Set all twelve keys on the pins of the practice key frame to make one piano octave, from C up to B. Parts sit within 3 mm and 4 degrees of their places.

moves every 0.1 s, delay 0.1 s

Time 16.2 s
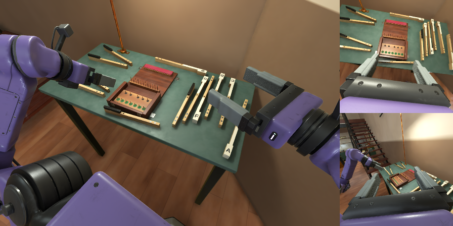C551 R529552310441509580580498559094e621545207 L445585356530574561589502454094e388605281 E533551

hold
B500500502
B500500508
B500500516
B500500525
L499500500 B500500533
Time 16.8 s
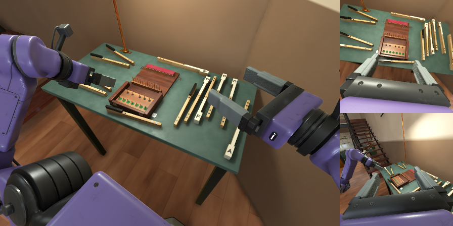C551 R529552310441509580580498560094e621545207 L445585356530574561589502454094e388605281 E533551

B500500540
R499500500 L499500500 B500500547
R499500500 L499500499 B500500554
B500500560
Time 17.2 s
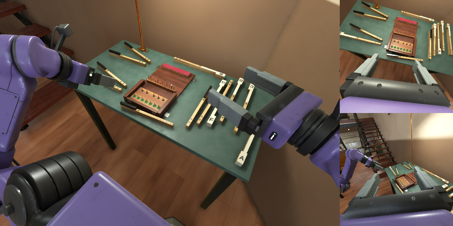C551 R529552310441509580580498559094e621545207 L445585356530574561589502454094e388605281 E533551

B500500566
L499500500 B500500571
L499500500 B500500576
B500500579
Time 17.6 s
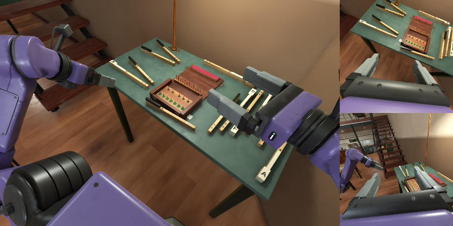C551 R529552310441509580580498560094e621545207 L445585356530574561589502454094e388605280 E533551

R499500500 B500500582
B500500584
B500500586
B500500587
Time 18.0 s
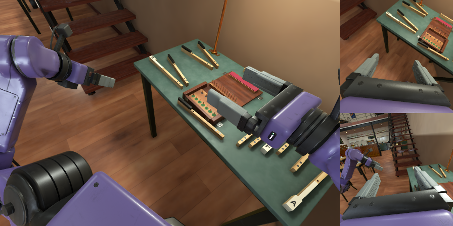C551 R529552310441509580580498560094e621545207 L444586356530574561589502454094e388605280 E533551

B500500588
B500500587
B500500585
B500500582
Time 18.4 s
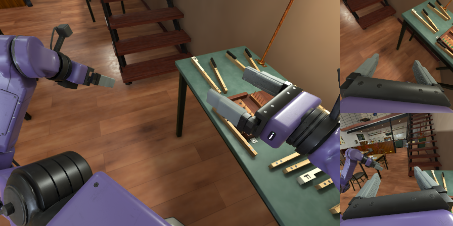C551 R529552310441509580580498560094e621545207 L445586356530574561589502454094e388605280 E533551

B500500579
B500500575
B500500570
B500500565
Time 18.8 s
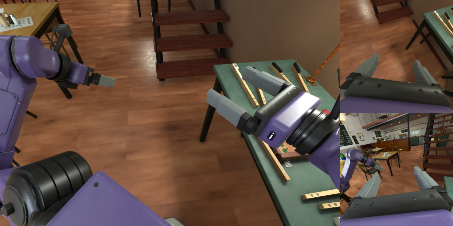C551 R529552310441509580580498560094e621545207 L445586356530574561589502454094e388605280 E533551

B500500559
B500500553
R501500499 B500500546
B500500539
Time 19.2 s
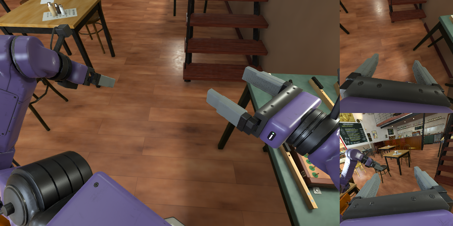C551 R529552310441509580580498560094e621545207 L445586356530574561589502454094e388605280 E533551

L501500500 B500500531
B500500524
R501499500 B500500516
R502499500 L502499500
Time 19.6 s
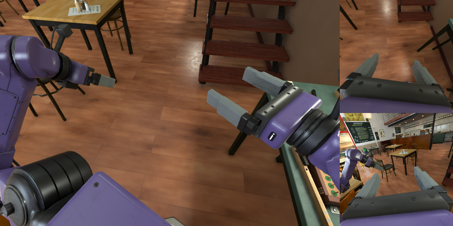C551 R529552310441509580580498559094e621545207 L445586356530574561589502454094e388605280 E533551

B503500501
B511500499
B521500500
B530500500
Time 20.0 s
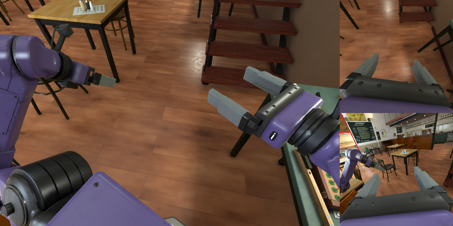C551 R529552310441508580580498559094e622545208 L445585356530574561589502454094e389605282 E533551

B539500500
B547500500
B554500500
B559500500
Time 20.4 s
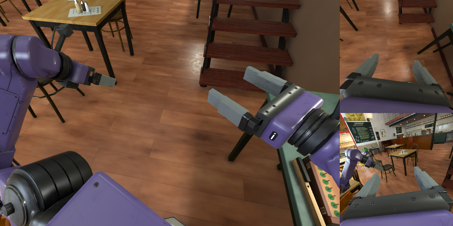C551 R529552310441509580580498559094e621545207 L445585356530574561589502454094e388605281 E533551

R501501501 B565500500
B569500500
B572500500
B572500500
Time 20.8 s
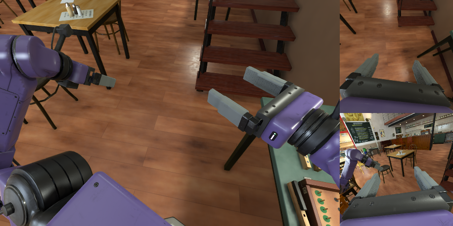C551 R529552310441509580580498559094e621545207 L445585356530574561589502454094e388605281 E533551

B572500500
B571500500
B569500500
L500500500 B565500500
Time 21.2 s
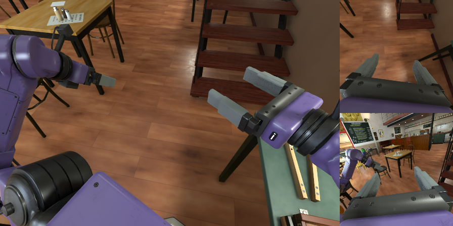C551 R529552310441509580580498560094e623545210 L445585356530574561589502454094e390605284 E533551

B560500500
B554500500
B546500500
B538500500
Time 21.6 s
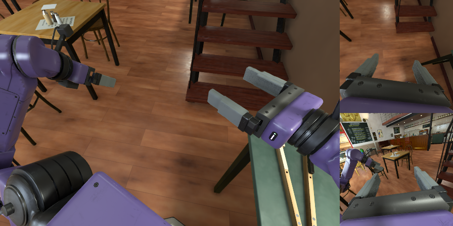C551 R529552310441509580580498560094e621545206 L445586356529574561589502454094e388605280 E533551

B530500500
B521500500
B511500500
B503500498
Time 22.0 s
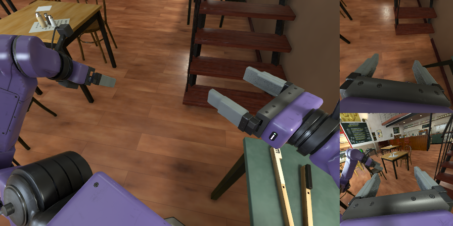C551 R529552310441509580580498560094e621545206 L445586356529574561589502454094e388605280 E533551

B500500493
B499500484
B500500474
B500500465
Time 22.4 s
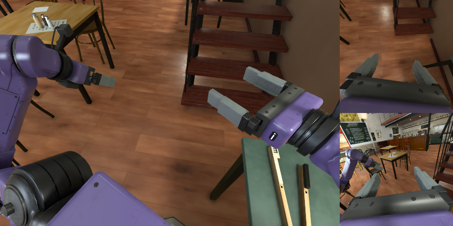C551 R529552310441509580580498560094e622545207 L445585356530574561589502454094e389605281 E533551

L502500501 B500500457
R501500499 L502500500 B500500450
R500499498 B500500443
B500500437
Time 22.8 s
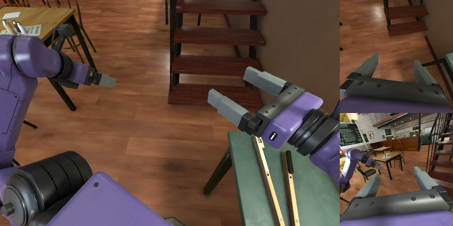C551 R529552310441509580580498560094e621545206 L445586356530574561589502454094e388605281 E533551

R501500500 B500500431
B500500426
B500500421
R501500499 L501499500 B500500418
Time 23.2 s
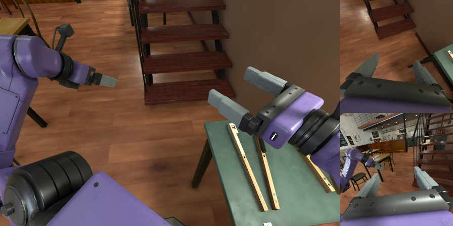C551 R529552310441509580580498559094e621545206 L445586356530574561589502454094e388605281 E533551

B500500416
B500500414
B500500413
B500500414
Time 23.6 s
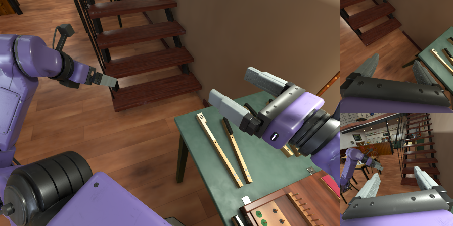C551 R530552310441509580580498559094e621545202 L446585356530574561589502454094e390605285 E533551

B500500416
B500500418
B500500420
B500500424
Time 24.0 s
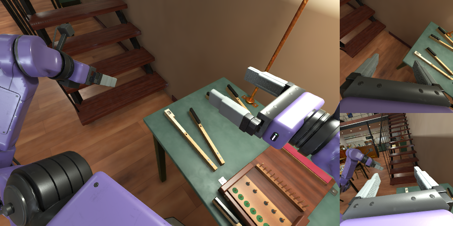C551 R530552310441509580580498560094e621545206 L446585356530574561589502454094e388605281 E533551

B500500430
L499500499 B500500436
B500500442
R499499500 B500500449
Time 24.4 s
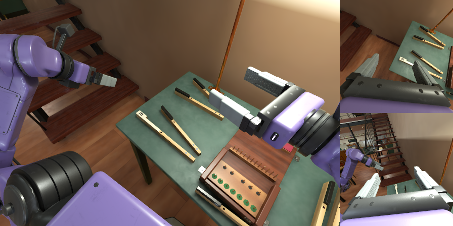C551 R530552310441509580580498560094e621545206 L446585356530574561589502454094e388605281 E533551

B500500457
L499500500 B500500464
R499500500 B500500472
B500500482
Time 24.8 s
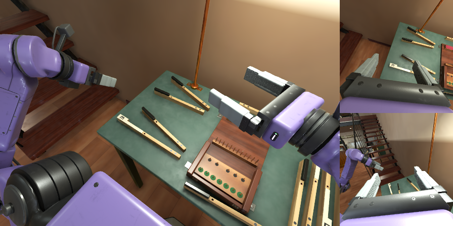C551 R529552310441509580580498560094e621545206 L445585356530574561589502454094e388605281 E533551

L499500500 B500500491
R498500500 L498500499
hold
hold
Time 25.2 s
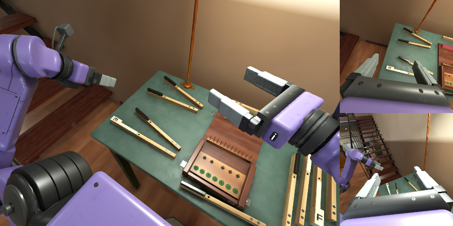C551 R529552310441509580580498560094e621545207 L445585356530574561589502454094e388605281 E533551

hold
R501500500
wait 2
E497500
E479498
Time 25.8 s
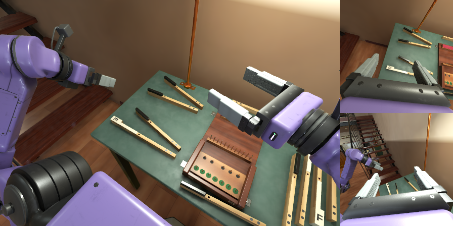C551 R529552310441509580580498560094e621545207 L445585356530574561589502454094e388605281 E533551

E449496
E417494
E397492
E397492
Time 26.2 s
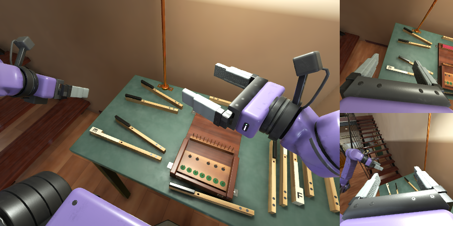C550 R511552314425509566566498575094e623545233 L419586341516574566597502474094e380606255 E521551

E417494
hold
hold
hold
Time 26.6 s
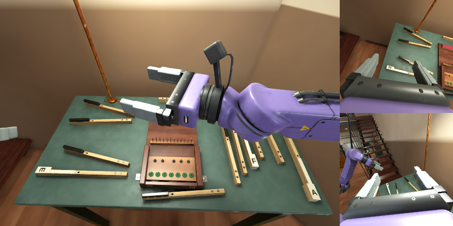C549 R482553313407509537537498593094e615546274 L387586307493574567600502508094e378606214 E501549

hold
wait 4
R503500505499502500500
R508501516498506501500
R517504532496512502500e506516502
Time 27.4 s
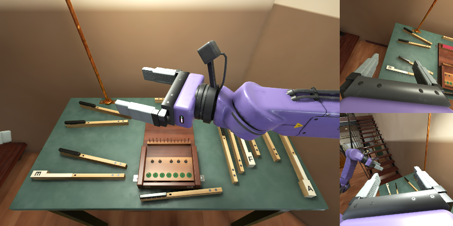C549 R482553313407509536536498593094e615546274 L386586307493574567600502509094e378606212 E501549

R528510549494519502500e510526503
R542519564491525501500e512534502
R557532574487530499500e514539498
R572548578483534496500e515542494
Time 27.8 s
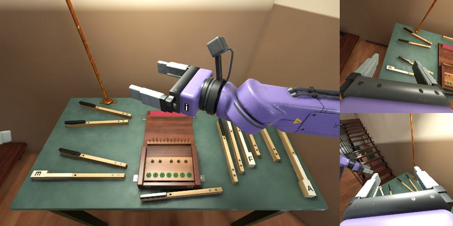C549 R490555326415509552552504585094e617552275 L386586307493574567600502509094e378606213 E501549

R586567575479536492500e516544489
R598585566474537488500e517543484
R607601550470536484500e516542480 Le500501500
R610610529466533481500e515538476
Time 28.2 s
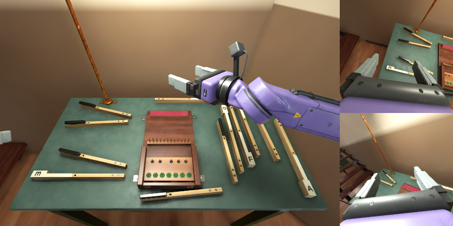C549 R515574351441528576581515557094e622566272 L386586307493574567600502509094e378606212 E501549

R609613507463529480500e515532473
R603608487462524481500e512526473
R592597472463520483500e511521473
R578582463466516486500e509517475
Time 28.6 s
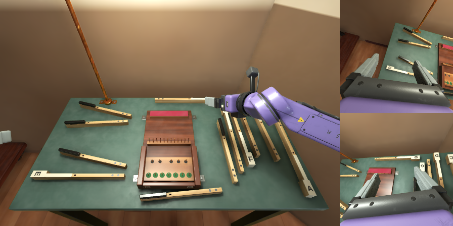C549 R550609357477566571597512521094e627577264 L386586306493574567600502509094e378606213 E501549

R563565461470512488500e507511480
R547548465476508491500e505507485
R531530475484505494500
R517516485491503497500
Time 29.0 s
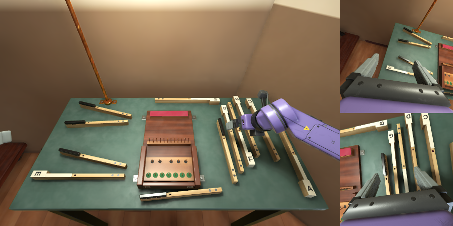C549 R573633345496589546600503503094e630582256 L386586307493574567600502509094e378606213 E501549

hold
hold
hold
hold
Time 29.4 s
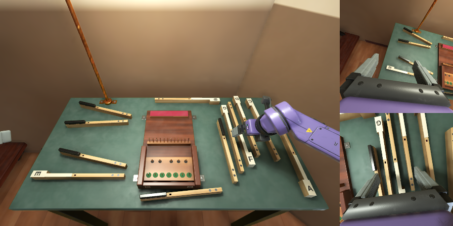C549 R577637341500592539600500500094e630582255 L386586307493574567600502509094e378606213 E501549

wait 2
L500502500499502502500
L499504500497504504500e498492495
L499508500494508507500e496486492
L498511500492511509500e495480490
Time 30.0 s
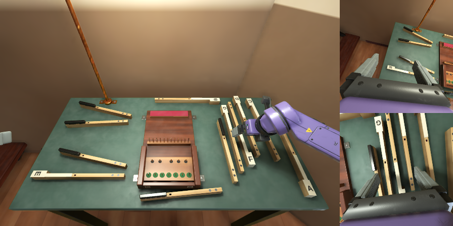C549 R577637341500592539600500500094e630582255 L386587307492575566600505506094e378606212 E501549

L499514500490514511500e493476490
L499517501489518512500e493472490
L500520502487521513500e491467491
L501523503485525514500e490463493
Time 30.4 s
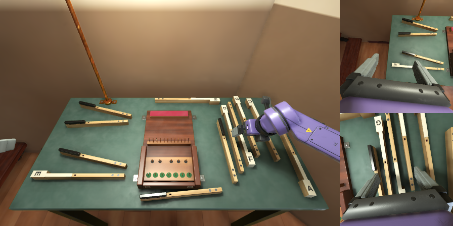C549 R577637341500592539600500500094e630582255 L385592307493581559598517488094e376598209 E501549

L503526503484528514500e490459497
L506528503484531514500e491458501
L509531503484533512500e491458505
L511534503484534510500e491458511
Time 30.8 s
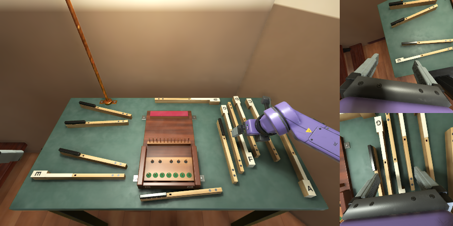C549 R577637341500592539600500500094e630582255 L387601308496589545585527455094e373586207 E501549

L514537503484535508500e490461516
Re500501500 L516539503485536505500e491464519
L518540501486535503500e493469523
L519541499487534500500e494473525
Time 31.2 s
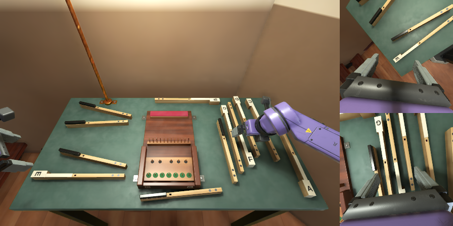C549 R577637341500592539600500500094e630582255 L392614309503596527553521418094e369570213 E501549

L521540497488532498500e494479524
L520539495489529496500e495483525
L520536494491526495500e496488524
L518533493492523495500e497490522
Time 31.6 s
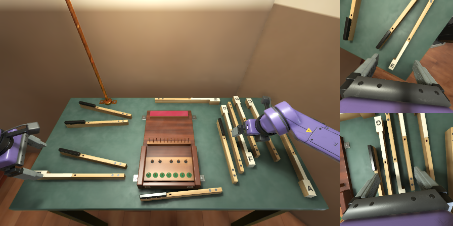C549 R577637341500592539600500500094e630582255 L398626308511599513526510404094e368565220 E501549

L517529493494519495500e497495517
R500500500 L514524494495516495500e498496516
L512518495497512496500
L508513496498508497500
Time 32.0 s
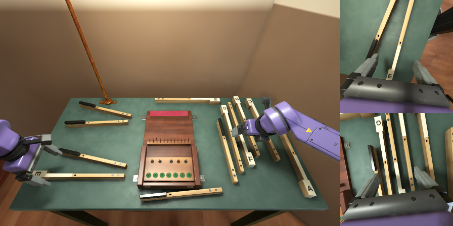C549 R577637341500592539600500500094e630582255 L403635306518598502504502400094e367563226 E501549

L505507497499504498500
L502503498
hold
hold
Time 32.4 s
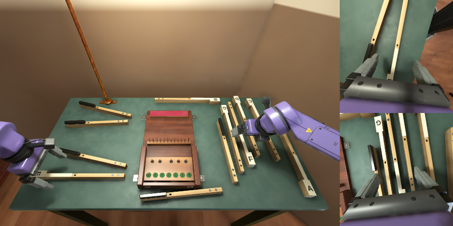C549 R577637341500592539600500500094e630582255 L405637305521598500499500400094e367562228 E501549

hold
R500501500500500500460
R500503501500500500460
R500507502500500500460 L500500500
R500512502500500500472
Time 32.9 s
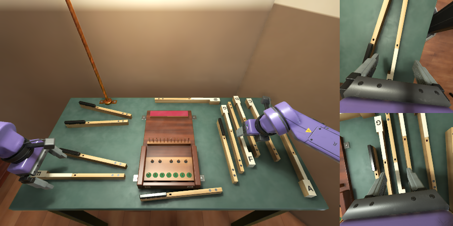C549 R577637341500592539600500500046e630582255 L405637305521598500499500400094e367562228 E501549

R500520504
R499527505
R499528505
R500523504
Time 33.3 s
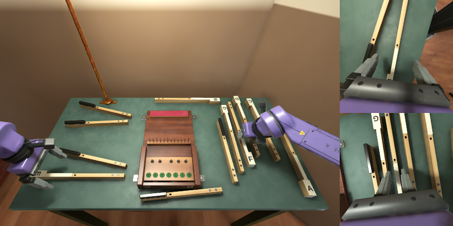C549 R577644343500592539600500500028e629584256 L405637305521598500499500400094e367563228 E501549

R500515502
R500507501500500500472
hold
hold
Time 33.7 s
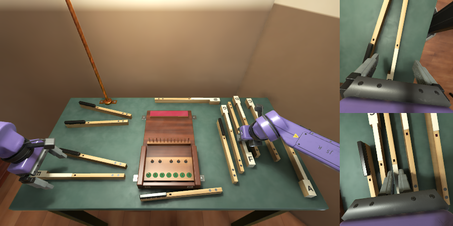C549 R577649344500592539600500500012e629586257 L405637305521598500499500400094e367563228 E501549

hold
R500498500
R500488500
R500476500
R500461501
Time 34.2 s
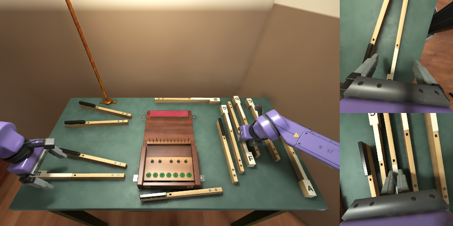C549 R577647344500592539600500500012e629586257 L405637305521598500499500400094e367563228 E501549

R499452500
R493449499
R485452496
R469466494e493500517
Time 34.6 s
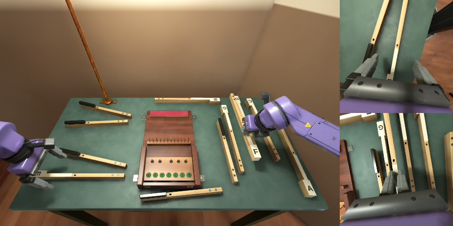C549 R576632344500592539600500500012e629582257 L405637305521598500499500400094e367563228 E501549

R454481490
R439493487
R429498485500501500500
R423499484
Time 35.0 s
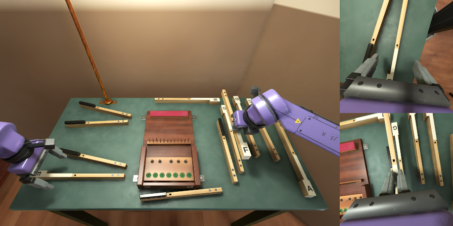C549 R561626341500592539600500500012e626582264 L405638305521598500499500400094e367563228 E501549

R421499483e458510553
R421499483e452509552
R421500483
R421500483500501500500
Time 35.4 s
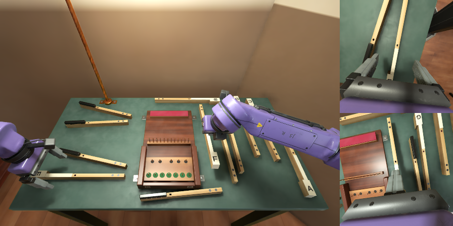C549 R535626335501592539600500499000e614585281 L405637305521598500499500400094e367563228 E501549

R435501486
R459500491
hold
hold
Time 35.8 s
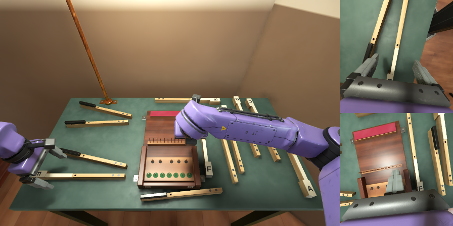C549 R516626331501592539600499498000e597585295 L405638305521598500499500400094e367563228 E501549

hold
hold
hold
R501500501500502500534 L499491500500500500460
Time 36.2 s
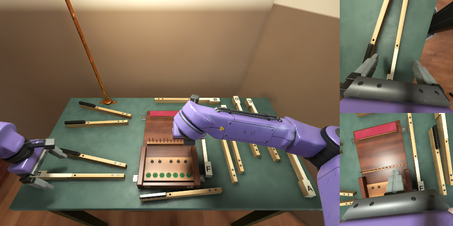C549 R515626331501592539600500498000e596586295 L404638305521598500499500400094e366563228 E501549

R504500502499506500500 L500482500500500500460
R511500505498515500500 L503476500500499500460
R518500508497526501500 L507478501500498500480
R527500512495540501500 L517486503500495499500
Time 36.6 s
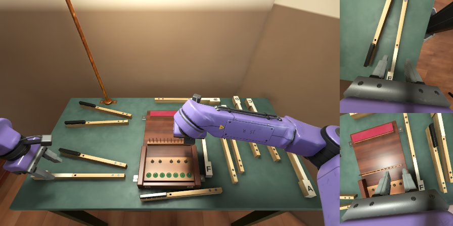C549 R517626332504593537599500489034e596585295 L405632305521598500500500400034e367562227 E501549

R533501515494551502500 L531493506500490498500
R537500517494558503500 L550498511500484497500
R538500518494562505500 L566499515500478497500
R539500518495563506500 L577500516501475497500
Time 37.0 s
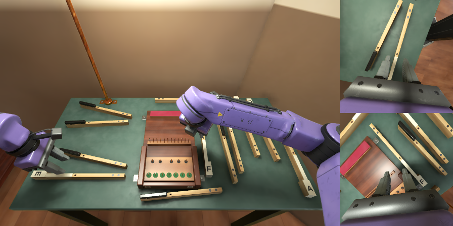C549 R528626337519595524578500438034e596584296 L416630307523597503512500401034e367564230 E501549

R538501518496564507500 L583499517501473496500
R537501518497564507500e505511495 L585499517502472496500
R536501518498564508500e506515494 L586499518502471496500e516540573
R536501519500563508500e507515492 L585499518503471496500e526543578
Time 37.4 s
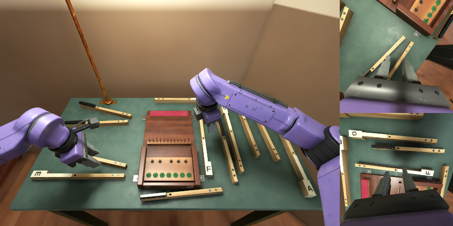C549 R540626343522598504517500401034e597585295 L442630313524597511541500409034e366574247 E501549

R536501520501563508500e509512492 L586499518503471496500e539543581
R535501521503563507500e510508491 L586499518503471496500e550538581
R535501522504564507500e512505491 L586499518504471496500e562532578
R535502522505564506500e511507491 L585499518504471496500
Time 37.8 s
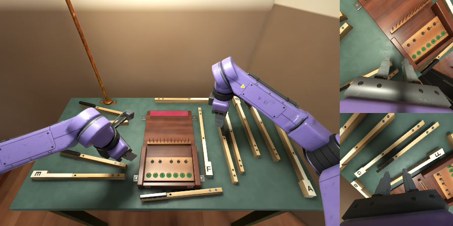C549 R551626349511599493448500415034e600590292 L470630318522595521568500426034e377587273 E501549

R534505523506563505500 L585499518504471497500
R533512522507559503500 L584499518504471497500
R529521520507553502500 L584500518505471498500
R523527515505541501500 L583500518505471498500
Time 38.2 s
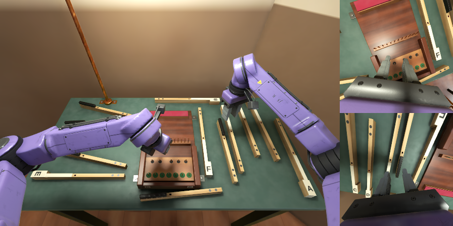C549 R562629357501600496405500468034e602593289 L497629324517594531588500452034e402594296 E501549

R516528510504528501500 L582502517505471499500
R509521506502516500500 L576506516504473499500e592499514
R504514502 L568512514504476499500
L552516511503482499500
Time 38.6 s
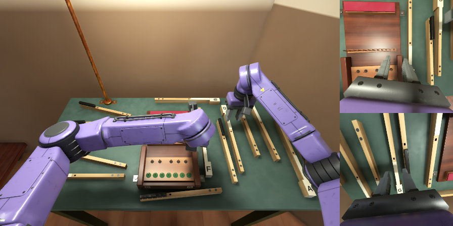C549 R567637360500600500400500500034e602601286 L523630329507592539598500482034e433592306 E501549

R499503500 L536519507503488500500
R499500500 L519516505502493500500
L508511503
L502506502
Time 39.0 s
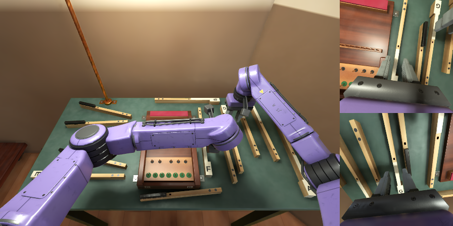C549 R568638360500600500400500501034e601602286 L535636331501591542600500496034e450594305 E501549

hold
hold
hold
hold
L500506501
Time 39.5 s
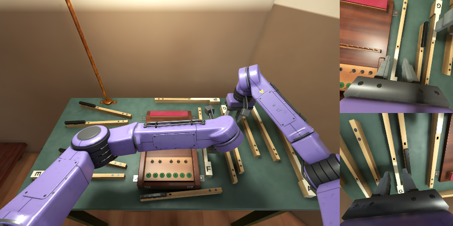C549 R568638360500600500400500501034e602602286 L536637332501591542600500496034e451595304 E501549

L500513503
L500523505
L501530507
L501529506
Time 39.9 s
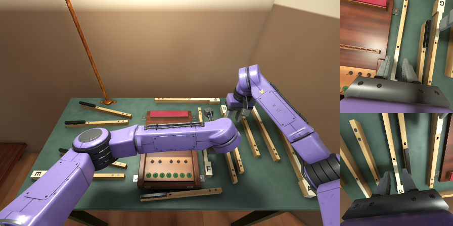C549 R568638360500600500400500501034e602602286 L536641333501591542600500497034e451596304 E501549

L500525505
L500515503
hold
hold
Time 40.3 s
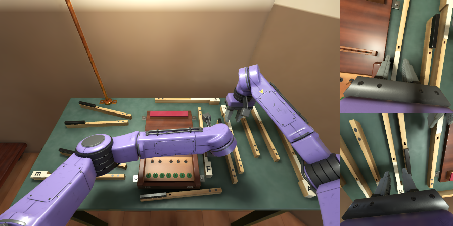C549 R568638360500600500400500501034e602602286 L536649334501591542600500496034e452601302 E501549

hold
L500500500500500500466
hold
hold
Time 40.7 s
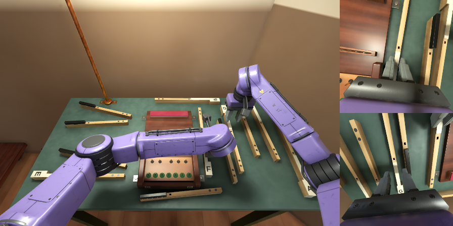C549 R568638360500600500400500501034e602602286 L536649335501591542600500496012e452601302 E501549

hold
R500500500 L500498500
L500488500
L500476500
L500461500
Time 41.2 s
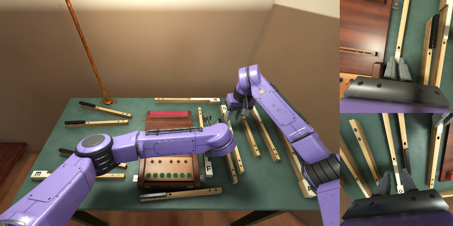C549 R568638360500600500400500501034e602602286 L536648334501591542600500496012e452601302 E501549

L498451499
L493448499
L486452497500499500500
L471467495
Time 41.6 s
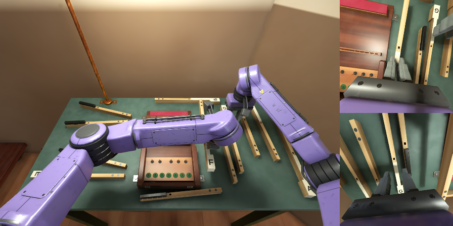C549 R568638360500600500400500501034e602602286 L535632334502591542600500496012e451593305 E501549

L456481492500498500500e459494505
L441492490
L433498488500498500500
L432502488500498500500
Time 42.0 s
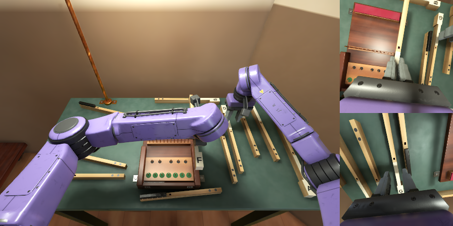C549 R568638360500600500400500501034e601602286 L521626332501591542600499498012e440589307 E501549

L437504488500497501500
L451507490
L466509493
L481509496
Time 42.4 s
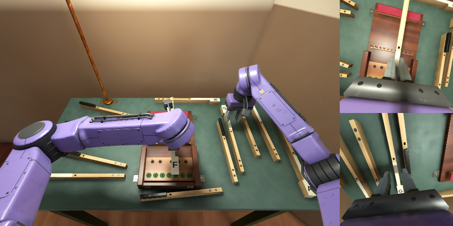C549 R568638360500600500400500501034e602602286 L502627329500590543600500500012e420590304 E501549

L491507499
L497504500
hold
hold
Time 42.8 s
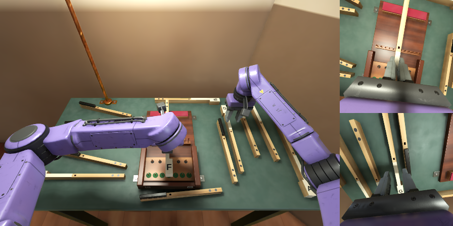C549 R568638360500600500400500501034e602602286 L498629328500591542600500500012e416591303 E501549

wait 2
R500503500 L500506501500501500500
R501508500 L500512502
R501515501 L500516502
R501521502500501500500 L500515501
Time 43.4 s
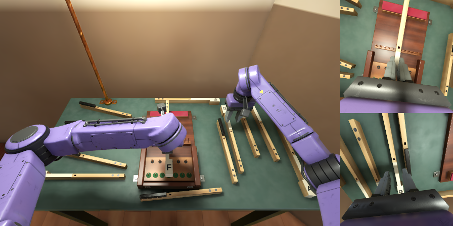C549 R568639360500600500400500501034e602602286 L499631329500591542600500500012e415592302 E501549

R501525502 L500515500
R501525502 L500516500
R501521501 L500517500
R500516501 L500517500
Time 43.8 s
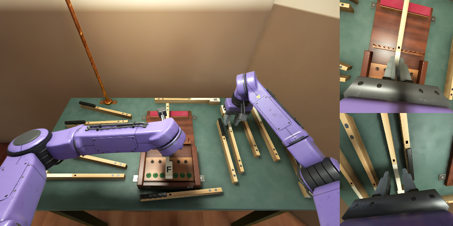C549 R568646361500600500400500502034e600606285 L499636329500591542600500500012e415595301 E501549

R500510500 L500514500
L500511499
hold
hold
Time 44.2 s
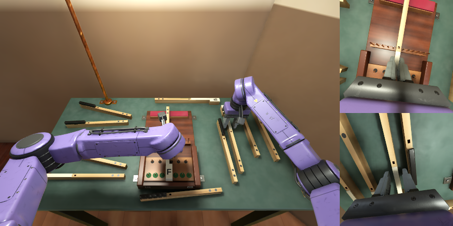C549 R568651361500600500400500502034e599608284 L499641329500591542600500500012e415597300 E501549

L500501500
R500499500501500500466
hold
hold
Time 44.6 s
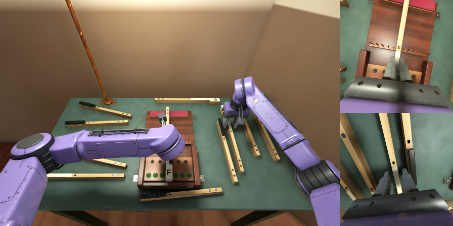C549 R568651361500600500400500502026e599608284 L499641329500590543600500500012e415598300 E501549

hold
hold
hold
L500501500499501500510
L500501500499501499505
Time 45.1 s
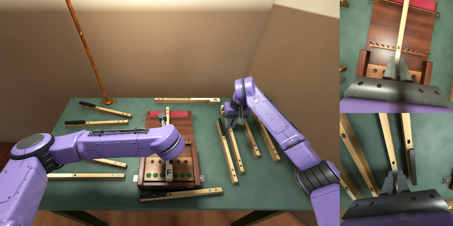C549 R568650361500600500400500502012e599608284 L499641329500590543600500500012e415598300 E501549

Le499505498
R500500500500500500500 L500500500500500500500
R500494500 L500494499
R500483500 L500484499
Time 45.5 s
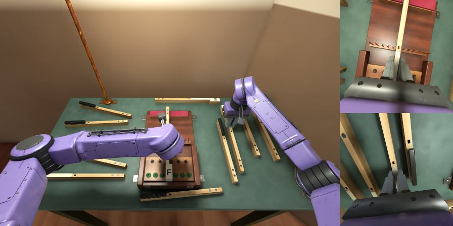C549 R568650361500600500400500502012e599607284 L499641329501591542600500499017e415598300 E501549

R500468500 L500473500
R500455500 L499466500
R498449499500497500500 L496468499500502500500
R495449497500494500500 L490478497499505500500
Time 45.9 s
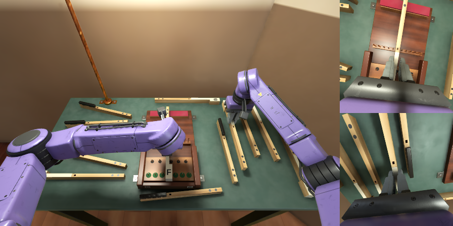C549 R568640361500600501400500502012e601604285 L498633329500591542600500499017e415594301 E501549

R490459494499486500500 L477490494498511500500
R483473491499476500500 L461497490497518500500
R476487487499466500500 L445500486496526500517e433504458
R470495484500458500500 L433500482496533501500e422500441
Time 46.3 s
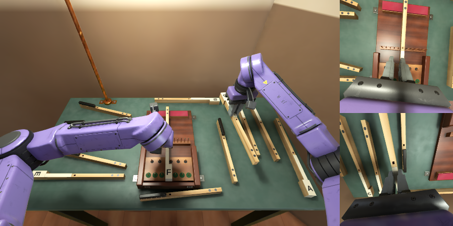C549 R565627359500600500401500484012e603596288 L490629327506592540599500485017e407592299 E501549

R467498482500454500500 L425501479495537502500
R466499481500452500500 L422500478495539503500
R466500481500451500500 L420500477495539503500
R466500481500450500500 L420500477495539503500
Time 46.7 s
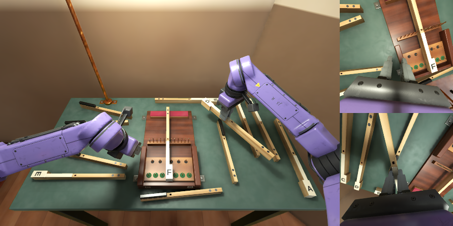C549 R555627354500600500422500437012e603594289 L467630321518594530585500447034e382590278 E501549

R466500481499450500500 L419500477496539503500
R465500481499450500500 L419500478496539504500
R466499481499451500500e491495508 L418500478497539505500
R466500481500451500500 L417501479497539505500
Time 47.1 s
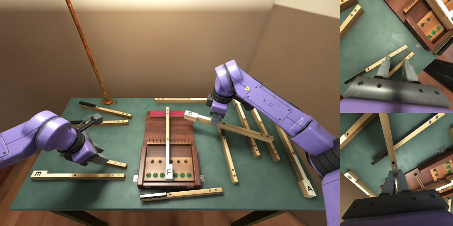C549 R543627348500600500469500405012e602591290 L440630314524596516554500416034e367575250 E501549

R466500481500451501500 L420504479497538505500e501469451
R466500481500450501500 L425510481498535505500
R466499481500450500500 L438515484498529504500
R466499482500450500500 L453519488499521503500
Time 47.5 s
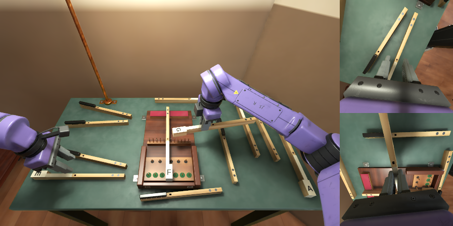C549 R532627342500600500524500403012e599590293 L415632307523597504515500401034e366565232 E501549

R466500481500451500500 L471518492499514502500
R466500482500451500500 L484514496
R466500482500451500500 L494508498
R466499482500450500500 L498504500
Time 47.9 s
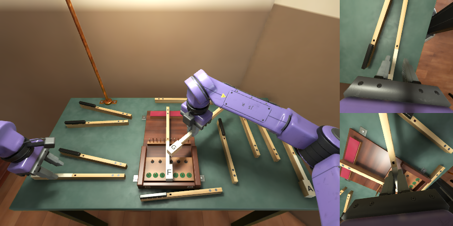C549 R521627336500600500572500431012e594587296 L405637305521598500499500400034e367562228 E501549

R467500482500452500500
R470502483500456500500e482496508
R475505486500464500500
R482507490500474500500
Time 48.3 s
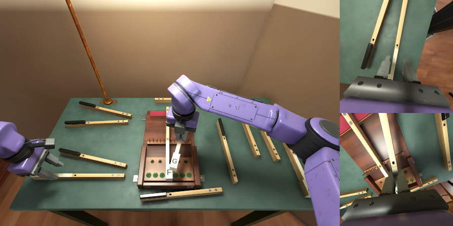C549 R510627330500600500597500477012e588583300 L405638305521598499499500400034e367562228 E501549

R489508493500483500500
R495507497
hold
hold
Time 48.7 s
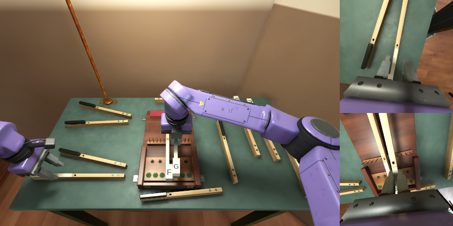C549 R506630328501600500600499497012e585584301 L405638305521598499499500400034e367562228 E501549

hold
R500500500
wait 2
R499505501500499500500 L501503500
R499510501500498500500 L501506501
R499514501 L501513501
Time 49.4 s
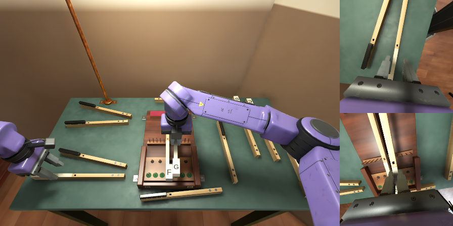C549 R506631328500600500600500497012e584584301 L405638305521598500499500400034e367562228 E501549

R499514501 L501518502
R500515501 L502522501
R500516500 L502522501
R500517500 L502519500
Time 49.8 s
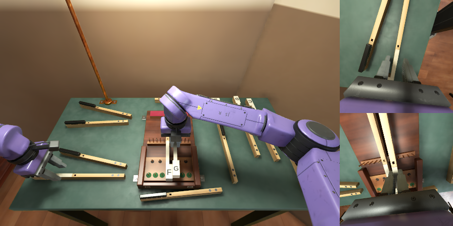C549 R506635329501600500600499499012e584586300 L405643306521598499499500400034e366564230 E501549

R500517500 L501513500
R500514500 L501508499
R500511500
hold
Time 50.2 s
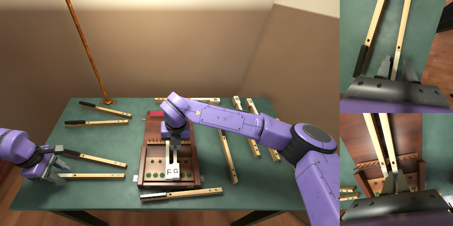C549 R505641329500600500600500499012e584589300 L406648305521598499499499400034e366565232 E501549

hold
hold
L500499500500500500466
hold
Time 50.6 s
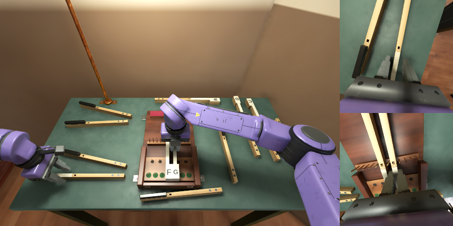C549 R505642329500600500600500499012e584590300 L406648305521598499499500400034e366565232 E501549

hold
L500500500
hold
hold
R500500500500500500510
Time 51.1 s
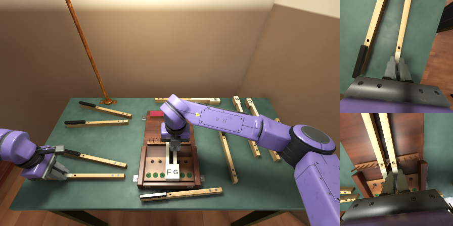C549 R505642329500600500600500499012e584590300 L406648305521598499499500400012e366565232 E501549

R500500500500500500505
hold
hold
R501494500 L500494500
R501484499 L500483500
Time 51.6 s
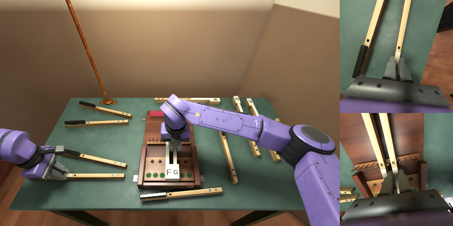C549 R505642329500600500600500499017e584590300 L406648306521598499499500400012e366565232 E501549

R501473500 L501468500e502491493
R500466499 L501455500e502488488
R503468501500503501500 L504449500500498500500e503489491
R507478504500507500500 L510449502500495500500
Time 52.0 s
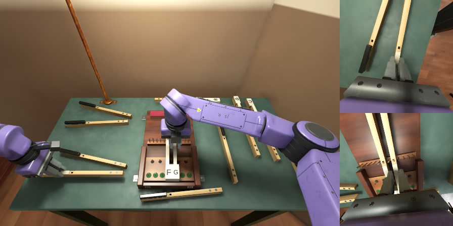C549 R506634329500600500600500499017e584585301 L406638306521598500499500400012e367562229 E501549

R516489510500517500500 L523459506500489500500
R527497516500529500500 L539474510500481500500
R538499523500541500517 L554488515500473500500
R547500528500551500500 L566496518500467500500
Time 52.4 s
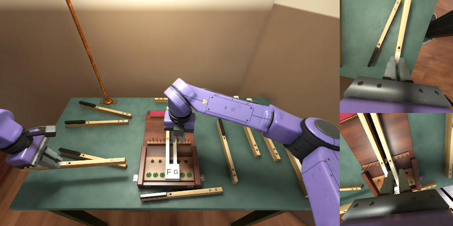C549 R511630332500600500597500478017e589585299 L414625308520598503514500401012e366564233 E501549

R552500531500557500500 L573499520500463499500
R555501532500560500500e524512485 L576499521500461499500
R555501532500561500500 L577499521501461499500
R556501533500561500500 L578499520501461499500e530546583
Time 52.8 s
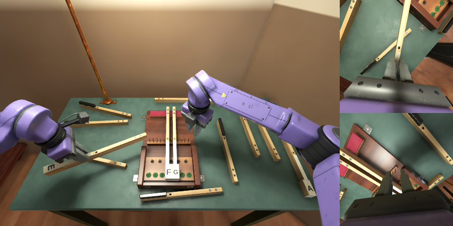C549 R525630341500600500572500430035e596587296 L433625313517598509547500412012e366573247 E501549

R556500533500561499500 L578499520501460499500e542542585
R556500533500561499500 L578499520501460499500e553536583
R555500532500561499500 L578499520501460499500
R555500532500560500500 L578499520501460500500
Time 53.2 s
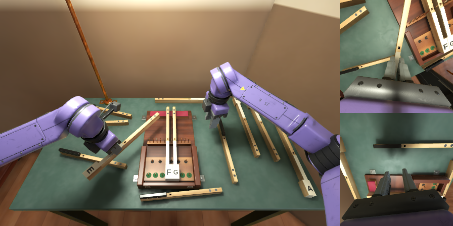C549 R546630352500600500502500400034e602590291 L462625320511598517584500446012e383589281 E501549

R556500532500560500500 L575500518501462500500
R556500532500560500500 L569502516501465500500
R556500532500561499500 L557504513501471499500
R555501532500561499500 L542507510501479499500
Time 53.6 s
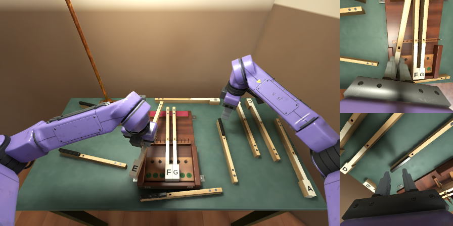C549 R562630362499600500445499416034e603591290 L483625325503598520598501481012e401591296 E501549

R552505531500558499500 L525508506501487499500
R547510529501554499500 L512507503
R539516524501545499500
R528519517501533499500 L501502500
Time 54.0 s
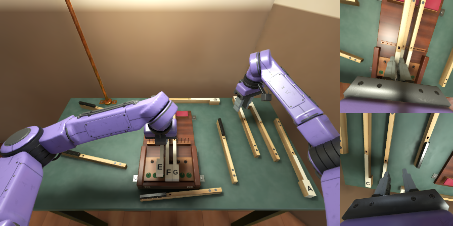C549 R579632372499600499405499469034e600590292 L494628328500598521600500501012e413592302 E501549

R518518511501520499500
R509513506501510499500
R503508503
R500504501500501500500
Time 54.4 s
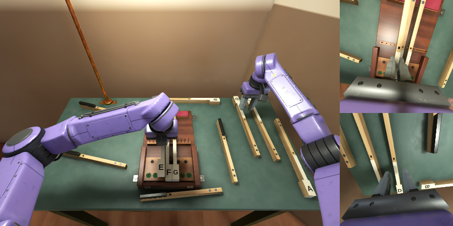C549 R587637376500600500400500499034e597592293 L494628328500598521600500501012e414593302 E501549

hold
hold
hold
hold
R500503500 L501505501500501500500
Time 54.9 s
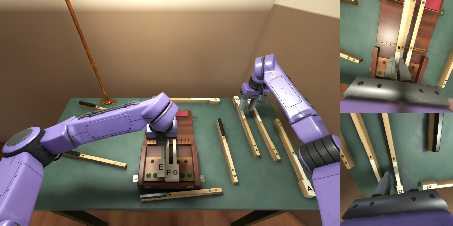C549 R587638377500600500400500500034e596592294 L494628328500598521600500501012e414593302 E501549

R500507500 L502510502500502500500
R501514500 L502513502
R501520501 L501513501e499512496
R501524501 L500513500
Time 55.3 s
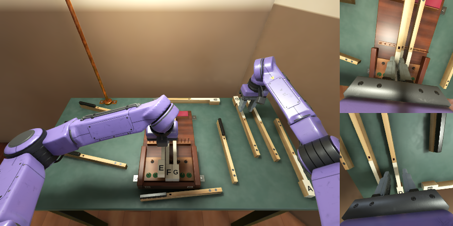C549 R588641377500600500400500499034e596593294 L495631329500598520600500500012e414594301 E501549

R500525501 L500514499
R499521501 L500514500
R500516501 L500514500
R500509500 L500512500
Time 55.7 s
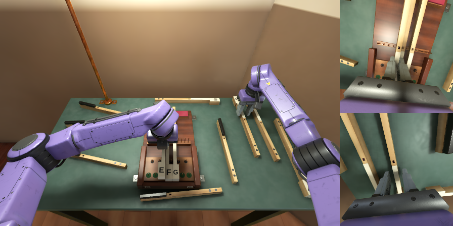C549 R588649377500600500400500499034e594596294 L495636329500598521600500499012e414597300 E501549

L500509500
L500505500
hold
hold
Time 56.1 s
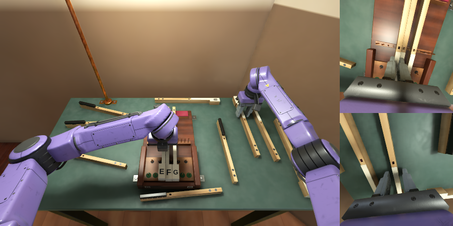C549 R588650377500600500400500499034e593597293 L495639329500598520600500499012e414599299 E501549

R500500500500499500466
hold
hold
hold
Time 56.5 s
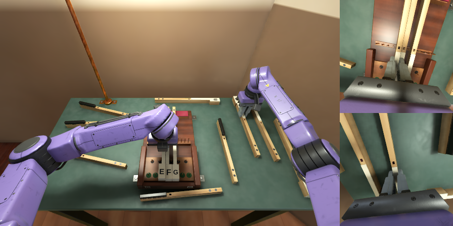C549 R588650377500600500400500499012e594597293 L495639329500598520600500499012e414599299 E501549

hold
hold
L500500500500500500510
L500500500500500500505
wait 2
R500494500 L500495499
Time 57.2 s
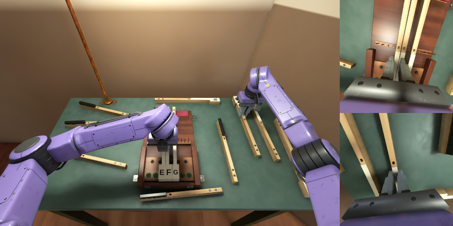C549 R588650377500600500400500499012e593597293 L495639329500598520600500499017e414599299 E501549

R500483500 L500485499
R500468500 L499477500
R500455500 L498473500
R497449498500498500500 L493478502501503500500
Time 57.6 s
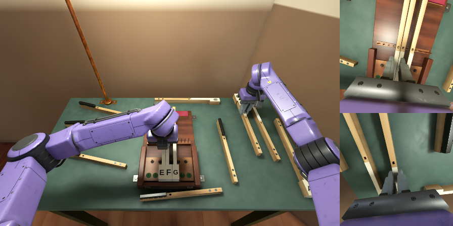C549 R588644377500600500400500499012e594595293 L495634329500598521600500499017e414597300 E501549

R492449496500494500500 L485486505501507500500
R484459491500486500500 L471494511502513499500
R473473486500476500500 L456498517503519499500
R462487481500467500500 L442500521504525499517
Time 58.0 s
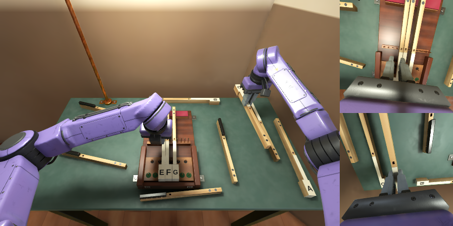C549 R585629376500600501401500490012e597588294 L489630331503598522600500490017e410594300 E501549

R453495476499459500500 L433500524504529499500e442498460
R448499473499454500500 L429499525504531499500
R446500472499452500500 L428499526505531498500
R445500472499451500500 L428499525505531498500
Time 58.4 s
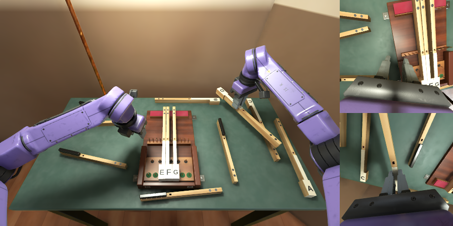C549 R570627369500600501415501447012e601588292 L468630339511596524591499459034e392593288 E501549

R445500472499451500500 L428499525505532497500
R444500472499450500500 L428499525504532497500
R445500472500450501500 L427499525504532497500e479488470
R445500472500451501500 L428499525504532497500
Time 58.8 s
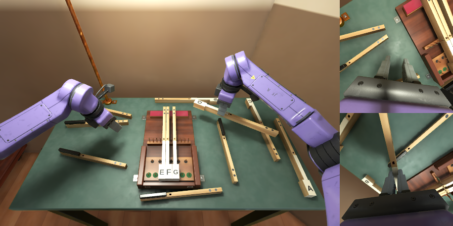C549 R552627360501600500457501410012e600588292 L445629347523595522571499430034e378588274 E501549

R445499472500451501500 L428500525503532496500
R445500472499451500500 L428500524503532496500
R445500472499451500500 L427500524503532496500
R445500472500451500500 L430500523503531496500
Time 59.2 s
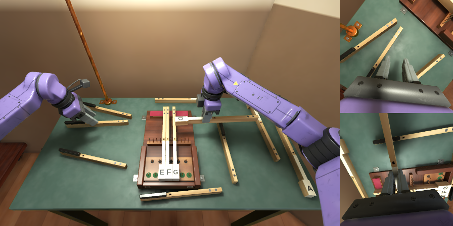C549 R534627351500600500512500401012e596587295 L421630356534593515542499409034e374585269 E501549

R445499472500451500500 L436503520502529496500
R445499472500451500500 L448506516501524497500
R446499472500451500500 L461510512501518498500
R446500472500451500500e466495512 L476510508501511499500
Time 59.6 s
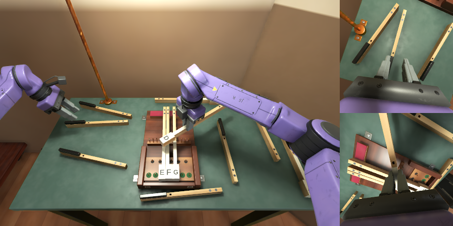C549 R516627342500600500563500422012e589584299 L401631362541591505513499401034e378583275 E501549

R446499472500451500500 L488509504
R448500473500453500500
R452501475500456501500 L499503500
R460505480500464501500 L500501500
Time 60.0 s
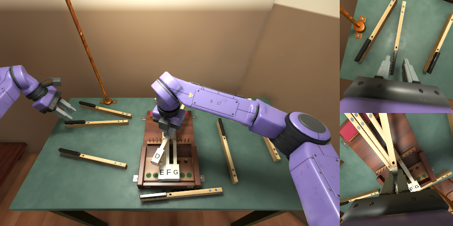C549 R498627333501600500594499467012e577582303 L397633364542591502506500400034e380583279 E501549

R471507485500474501500
R482508491500484500500
R491507495500492500500
hold
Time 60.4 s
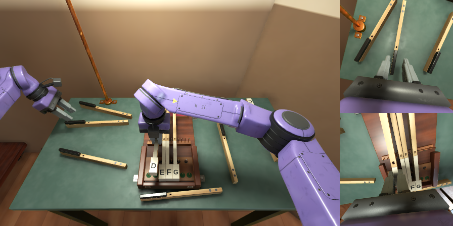C549 R489629329500600500600500496012e569581305 L397634364542591503506500400034e381583279 E501549

hold
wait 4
R500505501501498500500
R499510502501497500500
R499514502
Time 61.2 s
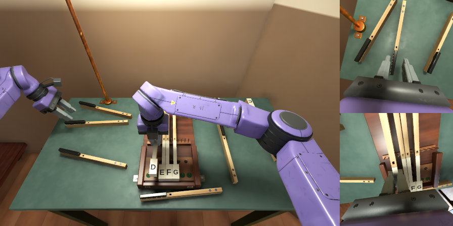C549 R488630328500600500600500498012e568582305 L397633364542591503506500400034e381583279 E501549

R499514501
R500515500
R500516500
R501517500500500500500
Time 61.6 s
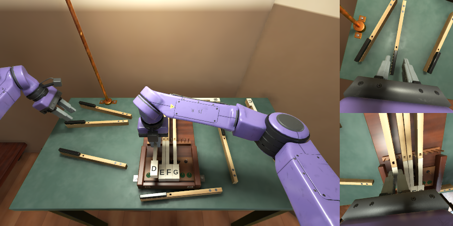C549 R488635329500600500600500500012e568584304 L397633364542591503506500400034e381583279 E501549

R500517500
R500514500
R500510500
R500506500
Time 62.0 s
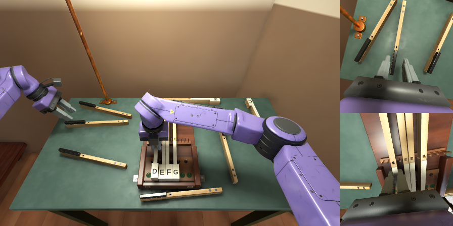C549 R488641329500600500600500500012e568587304 L397633364542591503506500400034e381583279 E501549

hold
hold
hold
R500500500500500500510
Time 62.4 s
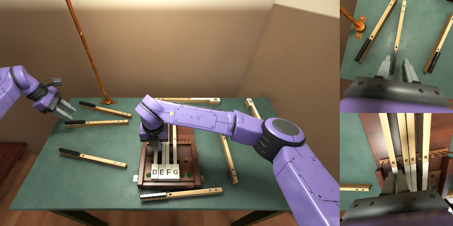C549 R488642329500600500600500500012e568588304 L397633364542591503506500400034e380583279 E501549

R501500500500500500505
R501498500
R501489499
R500478500
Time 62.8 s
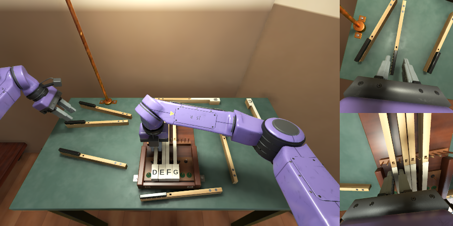C549 R488642329500600500600500500017e568588304 L397633364542591503506500400034e381583279 E501549

R500468500
R500465499500501500500
R500473494500505500500
R501484488501512500500
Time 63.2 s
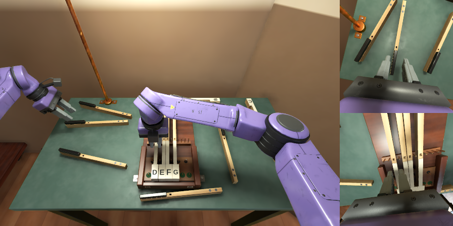C549 R488634329500600500600500500017e568583304 L397633364542591503506500400034e381583279 E501549

R502493476502524500500e506509498
R503498465503537499508
R504500452504550498500
R505500444505558497500
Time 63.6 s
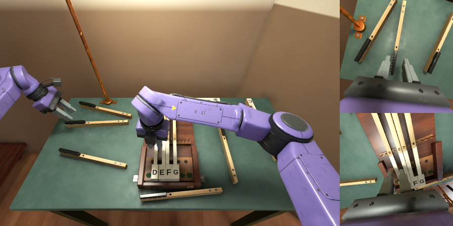C549 R488630323500600502597500478025e570584304 L397634364542591503506500400034e381583279 E501549

R506500439505562496500
R506500438504563496500
R506503441503560495500
R505506447502554495500
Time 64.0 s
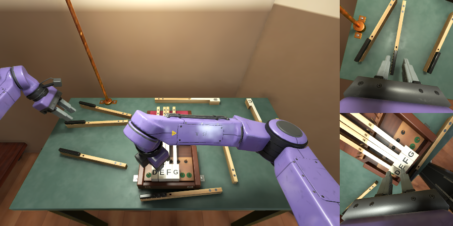C549 R490630304506600505563500422025e569590303 L397634364542591503506500400034e381583279 E501549

R504510458501542496500
R503512471501529497500
R502511483500517498500
R501507492
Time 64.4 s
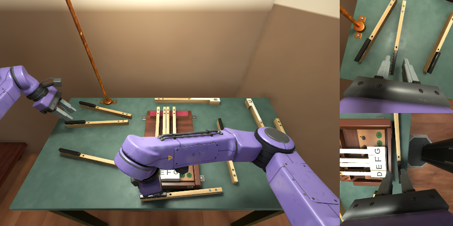C549 R491633289513599503515501401025e565596302 L397634364542591503506500400034e381583279 E501549

hold
R500501500
hold
hold
hold
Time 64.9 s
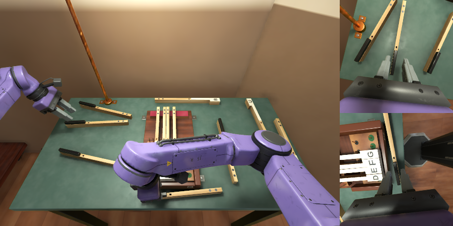C549 R491634287514599501508500400025e564597301 L397634364542591503506500400034e381583279 E501549

R501506501
R501513501
R501523502
R502529501
R502529501
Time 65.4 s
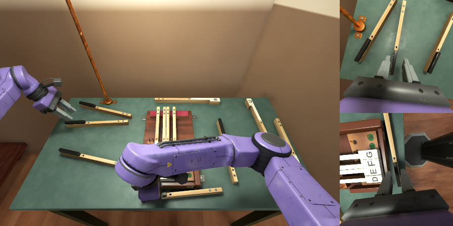C549 R491638288514599501508500400025e565599300 L397634364542591503506500400034e381583279 E501549

R502524500
R501515500
R500507500500500500475
R500502500
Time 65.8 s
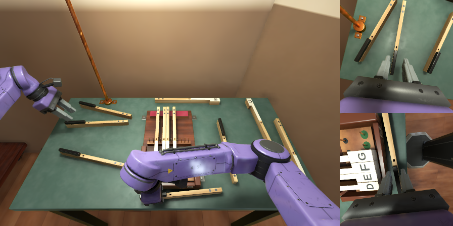C549 R492646288514599501509500400025e566604298 L397634364542591503506500400034e380583279 E501549

hold
hold
R500498500
R500489500
R500476500
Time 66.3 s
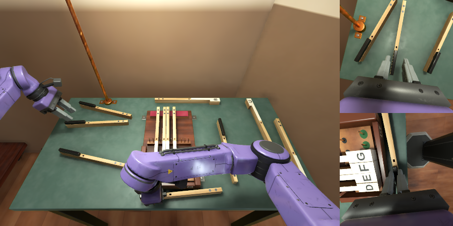C549 R492647288514599501508500400011e566605298 L397634364542591503506500400034e381583279 E501549

R500462500
R500452501500499500500
R501449504500496500500e497461514
R503452509500490500500
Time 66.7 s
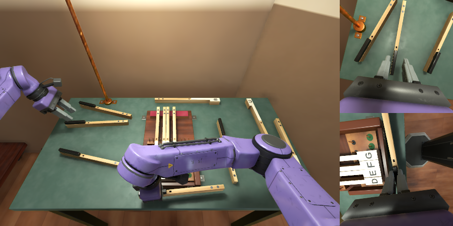C549 R492637288514599501509500400011e565599300 L397634364542591503506500400034e380583279 E501549

R506466518500480499500
R508480528500471499500
R510492538501461498500
R512497545501455498500
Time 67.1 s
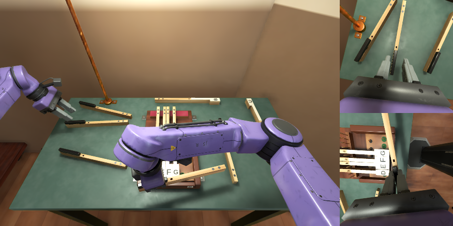C549 R493624293514599504527500404011e567587304 L397633364542591503506500400034e381583279 E501549

R512499548501451498500
R513500549501450498500
R512499549502450499500
R512500548502451499500
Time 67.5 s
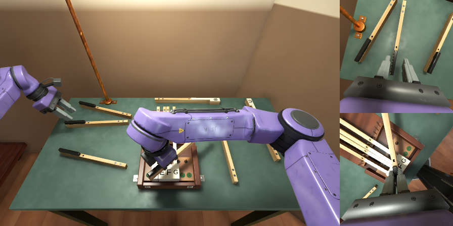C549 R497623308511599511572500430011e574579304 L397633364542591503506500400034e380583279 E501549

R511501545502453499500
R510502540502458500500
R507505531502468500500
R505507521502478500500
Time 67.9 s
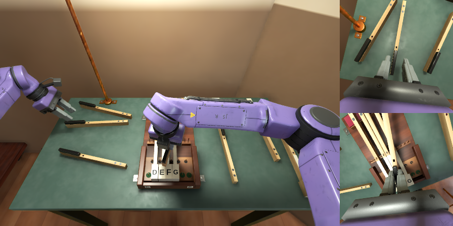C549 R500624323504598517597500477011e581575303 L397633364542591503506500400034e380583279 E501549

R503507511501487500500
R501505505501494500500
hold
hold
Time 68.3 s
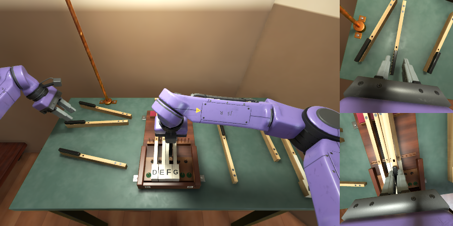C549 R502626328500598518600500497011e584576302 L397633364542591503506500400034e380583279 E501549

hold
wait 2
R501506499501499500500 L501503500
R501511499501498500500 L501507501
R501515499 L503515502
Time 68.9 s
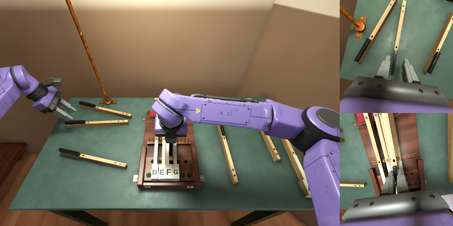C549 R502626328500598519600500497011e584576302 L397634364542591503506500400034e381583279 E501549

R501515500500499500500 L504520503
R500515500499499500500 L505525502e505512504
R500516501 L505525501e505514503
R500517500498500500500 L504521500
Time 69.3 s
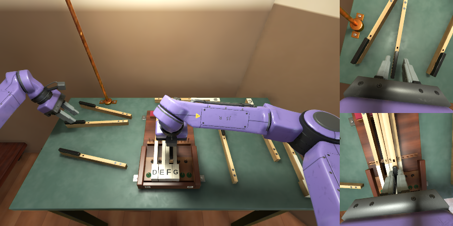C549 R502631328500598519600500499011e584579302 L398639365542591502506500400034e382586280 E501549

R500517501497500500500 L503516500
R501514501496500500500 L502509500500500500500
R501510501
R500506500
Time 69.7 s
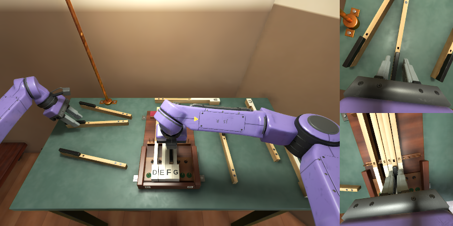C549 R502637329500599516600500500011e584582301 L399646365542591502506500400034e383589280 E501549

R500502500
hold
L500500500500500500466
hold
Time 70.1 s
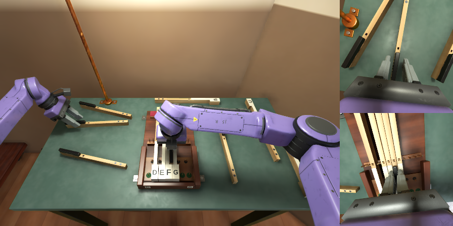C549 R502639329500599514600500500011e584583301 L399646365542591502505500400034e383589280 E501549

R500500500
hold
hold
hold
R500500500499500500510
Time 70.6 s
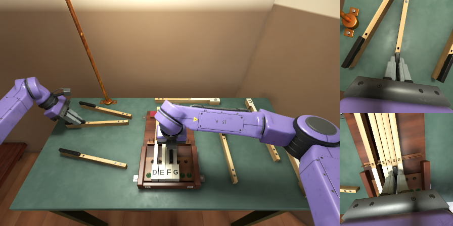C549 R502639329500599514600500499011e584583301 L399646365542591502505500400011e383589280 E501549

R500500500499500500504
hold
R500500500500500500500
R500495500 L500493500
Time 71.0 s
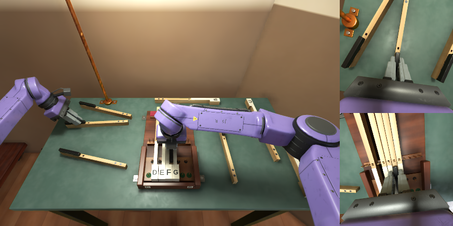C549 R502639329500599513600500499015e583583301 L399646365542591502505500400010e383589280 E501549

R500485500 L500482500
R501477500 L500468500
R502474500500501500500 L501455499
R508479502500506500500 L504449498500499500500
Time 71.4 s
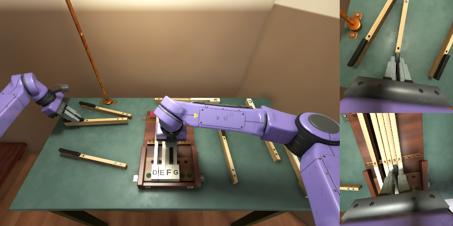C549 R502634329500599514600500499015e584581301 L399640365542591502505500400010e383588280 E501549

R518487507499515500500e510498497 L510449496500496500500
R533494514499528500500 L521459492500491499500
R549499520498541500500 L535474487500484499500
R562500525498552501519 L549487482500478499500
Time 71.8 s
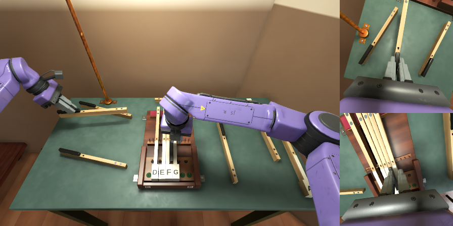C549 R509630331502599513598500480015e587578301 L403625364542591505512500401010e380582278 E501549

R570500528498559501500 L561495477500472498500
R574500530498563501500 L568497474500469498500
R575500530498565502500 L571499472500467498500
R575500531499566502500 L572499472500467498500
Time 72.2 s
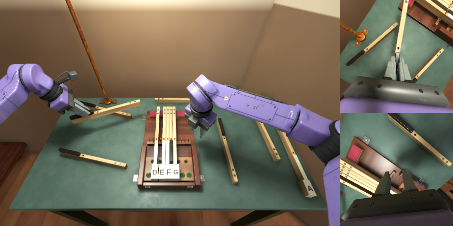C549 R531630340507600507565500424034e598580295 L422622357538591518542501409010e374583269 E501549

R575500531499566502500 L572500472501467498500
R575501531499566502500e521510482 L572499472501467498500
R575500532500565502500 L571500472501467498500
R574501532501565502500 L570499472501467498500
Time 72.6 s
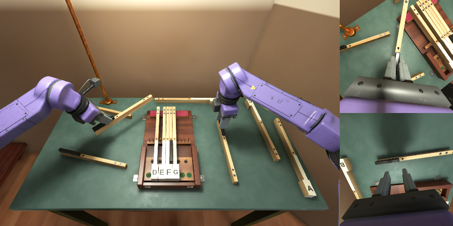C549 R555630350506600500496500400034e607582289 L445623347529590532572501431010e373584267 E501549

R574500532501565502500 L570499472501467498500
R574501533502565502500 L569499472501467498500e538516549
R574501533502565502500 L569499471502467498500
R571505532503563501500 L566499473502468498500
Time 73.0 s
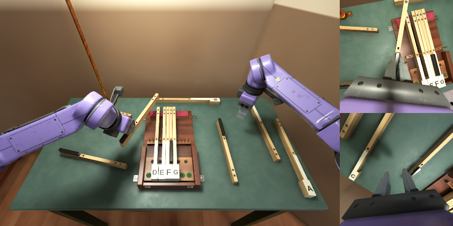C549 R579630361502600497430500429034e610585286 L467623338517589541593500462010e381588278 E501549

R566511529503558501500 L561501474502470499500
R554517524503548500500 L550503478501475499500
R540520518502535500500 L537507484501482500500
R524518512501522499500 L522507490501489500500
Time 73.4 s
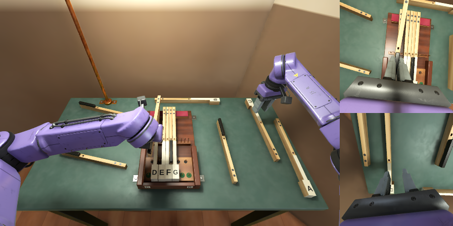C549 R600634370500600499401499484034e608586287 L486623330503589546600500494010e400589296 E501549

R511513506501511499500 L511507495
R503508503
hold
hold
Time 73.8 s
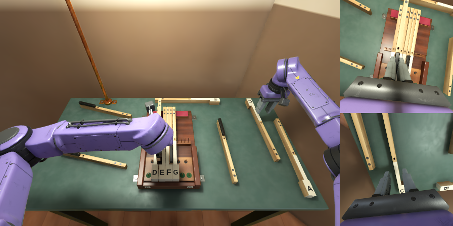C549 R605638372500600500400500499034e606587288 L491626328500588547600500501010e408589300 E501549

L500500499500499500500
hold
hold
hold
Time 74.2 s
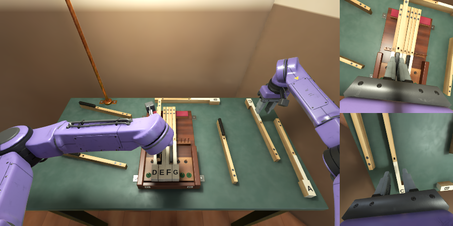C549 R605638372500600500400500498034e606588288 L491626328499589546600500502010e408589300 E501549

R499503500 L501505501501501500500
R500507500 L502511502
R500514500 L502515502
R501520501 L501515501500501499500
R501524501 L501515500
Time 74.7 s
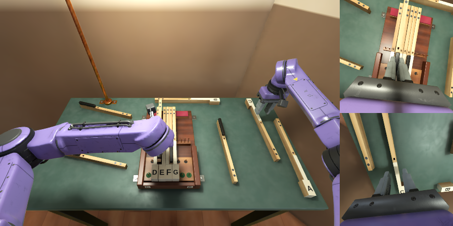C549 R605640372500600500400500498034e606588288 L491628328500588547600500501010e408591300 E501549

R500525501 L500517500499500500500
R500521501 L500517500498500500500e501513496
R500516501 L500517501496500500500
R500510501 L500514501496500500500
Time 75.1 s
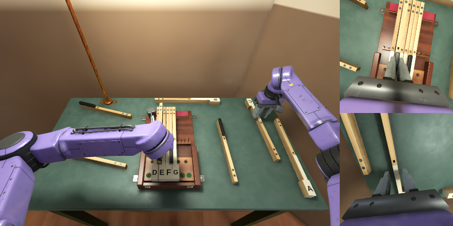C549 R605648372500600500400500498034e604591289 L491634328500589546600500500010e408594299 E501549

L500511501497500500500
hold
hold
hold
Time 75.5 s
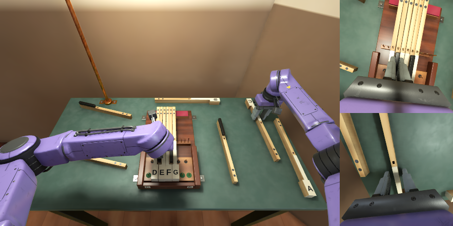C549 R605650373500600500400500498034e603592289 L491638329500591542600500500010e408597298 E501549

R500500500500500500466
hold
hold
L500500499499500500500
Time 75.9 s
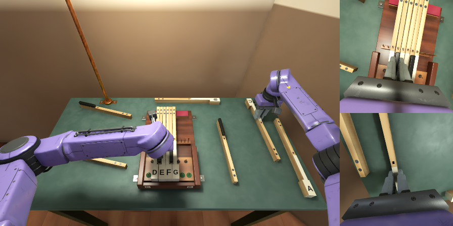C549 R605650373500600500400500498012e603592289 L491638329500590543600500500010e408597298 E501549

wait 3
L500500500499500500510
L500500500499500500505
hold
hold
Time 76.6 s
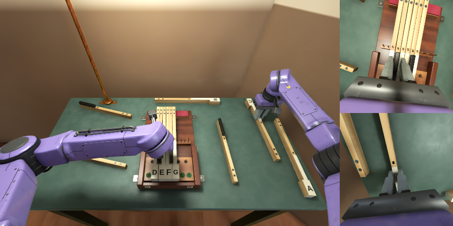C549 R605650373500600500400500498012e603592289 L491638329500591542600500500016e408597298 E501549

R500493500 L500495500
R500482500 L499486500
R500468499 L499478500
R500455499 L498474500500501500500
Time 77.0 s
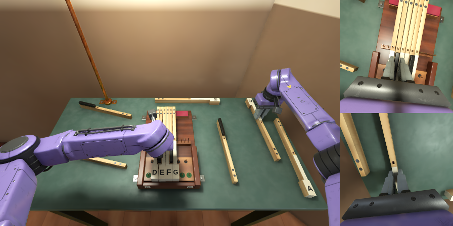C549 R605649373500600500400500498012e604592289 L491637328500591542600500500015e408596298 E501549

R496449498500497500500 L492479499500505500500
R491449497500493500500 L482487499499511500500
R480459493500486500500 L466495499498521500500
R466474487500476500500 L449499499497531500500
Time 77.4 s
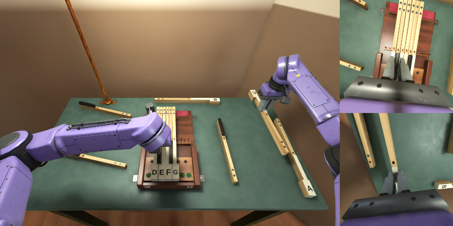C549 R604634372500600500400500496012e606585288 L489630329502591542600500496015e405592298 E501549

R452487482499467500500e507501494 L435500498497540501518
R441495477499459500500 L427500497496545501500
R435498475499454500500 L422500496496548502500
R433499475500452500500 L420500496496549503500
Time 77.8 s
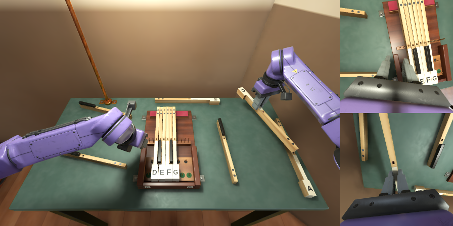C549 R591627368501600500407501464012e609584286 L471629328516593534590500457033e384590281 E501549

R432500474499451501500 L419500496497549503500
R431500474499451501500 L418499496498550503500
R431500474499450501500 L418499497498550503500
R431500474500450500500 L417500496498550504500
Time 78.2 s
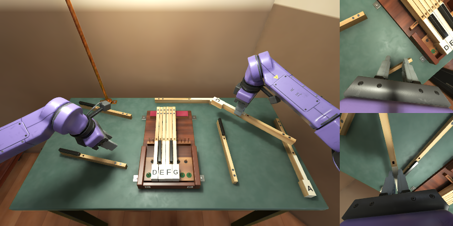C549 R569627360500600500439500421012e609584287 L445630328527594518555500416033e369580259 E501549

R431500474500451500500 L420501496499548504500
R431500474500451500500 L426504496499545504500
R431500474499451500500 L438508497499538504500
R432500475499451500500e470498519 L454511498499528503500
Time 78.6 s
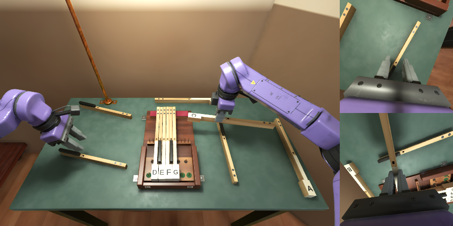C549 R546627352500600501491501400012e604583291 L418630327529596502504501400033e367575250 E501549

R432500475500451500500 L472512498500518502500
R432500475500451501500 L486510499
R431499474500451501500 L495507499500504501500
R432499474500451500500
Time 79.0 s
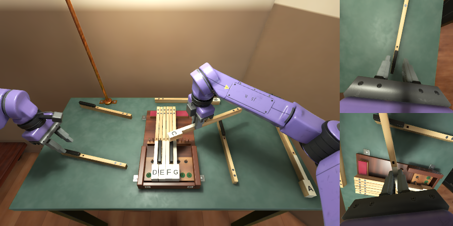C549 R524627344500600500546500411012e593582297 L406633326526596495478500402033e367575249 E501549

R431499474500451500500
R432499474500451500500 L500500500
R434500475500453500500
R439502477500457501500
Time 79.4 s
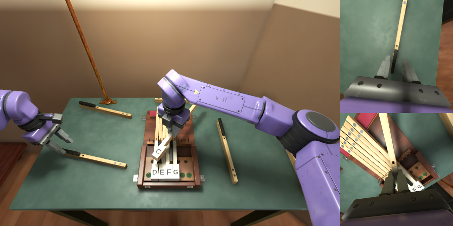C549 R501627336500600500586499449012e578579303 L406634326525597494477500403033e367575249 E501549

R450505481500464501500
R464508486500474501500
R478508492501484501500
R489506496501492501500
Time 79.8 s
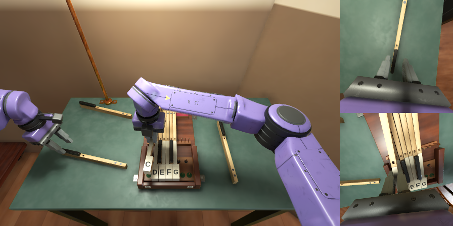C549 R483629329500600499600500493012e563577305 L406634326525597494477500403033e367575250 E501549

R496504498
R499502500500499500500
hold
R500500500
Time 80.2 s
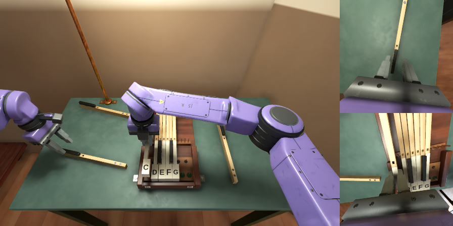C549 R481630328500600500600500498012e562578305 L406634326525597494477500403033e367575249 E501549

hold
hold
hold
R500504501500499500500 L501503500
R499510502500498500500 L501508501
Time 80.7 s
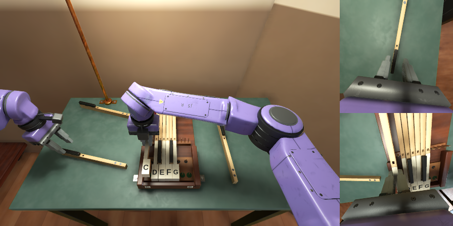C549 R481630328500600500600500498012e561578305 L406634326525597494477500403033e367575249 E501549

R499513502 L502515501
R499514501 L503520502
R500515500 L503524501
R500516500 L503525500
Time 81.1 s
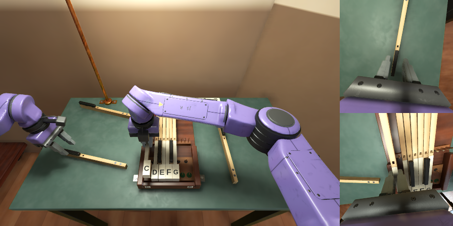C549 R480634328500600499600500500012e561580305 L406639327525597494477500403033e367576250 E501549

R501517500 L502521499
R500517500 L502516500
R501514500 L501509500
R500510500
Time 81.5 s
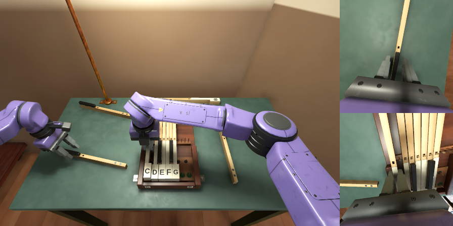C549 R480640329500600499600500500012e561583305 L407645327525597494477500403033e367577251 E501549

R500506500
hold
hold
L500500500500500500466
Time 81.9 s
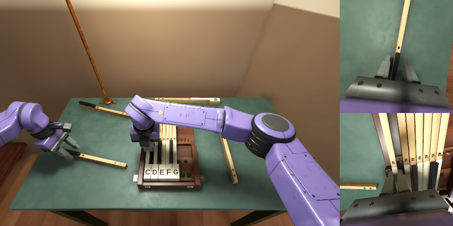C549 R480642329500600500600500500012e561584305 L407646327525597494477500403033e367577252 E501549

hold
hold
hold
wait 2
R500500499500500500510
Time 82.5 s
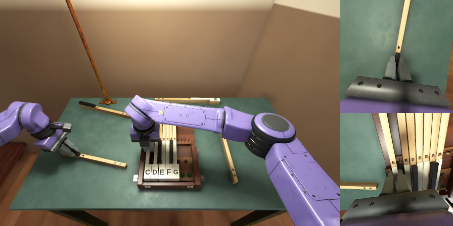C549 R480642329500600500600500500012e561584305 L407646327525597494477500403011e367577252 E501549

R500500499500500500505
hold
R501500500
R501494500 L500494500
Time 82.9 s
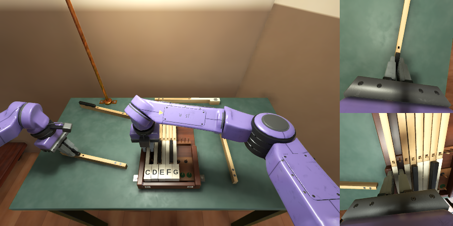C549 R480642328500600500600500500017e561584305 L407646327525597494477500403010e367577252 E501549

R501484500 L500483500
R500473500 L500468500
R500465500 L501455499
R504467500 L505449499500498500500
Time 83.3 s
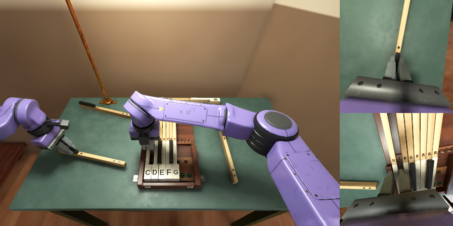C549 R480637328500600500600500500017e561582305 L407640327525597494477500403010e367576251 E501549

R511478499501500500500 L511449500500494500500
R525489497502500500500 L523458501499485500500
R542496496503500500500 L539473501499475499500
R560499495504501500517 L555487502499464499500
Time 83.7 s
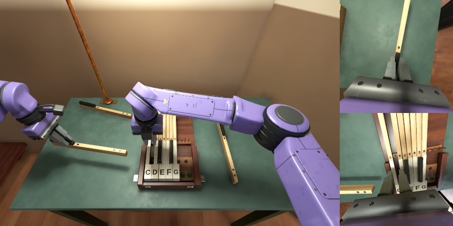C549 R485630328500600501600500500017e565577305 L411625327525597497487500401010e367574250 E501549

R574500493506501500500 L568495502500456498500
R582500492506501500500 L575498502501451498500
R586500491507501499500 L578499502501448498500e510513532
R587500491507501499500 L579499502501447498500e516519544
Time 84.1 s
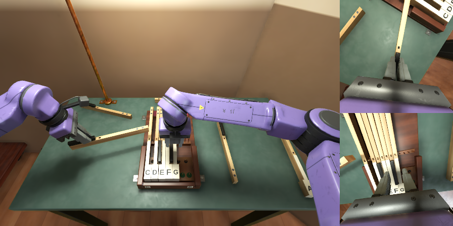C549 R511630326499600509600501499034e592576299 L435623328524597511542500409010e369575257 E501549

R587500491506501499500e576499449 L579499502502447498500e523521555
R588500491506501499500 L578499502502447498500e535521565
R588501491506501499500 L578499501502447498500
R588500491507502499500 L574500500502449498500
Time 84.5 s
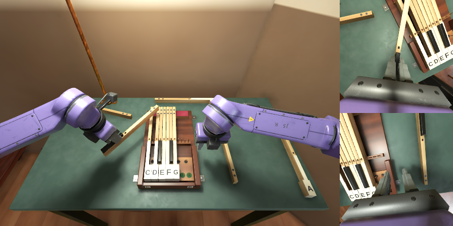C549 R536630323500599516600500498034e611576286 L457623328515596523582501443010e375581271 E501549

R588500491507502499500 L568501500503453498500
R587500491507502499500 L556504499503461499500
R587499491507501499500 L541506499502471499500
R586499491507501499500 L525507499501481499500
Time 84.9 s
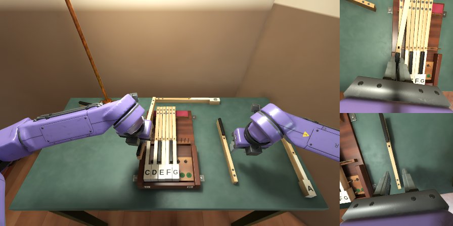C549 R564630320501597524600500496034e629574259 L478624328503595530600500490010e393584292 E501549

R586499491507501499500 L512506500
R586500491507502499500
R586500491507502499500e496493427 L501502500
R583504491506502499500e492493439 Le501503500
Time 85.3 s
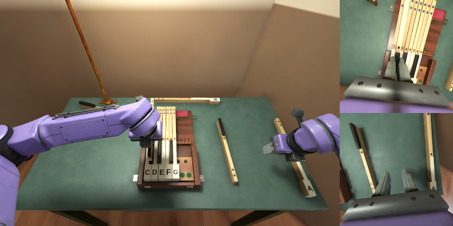C549 R592629317501595531600500495034e634573231 L483626328500595531600500502010e401585298 E501549

R577508492506501499500e491494451
R564514493505501499500e492497466
R547517495504501500500
R529517497
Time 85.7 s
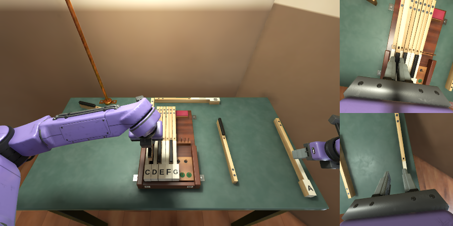C549 R616632315502593537600500494034e631571213 L483626328500595531600499502010e401586298 E501549

R515513499
hold
R502503500
hold
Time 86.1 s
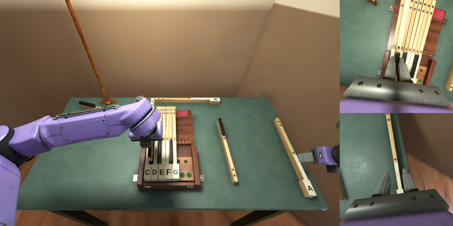C549 R622636314502592539600501493034e631571211 L483626328500595531600500502010e401586297 E501549

hold
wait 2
R500503500 L501505501501501500500
R500508501 L502511501501503500500
R500515502 L502514501
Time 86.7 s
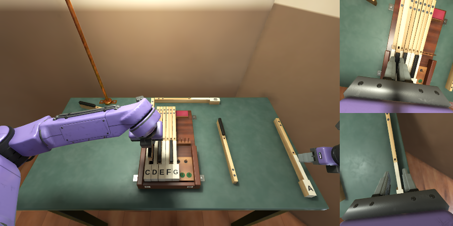C549 R622637314502592539600500493034e631571211 L483626328500595531600500502010e402586297 E501549

R500520504 L501515501
R500524505 L500515501500500500500
R500525505 L500517501499500500500
R500521504 L500517500497500500500
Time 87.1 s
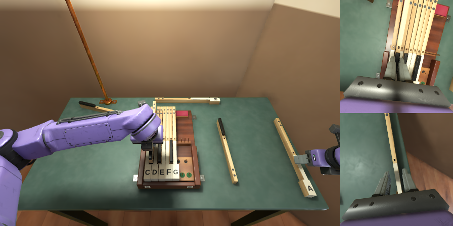C549 R622643315502592539600501493034e631571213 L484631328500595531600500500010e401588297 E501549

R500516503 L500517500496500500500
R500509502 L500514501
L500510501498500500500
L500505501
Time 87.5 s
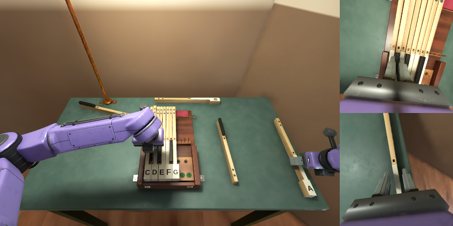C549 R622649316502592539600500493034e632572216 L484637329500596527600500500010e402591296 E501549

L500502500499500500500
hold
R500500500501500499466
hold
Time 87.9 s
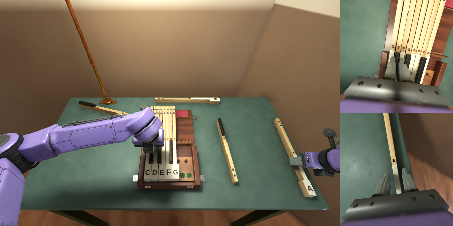C549 R622649316502592539600500493034e632572216 L484638329500597526600500500010e402592296 E501549

hold
R500500499500500500500
hold
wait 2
L499500500500500500510
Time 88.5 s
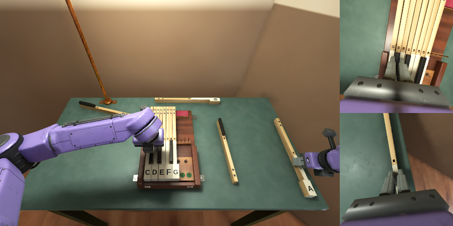C549 R622649316503592539600500493012e632572216 L484638329500597526600500500010e402592296 E501549

L500500500500500500505
hold
hold
R500493500 L500495500
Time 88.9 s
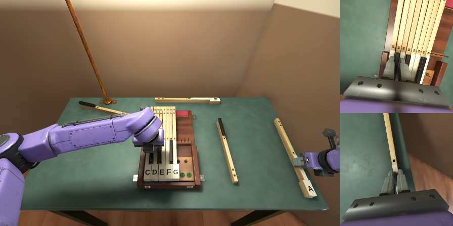C549 R622649316503592539600500493012e632572216 L484638329500597526600500500015e402592296 E501549

R500483500 L499484500
R500468501 L499473500
R499456500 L499465500
R495449500 L496468500
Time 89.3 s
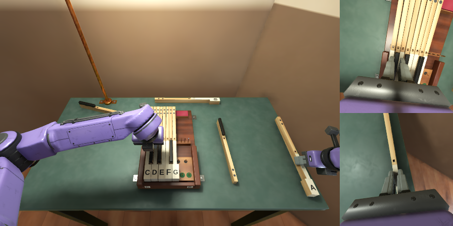C549 R622644316503592539600500493012e632572214 L484634329500597526600500500015e402589297 E501549

R489449501e498496495 L490477501501501500500
R476459502e501496503 L477488503502502500500e481496488
R460474504 L461496506504503500500
R442487506500499500500 L444499509506503500540
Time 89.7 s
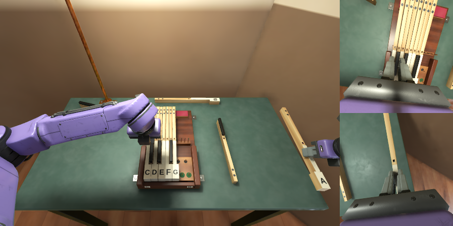C549 R618628317503592539600500493012e631571213 L480625330501596527600500498015e396585295 E501549

R429495507 L432500510508504500540
R421498508 L428499510508505500536
R418500508500499500500 L430499510508505500500
R417500508500498501500 L441499509507504500500
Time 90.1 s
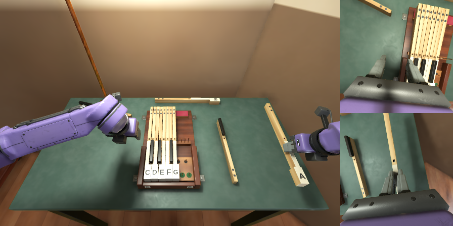C549 R599626319503592539600499493012e633572222 L462625332502594534600499495059e383584282 E501549

R417500508 L457500507
R417500508 L473500504503502500500
R416500508e479507584
R416500508501498500500 L494500501
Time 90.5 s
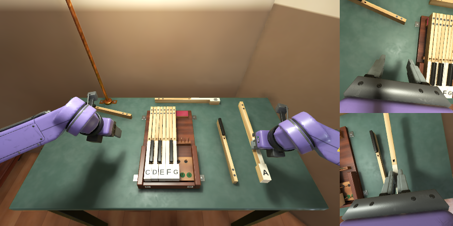C549 R572626322502592539600500495012e633573245 L446625335504592540600500491059e373581268 E501549

R416500508
R416499508
R416499508
R419500507500498501500
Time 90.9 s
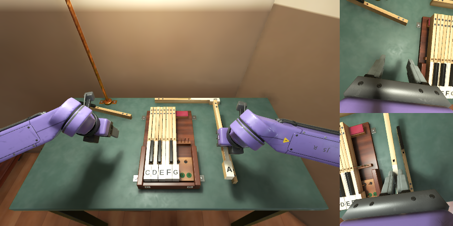C549 R545626325502592539600500496012e622575273 L444625335504591540600500490059e372581266 E501549

R425502506
R438504505e445504540
R454507503e460507526
R472508502 Le501505500
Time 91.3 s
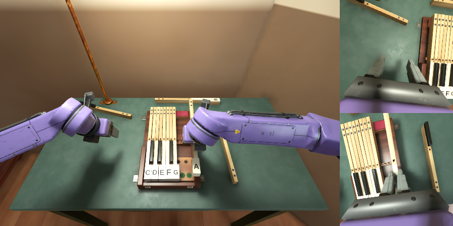C549 R520627328501592539600500497012e603575293 L444625335504591540600500490059e373581266 E501549

R486506501
R495505500
hold
hold
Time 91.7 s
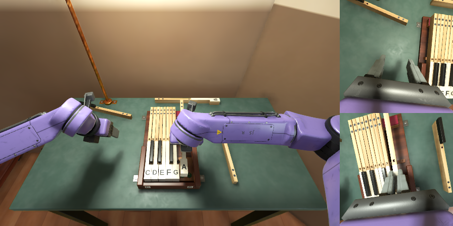C549 R513629328501592539600500497012e596577297 L444625335504591540600500490059e373582266 E501549

hold
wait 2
R500505501501498499500
R500511501501497499500
R500514501
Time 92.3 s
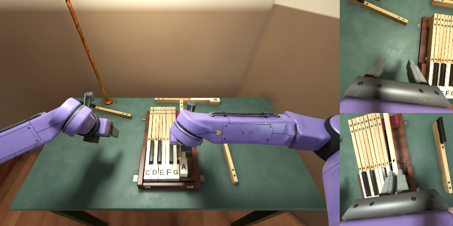C549 R513629328501592539600500498012e596578297 L444625335504591540600500490059e373582266 E501549

R500514500
R500515500
R500516500
R500517500
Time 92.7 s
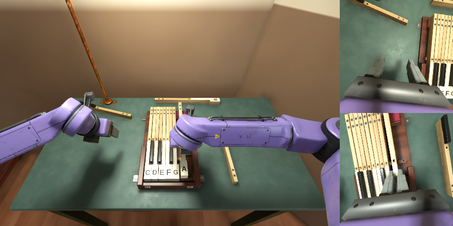C549 R513634329500592539600500500012e596580296 L444625335504591540600500490059e373582266 E501549

R500517500
R500514500
R500511500
hold
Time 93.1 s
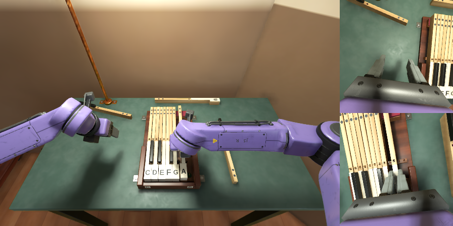C549 R513640329500592539600500500012e595583296 L444625335504591540600500490059e373582266 E501549

hold
hold
hold
R500500500500500500510
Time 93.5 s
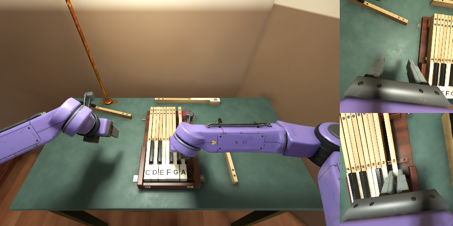C549 R513641329500592539600500500012e595583296 L444625335504591540600500490059e373582266 E501549

R500500500500500500505
hold
hold
R500494500
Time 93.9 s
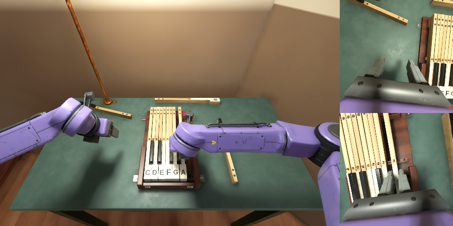C549 R513641329500592539600500500017e595583296 L444625335504591540600500490059e373582266 E501549

R500484500
R500473500
R500466500
R502469504500497500500
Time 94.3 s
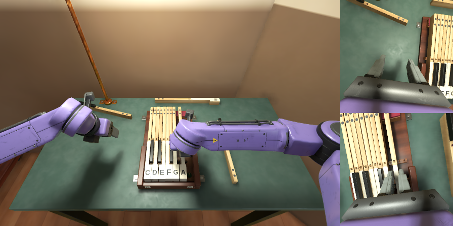C549 R513637329500592539600500500017e595581296 L444625335504591540600500490059e373582266 E501549

R504479510499492500500
R509490522498481500500
R514496539498467500500
R520500553497454499517
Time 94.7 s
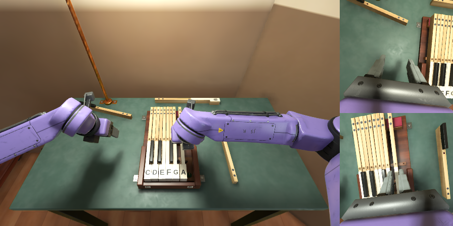C549 R514629332497592539600500508017e598577296 L444625335504591540600500490059e373582266 E501549

R525500565497445499500e518504488
R528501569497440499500e508496495
R528500569498440499500e494485505
R528499567499441499500e481480514
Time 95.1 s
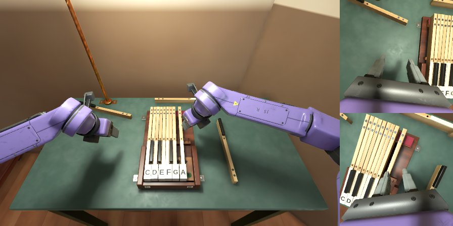C549 R521629350480594527580500560034e604577292 L444625335504591540600500490059e372582266 E501549

R527498564500444499500e466485521
R527499560500447499500
R521498548500458499500
R515499533500469499500
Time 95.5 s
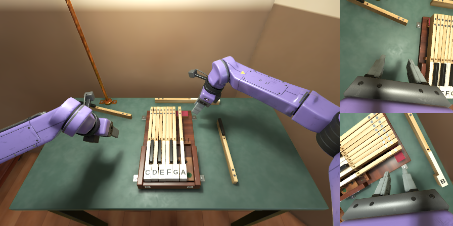C549 R530629371470595509529500596034e595573298 L444625335504591540600500490059e373582266 E501549

R508499518501482499500
hold
hold
hold
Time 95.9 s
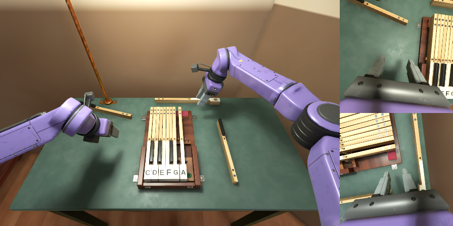C549 R534629380469595500501500600034e584572302 L444625335504591540600500490059e373582266 E501549

hold
hold
hold
R500500500
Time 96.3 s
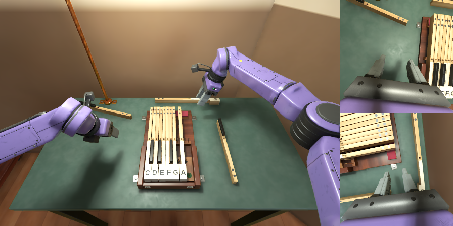C549 R534629380469595500501500600034e583572302 L444625335504591540600500490059e373582266 E501549

hold
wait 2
B504500500
B517500500
B533500500
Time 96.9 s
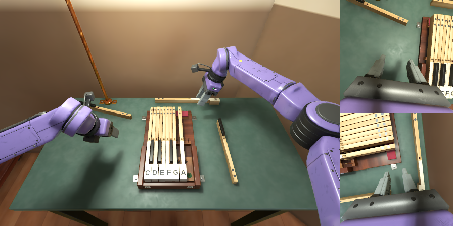C549 R534629380469595501501500600034e583572303 L444625335504591541600500490059e373582266 E501549

B544500500
B547500500
B540500500
B525500500
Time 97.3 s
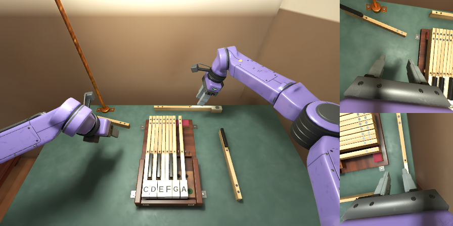C549 R534630379469595500501500600034e583572302 L444626335504592540600500490059e373582266 E501549

hold
hold
hold
hold
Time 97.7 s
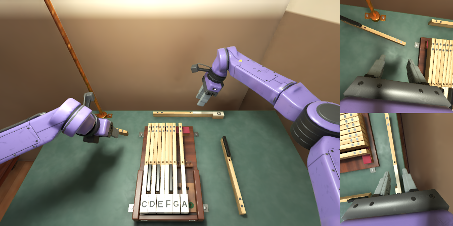C549 R534629380469595501501500600034e583572303 L444625335504591540600500490059e373582266 E501549

hold
hold
hold
hold
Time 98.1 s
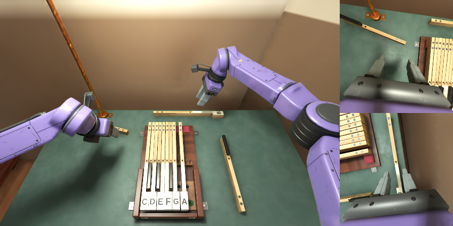C549 R534630379469595500501500600034e583572301 L444626335504591540600500490059e373582265 E501549

hold
hold
hold
hold
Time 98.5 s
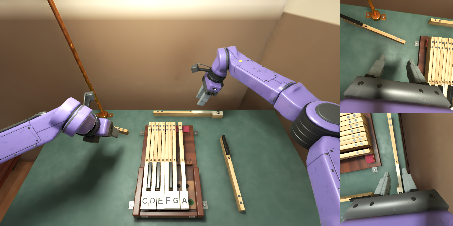C549 R534629380469595501501500600034e583572303 L444625336504591541600500490059e373582266 E501549

hold
R500503499
R500508500
R501517502
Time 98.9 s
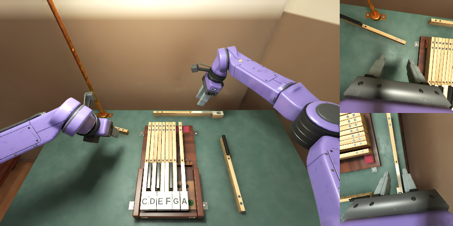C549 R534629380469595501501500600034e583572302 L444625335504591540600500490059e373582266 E501549

R501524503
R501530502
R501533501
R502534500
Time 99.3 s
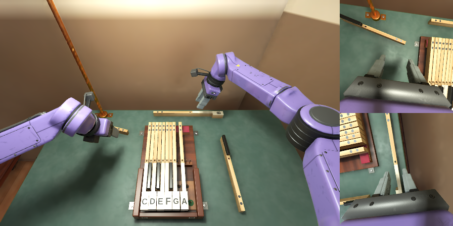C549 R534636380469595500501500600034e582575302 L444625335504591540600500490059e373582266 E501549

R502531500
R501525500
R500518500
hold
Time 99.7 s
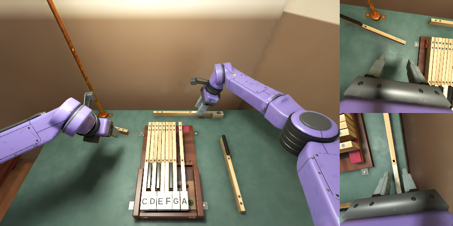C549 R535646381469595500501500600034e580580303 L444625335504591540600500490059e373582266 E501549

R501504500500501500466
hold
hold
hold
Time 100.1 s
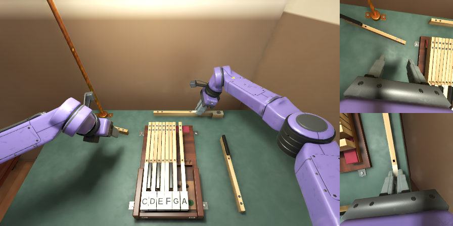C549 R535649381469595501501500600012e580582303 L444625335504591540600500490059e373582266 E501549

R500499500 L500500500500500500475
R500489500 L499500501500502500500
R500476500 L496500504500506500500
R500461500 L488500511499516500500
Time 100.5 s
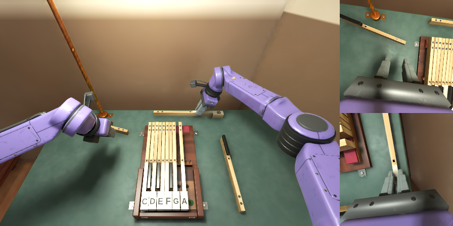C549 R535649381469595501502500600012e580581302 L444625335504591540599500490034e373582266 E501549

R499451498 L478500518497527501500
R498448493500504500500 L466500527496542501500
R496452486500508500500 L457499535496553502500
R493466472500517500500 L451499539496560502500
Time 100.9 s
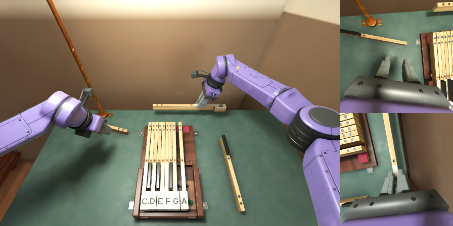C549 R535635380470595501502500600012e583574302 L438626340513593535594500465034e371580263 E501549

R491481458500525501500 L448499541497563503500
R488492445499533501500 L447501540498564504500e517503536
R486497435499538501500 L447502540499564504500
R485499429499542501500 L449508538499562504500
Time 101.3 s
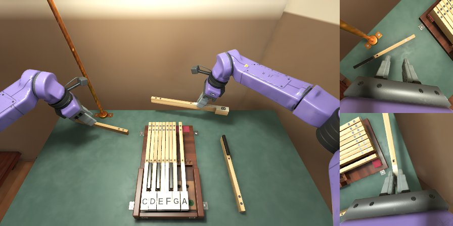C549 R532626369471595509527499596012e598570296 L422626354528595516550500414034e373580268 E501549

R484500425499544501500e531500477 L451514535500557505500
R484500423499545501500e524500481 L460518528501546504500
R484500422499546501500e513500489 L471519520501533504500
R484500422500546500500 L482516512501520503500
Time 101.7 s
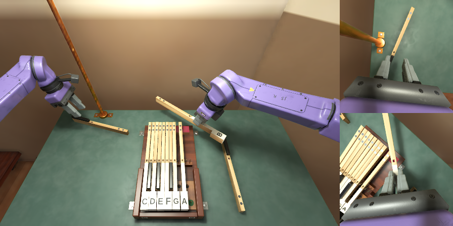C549 R527626346478595521569499573012e609569288 L406629365528596496488500401034e384578284 E501549

R485500422500546500500 L491512505
R485502426500543500500 L496507502
R487503433500539500500
R490506447500531500500
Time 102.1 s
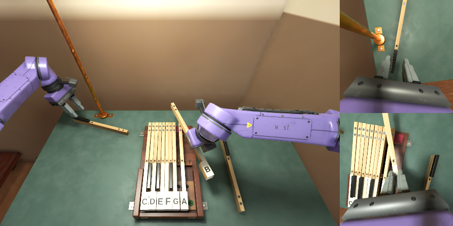C549 R522626321491595530596500529012e609568288 L402634369525596492471500404034e389579289 E501549

R493509462499522500500
R496509478499513500500
R498507489
R500504496
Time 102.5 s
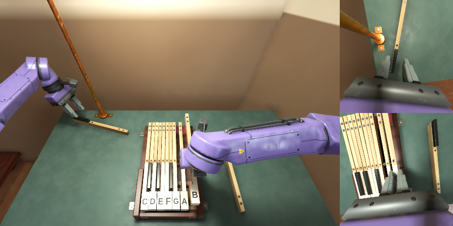C549 R519629306500595531600500500012e603568293 L402635369525597492471500404034e389579289 E501549

hold
hold
R500500500
hold
hold
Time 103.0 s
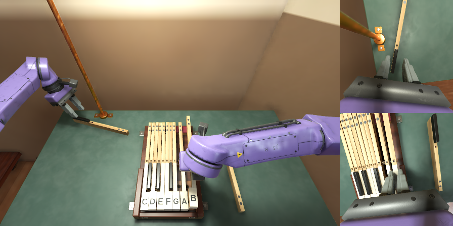C549 R519630305501595530600500498012e602569293 L402635369525597492471500404034e389579289 E501549

R500505500501499500500 L500503500
R501511501 L501508500
R501515501 L502515500
R500515501 L503521501
R500515500 L504524500
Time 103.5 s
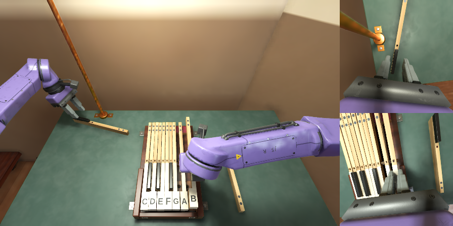C549 R519633306501595531600500499012e602570293 L402637369525597492471500404034e389579289 E501549

R500516500 L503525500
R500517500 L503521499
R500517500 L502516499
R500514500
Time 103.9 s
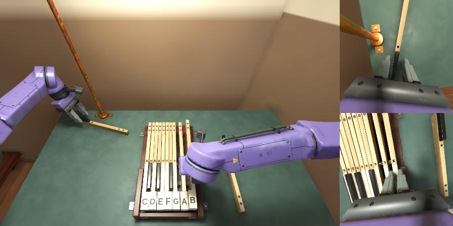C549 R519638306501595531600500499012e602573293 L403644369525597492471500404034e390583289 E501549

R500510500
R500506499
L500500500
hold
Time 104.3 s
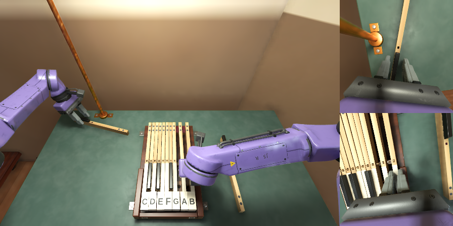C549 R519642306501595531600500499012e601575294 L403647369525597492471500404034e390584289 E501549

L500500500500500500466
hold
hold
L500500500
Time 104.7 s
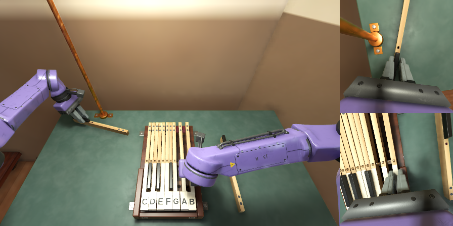C549 R519642306501595532600500499012e601575294 L403647369525597492471500404011e390584289 E501549

hold
hold
R500501500499500500510
R500501500499500500505
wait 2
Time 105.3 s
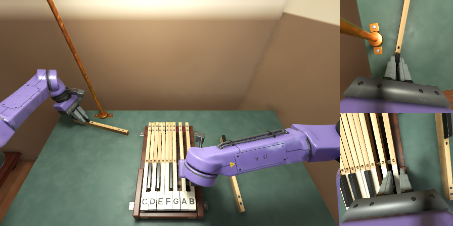C549 R519642306501595531600500499017e601575294 L403647369525597492471500404011e390584290 E501549

R500498500 L500498500
R500489500 L500488500
R500479500 L500476500
R500469499 L501461500e495486497
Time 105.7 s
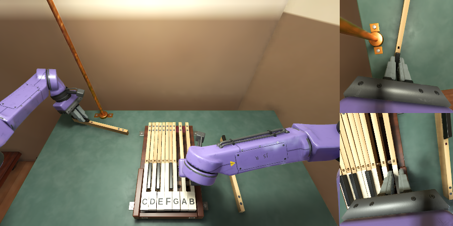C549 R519640306501595531600500499017e601574294 L403645369525597493471500404011e390583289 E501549

R501466499500499500500 L502451498e494483496
R502474500499494500500 L506448494500497500500e490483492
R504484503499488500500 L512452488499493500500e487485489
R509494506498476499500 L525466478499486499500
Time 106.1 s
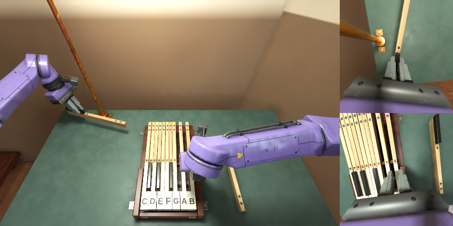C549 R519630306500595531600500502017e603569293 L404630368525597493473500404011e388578288 E501549

R513499509497465499517 L537480467499479499500
R518500511495453498500 L550491456500472498500
R520500512495445498500e532501469 L558497448500468498500
R523500513495441497500e528500471 L563499445500465498500
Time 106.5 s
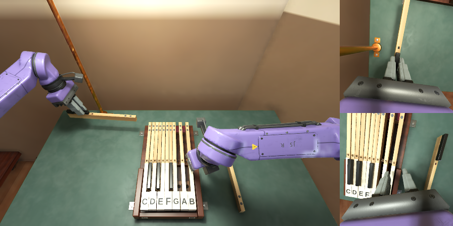C549 R523630309490597524591499541034e610568286 L416623358526597500497500400011e380577279 E501549

R524500513496439497500e521500476 L566500445499464498500
R525500514496438496500 L568500447499463498500
R526500514497438495500 L569500450499464498500
R526501514498438494500 L571500452500464498500e502508503
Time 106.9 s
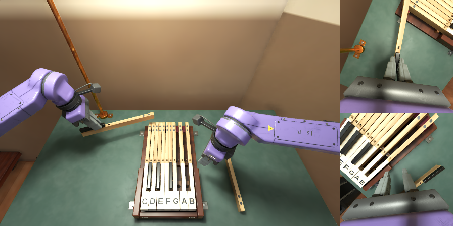C549 R531630313482598509545500589034e618568278 L437623340524596510537501407011e373579268 E501549

R527500514500438494500 L571500455500464498500e509512516
R527500515501438494500 L573500458501464498500e519516531
R527500516502437494500 L574499461501464498500
R528500516502437494500 L575500463501463498500
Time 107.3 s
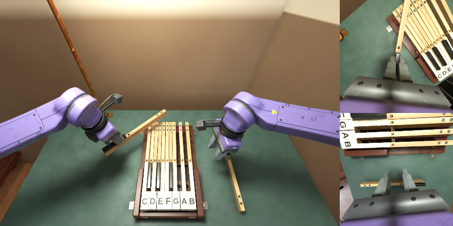C549 R540630318487599498477499597034e619565277 L460623326519596520571501429011e376582272 E501549

R528500517503437495500 L576499465501464498500
R528500517504438496500 L577499467501464498500
R527501517505439496500 L577499469501465498500e586504561
R525503516505443497500 L573501471501467499500e590502551
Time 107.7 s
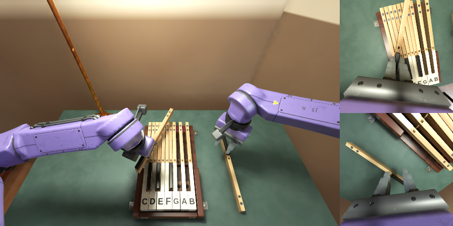C549 R549630323495600495420499560034e618561277 L484623314511596527593500464011e393585291 E501549

R523506515505448498500 L566503474501470499500e586499538
R517510512504460499500 L551505480501477499500e569501523
R511513508503472499500 L535507486501484499500
R505512504502484499500 L519507492
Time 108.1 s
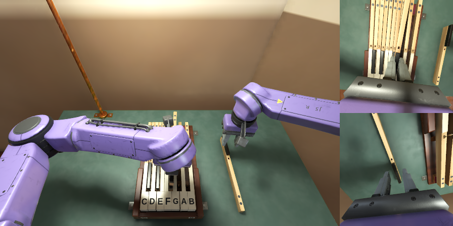C549 R556632328499600499400499509034e618559275 L504624306501595530600500495011e420585305 E501549

R502508502 L508506496501496499500
R500504501 L502503499
hold
hold
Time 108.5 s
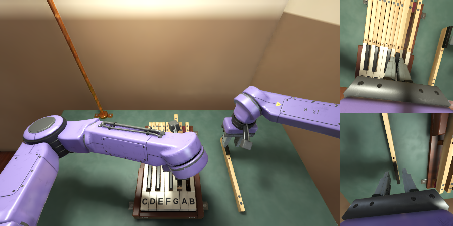C549 R557635329500600500400500499034e619560275 L508626305501595531600499501011e427587306 E501549

L500500500500500501500
hold
hold
hold
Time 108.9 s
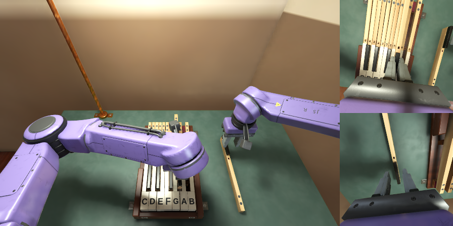C549 R557635329500600500400500499034e619560275 L508626305500595531600500501010e427587307 E501549

R500503500 L501505501
R501508500 L502510502500502500500
R501515501 L502514502
R502520501500499500500 L501515502
R501524501e500513503 L500516501
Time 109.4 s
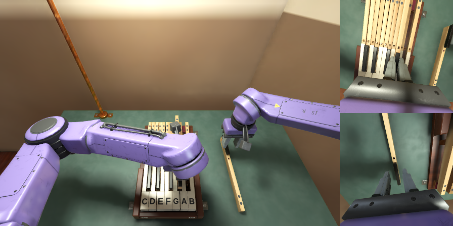C549 R557637329500600500400500499034e619561276 L508629305500595530600500500010e427588306 E501549

R501525501e499513504 L500517501500500500500
R500521501 L500517500498500500500
R500516501 L500517501497500500500
L499514501496500500500
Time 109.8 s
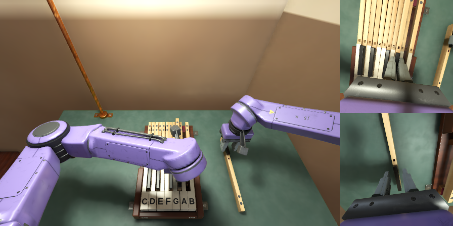C549 R558646329500600500400500498034e618565278 L508635306500596529600500499010e426592305 E501549

L499510501
R500501500 L500506500
hold
L500501500
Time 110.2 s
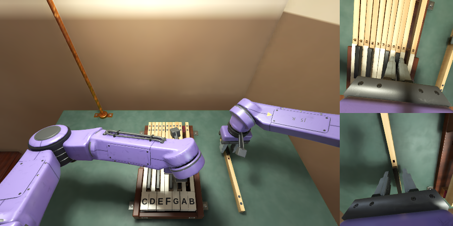C549 R558647329500600500400500498034e618565278 L508638306500596526600500499010e426594304 E501549

R500500500500500500466 L500500500499500500500
hold
hold
hold
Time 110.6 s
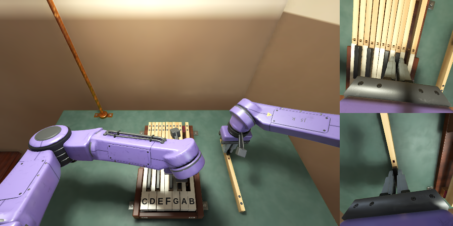C549 R558647329500600500400500498011e618565278 L508638306500596526600500499010e426594304 E501549

hold
hold
L500500500499500500510
L500500500499500500505
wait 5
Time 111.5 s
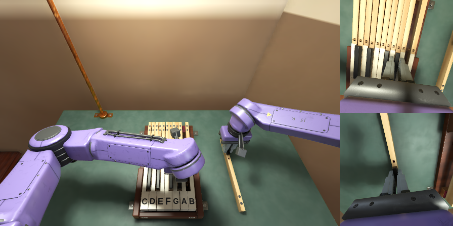C549 R558647329500600500400500498011e618565278 L508638306500597526600500499015e426594304 E501549

hold
R500493500 L499494500
R500483500 L499484500
R500468500 L500473500
R499455500 L500465500
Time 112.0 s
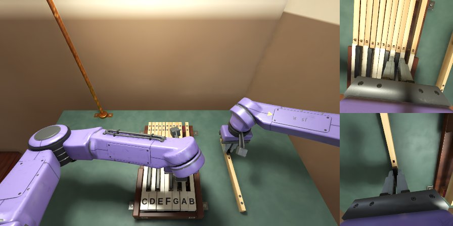C549 R558646329500600500400500498011e618565277 L508637306500597526600500499015e426594304 E501549

R498449498499503500500 L496467501
R497449497499507500500 L490477504501500500500
R493459495499515500500 L477489509502501500500
R489474494500524500500 L462496517503501500500
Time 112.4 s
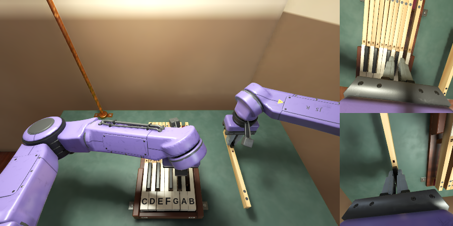C549 R557629329500600500400500502011e619558274 L506626307500597526600500499015e423587306 E501549

R484488491499534500500 L446499524504502500540
R480496489499542500500 L433500529504503500540
R477498487499547500500e495505508 L426500532505503500533e426500460
R476499486499549500500 L423499533505503500500e426501451
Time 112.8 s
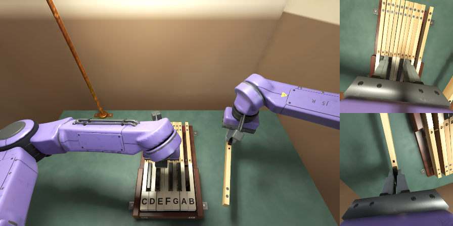C549 R553624327500600500406500533011e618557275 L493626313501596530600500497055e409586301 E501549

R477499485499550501500 L422500533506503500500
R477500485499551501500 L422499534506503500500
R477500486499551501500 L425499532506503501500
R477500486500551501500 L430499530505502501500
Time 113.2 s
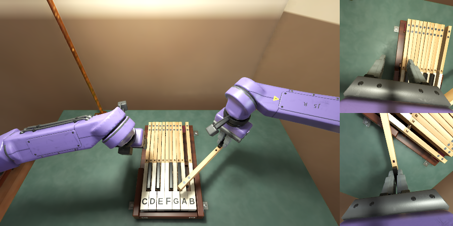C549 R545624322499600499438500578011e617558278 L468625325503594535600499493059e386586284 E501549

R477500487500551501500 L441500525504502501500
R477500486500551501500 L457500519503501500500
R477500486500551502500 L473500512
R477500486500551502500e491509511 L487499506
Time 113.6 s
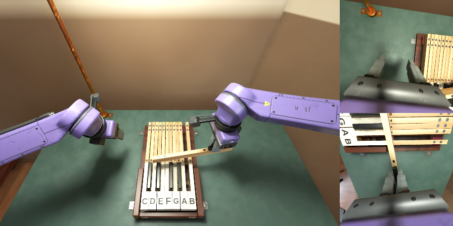C549 R538624318498600500491499600011e614559281 L448625334504592539600500491059e374582269 E501549

R477500487500551502500e490511512
R477500487500551501500
R477500487500551501500
R477500486500550501500
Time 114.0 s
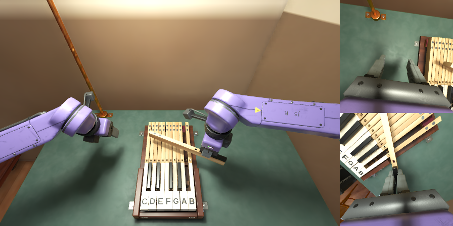C549 R530624314497600502547500588011e611562285 L444625335504591540600500490059e372581266 E501549

R477500486501550501500
R478500486501550501500
R479500487501548501500
R480502488501545501500 L500500500
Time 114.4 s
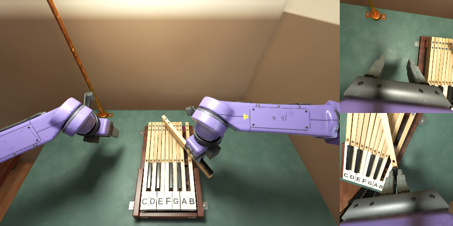C549 R523624309498600504587499549011e606564290 L444625335504592540600500491059e373581266 E501549

R483504490501537501500
R488507492500528500500
R493507496500518500500
R496506498
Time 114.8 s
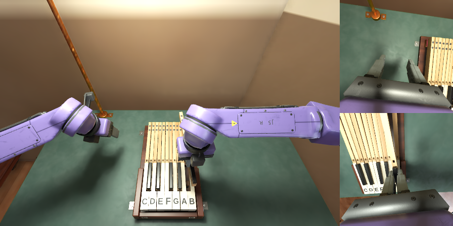C549 R517625306500600505600500506011e600567294 L444625335504591540600500491059e373581266 E501549

R499504499
R500502500501501500500
hold
R500500500
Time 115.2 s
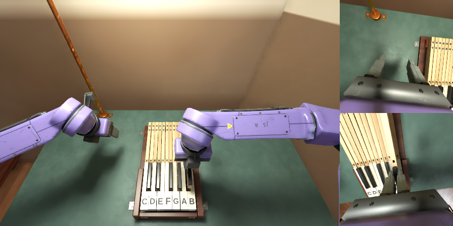C549 R516627305500600505600500498011e599568295 L444625335504592540600500491059e373581266 E501549

hold
hold
R499505501500499500500
R499511501
R499515501500498500500
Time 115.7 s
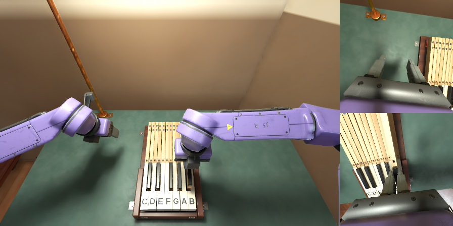C549 R516628305500600505600500498011e599568295 L444625335504591540600500491059e373581266 E501549

R499515501
R500515501
R500516500499500500500e500512501
R500518500498500500500
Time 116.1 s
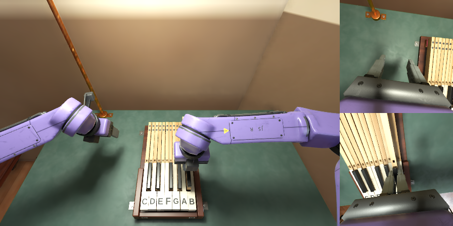C549 R516633306500600505600500500011e599570295 L444625335504591540600500491059e373581266 E501549

R500518501497500500500
R500514502497500500500
R500510501
R500505500
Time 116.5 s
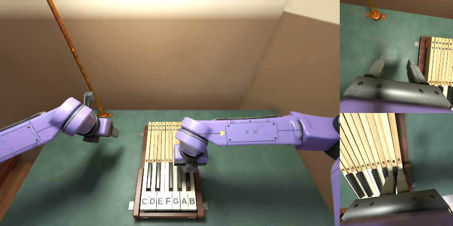C549 R515638306500600501600500500011e598574295 L444625335504592540600500491059e373581266 E501549

R500503500499500500500
hold
hold
hold
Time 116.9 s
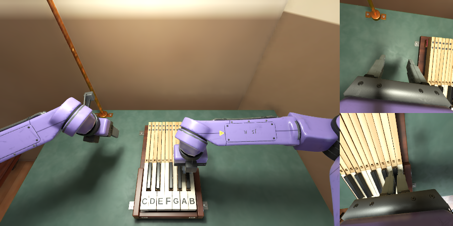C549 R515639306500600500600500500011e598575296 L444625335504591540600500491059e373581266 E501549

R500500500500500500510
R500500500500500500505
hold
hold
R500498499
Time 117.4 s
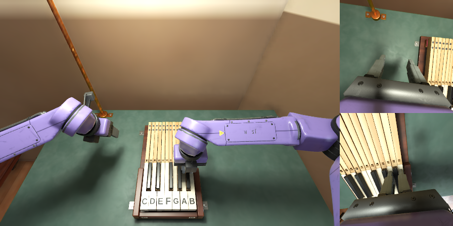C549 R515639306500600500600500500016e598575296 L444625335504591540600500491059e373581266 E501549

R500488499
R500476500
R501462500
R502455500
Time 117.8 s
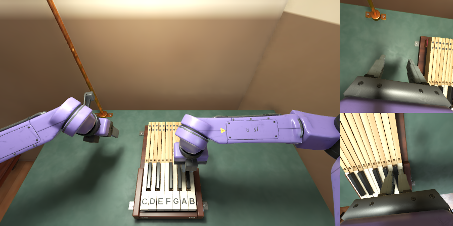C549 R515635306500600500600500499016e598573296 L444625335504592540600500491059e373581266 E501549

R509458499
R520468499
R539481499
R557491499500500500540
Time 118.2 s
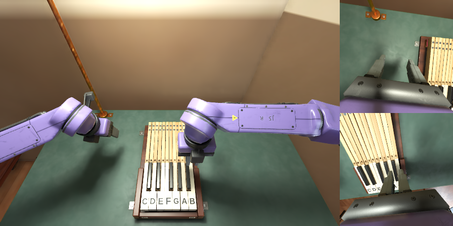C549 R519622306500600500600500500016e601566294 L444625335504591540600500491059e373581266 E501549

R569497499500500500540
R571500498499500500540
R559500498
R543500498
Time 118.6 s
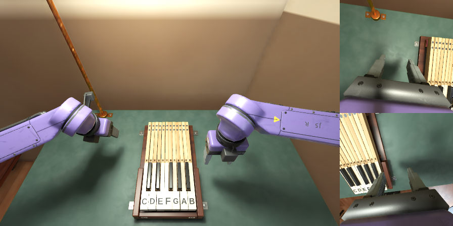C549 R540621306499600500600501500060e617565279 L444625335504591540600500490059e372581266 E501549

R525500499500500499500
hold
hold
hold
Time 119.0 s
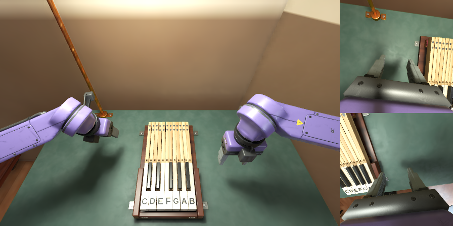C549 R549621305500600500600500499060e624566269 L444625335504592540600500491059e373581266 E501549

hold
hold
hold
hold
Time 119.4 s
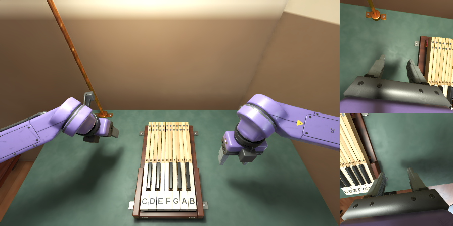C549 R549621305500600500600500499060e624566269 L444625335504591540600500491059e373581266 E501549

hold
hold
hold
hold
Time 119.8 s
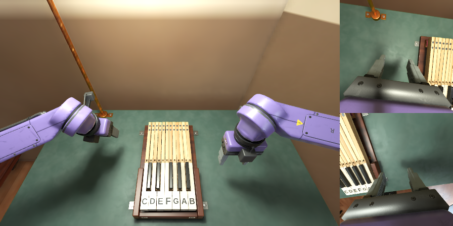C549 R549621305500600500600500499060e624566269 L444625335504591540600500491059e373581266 E501549

done
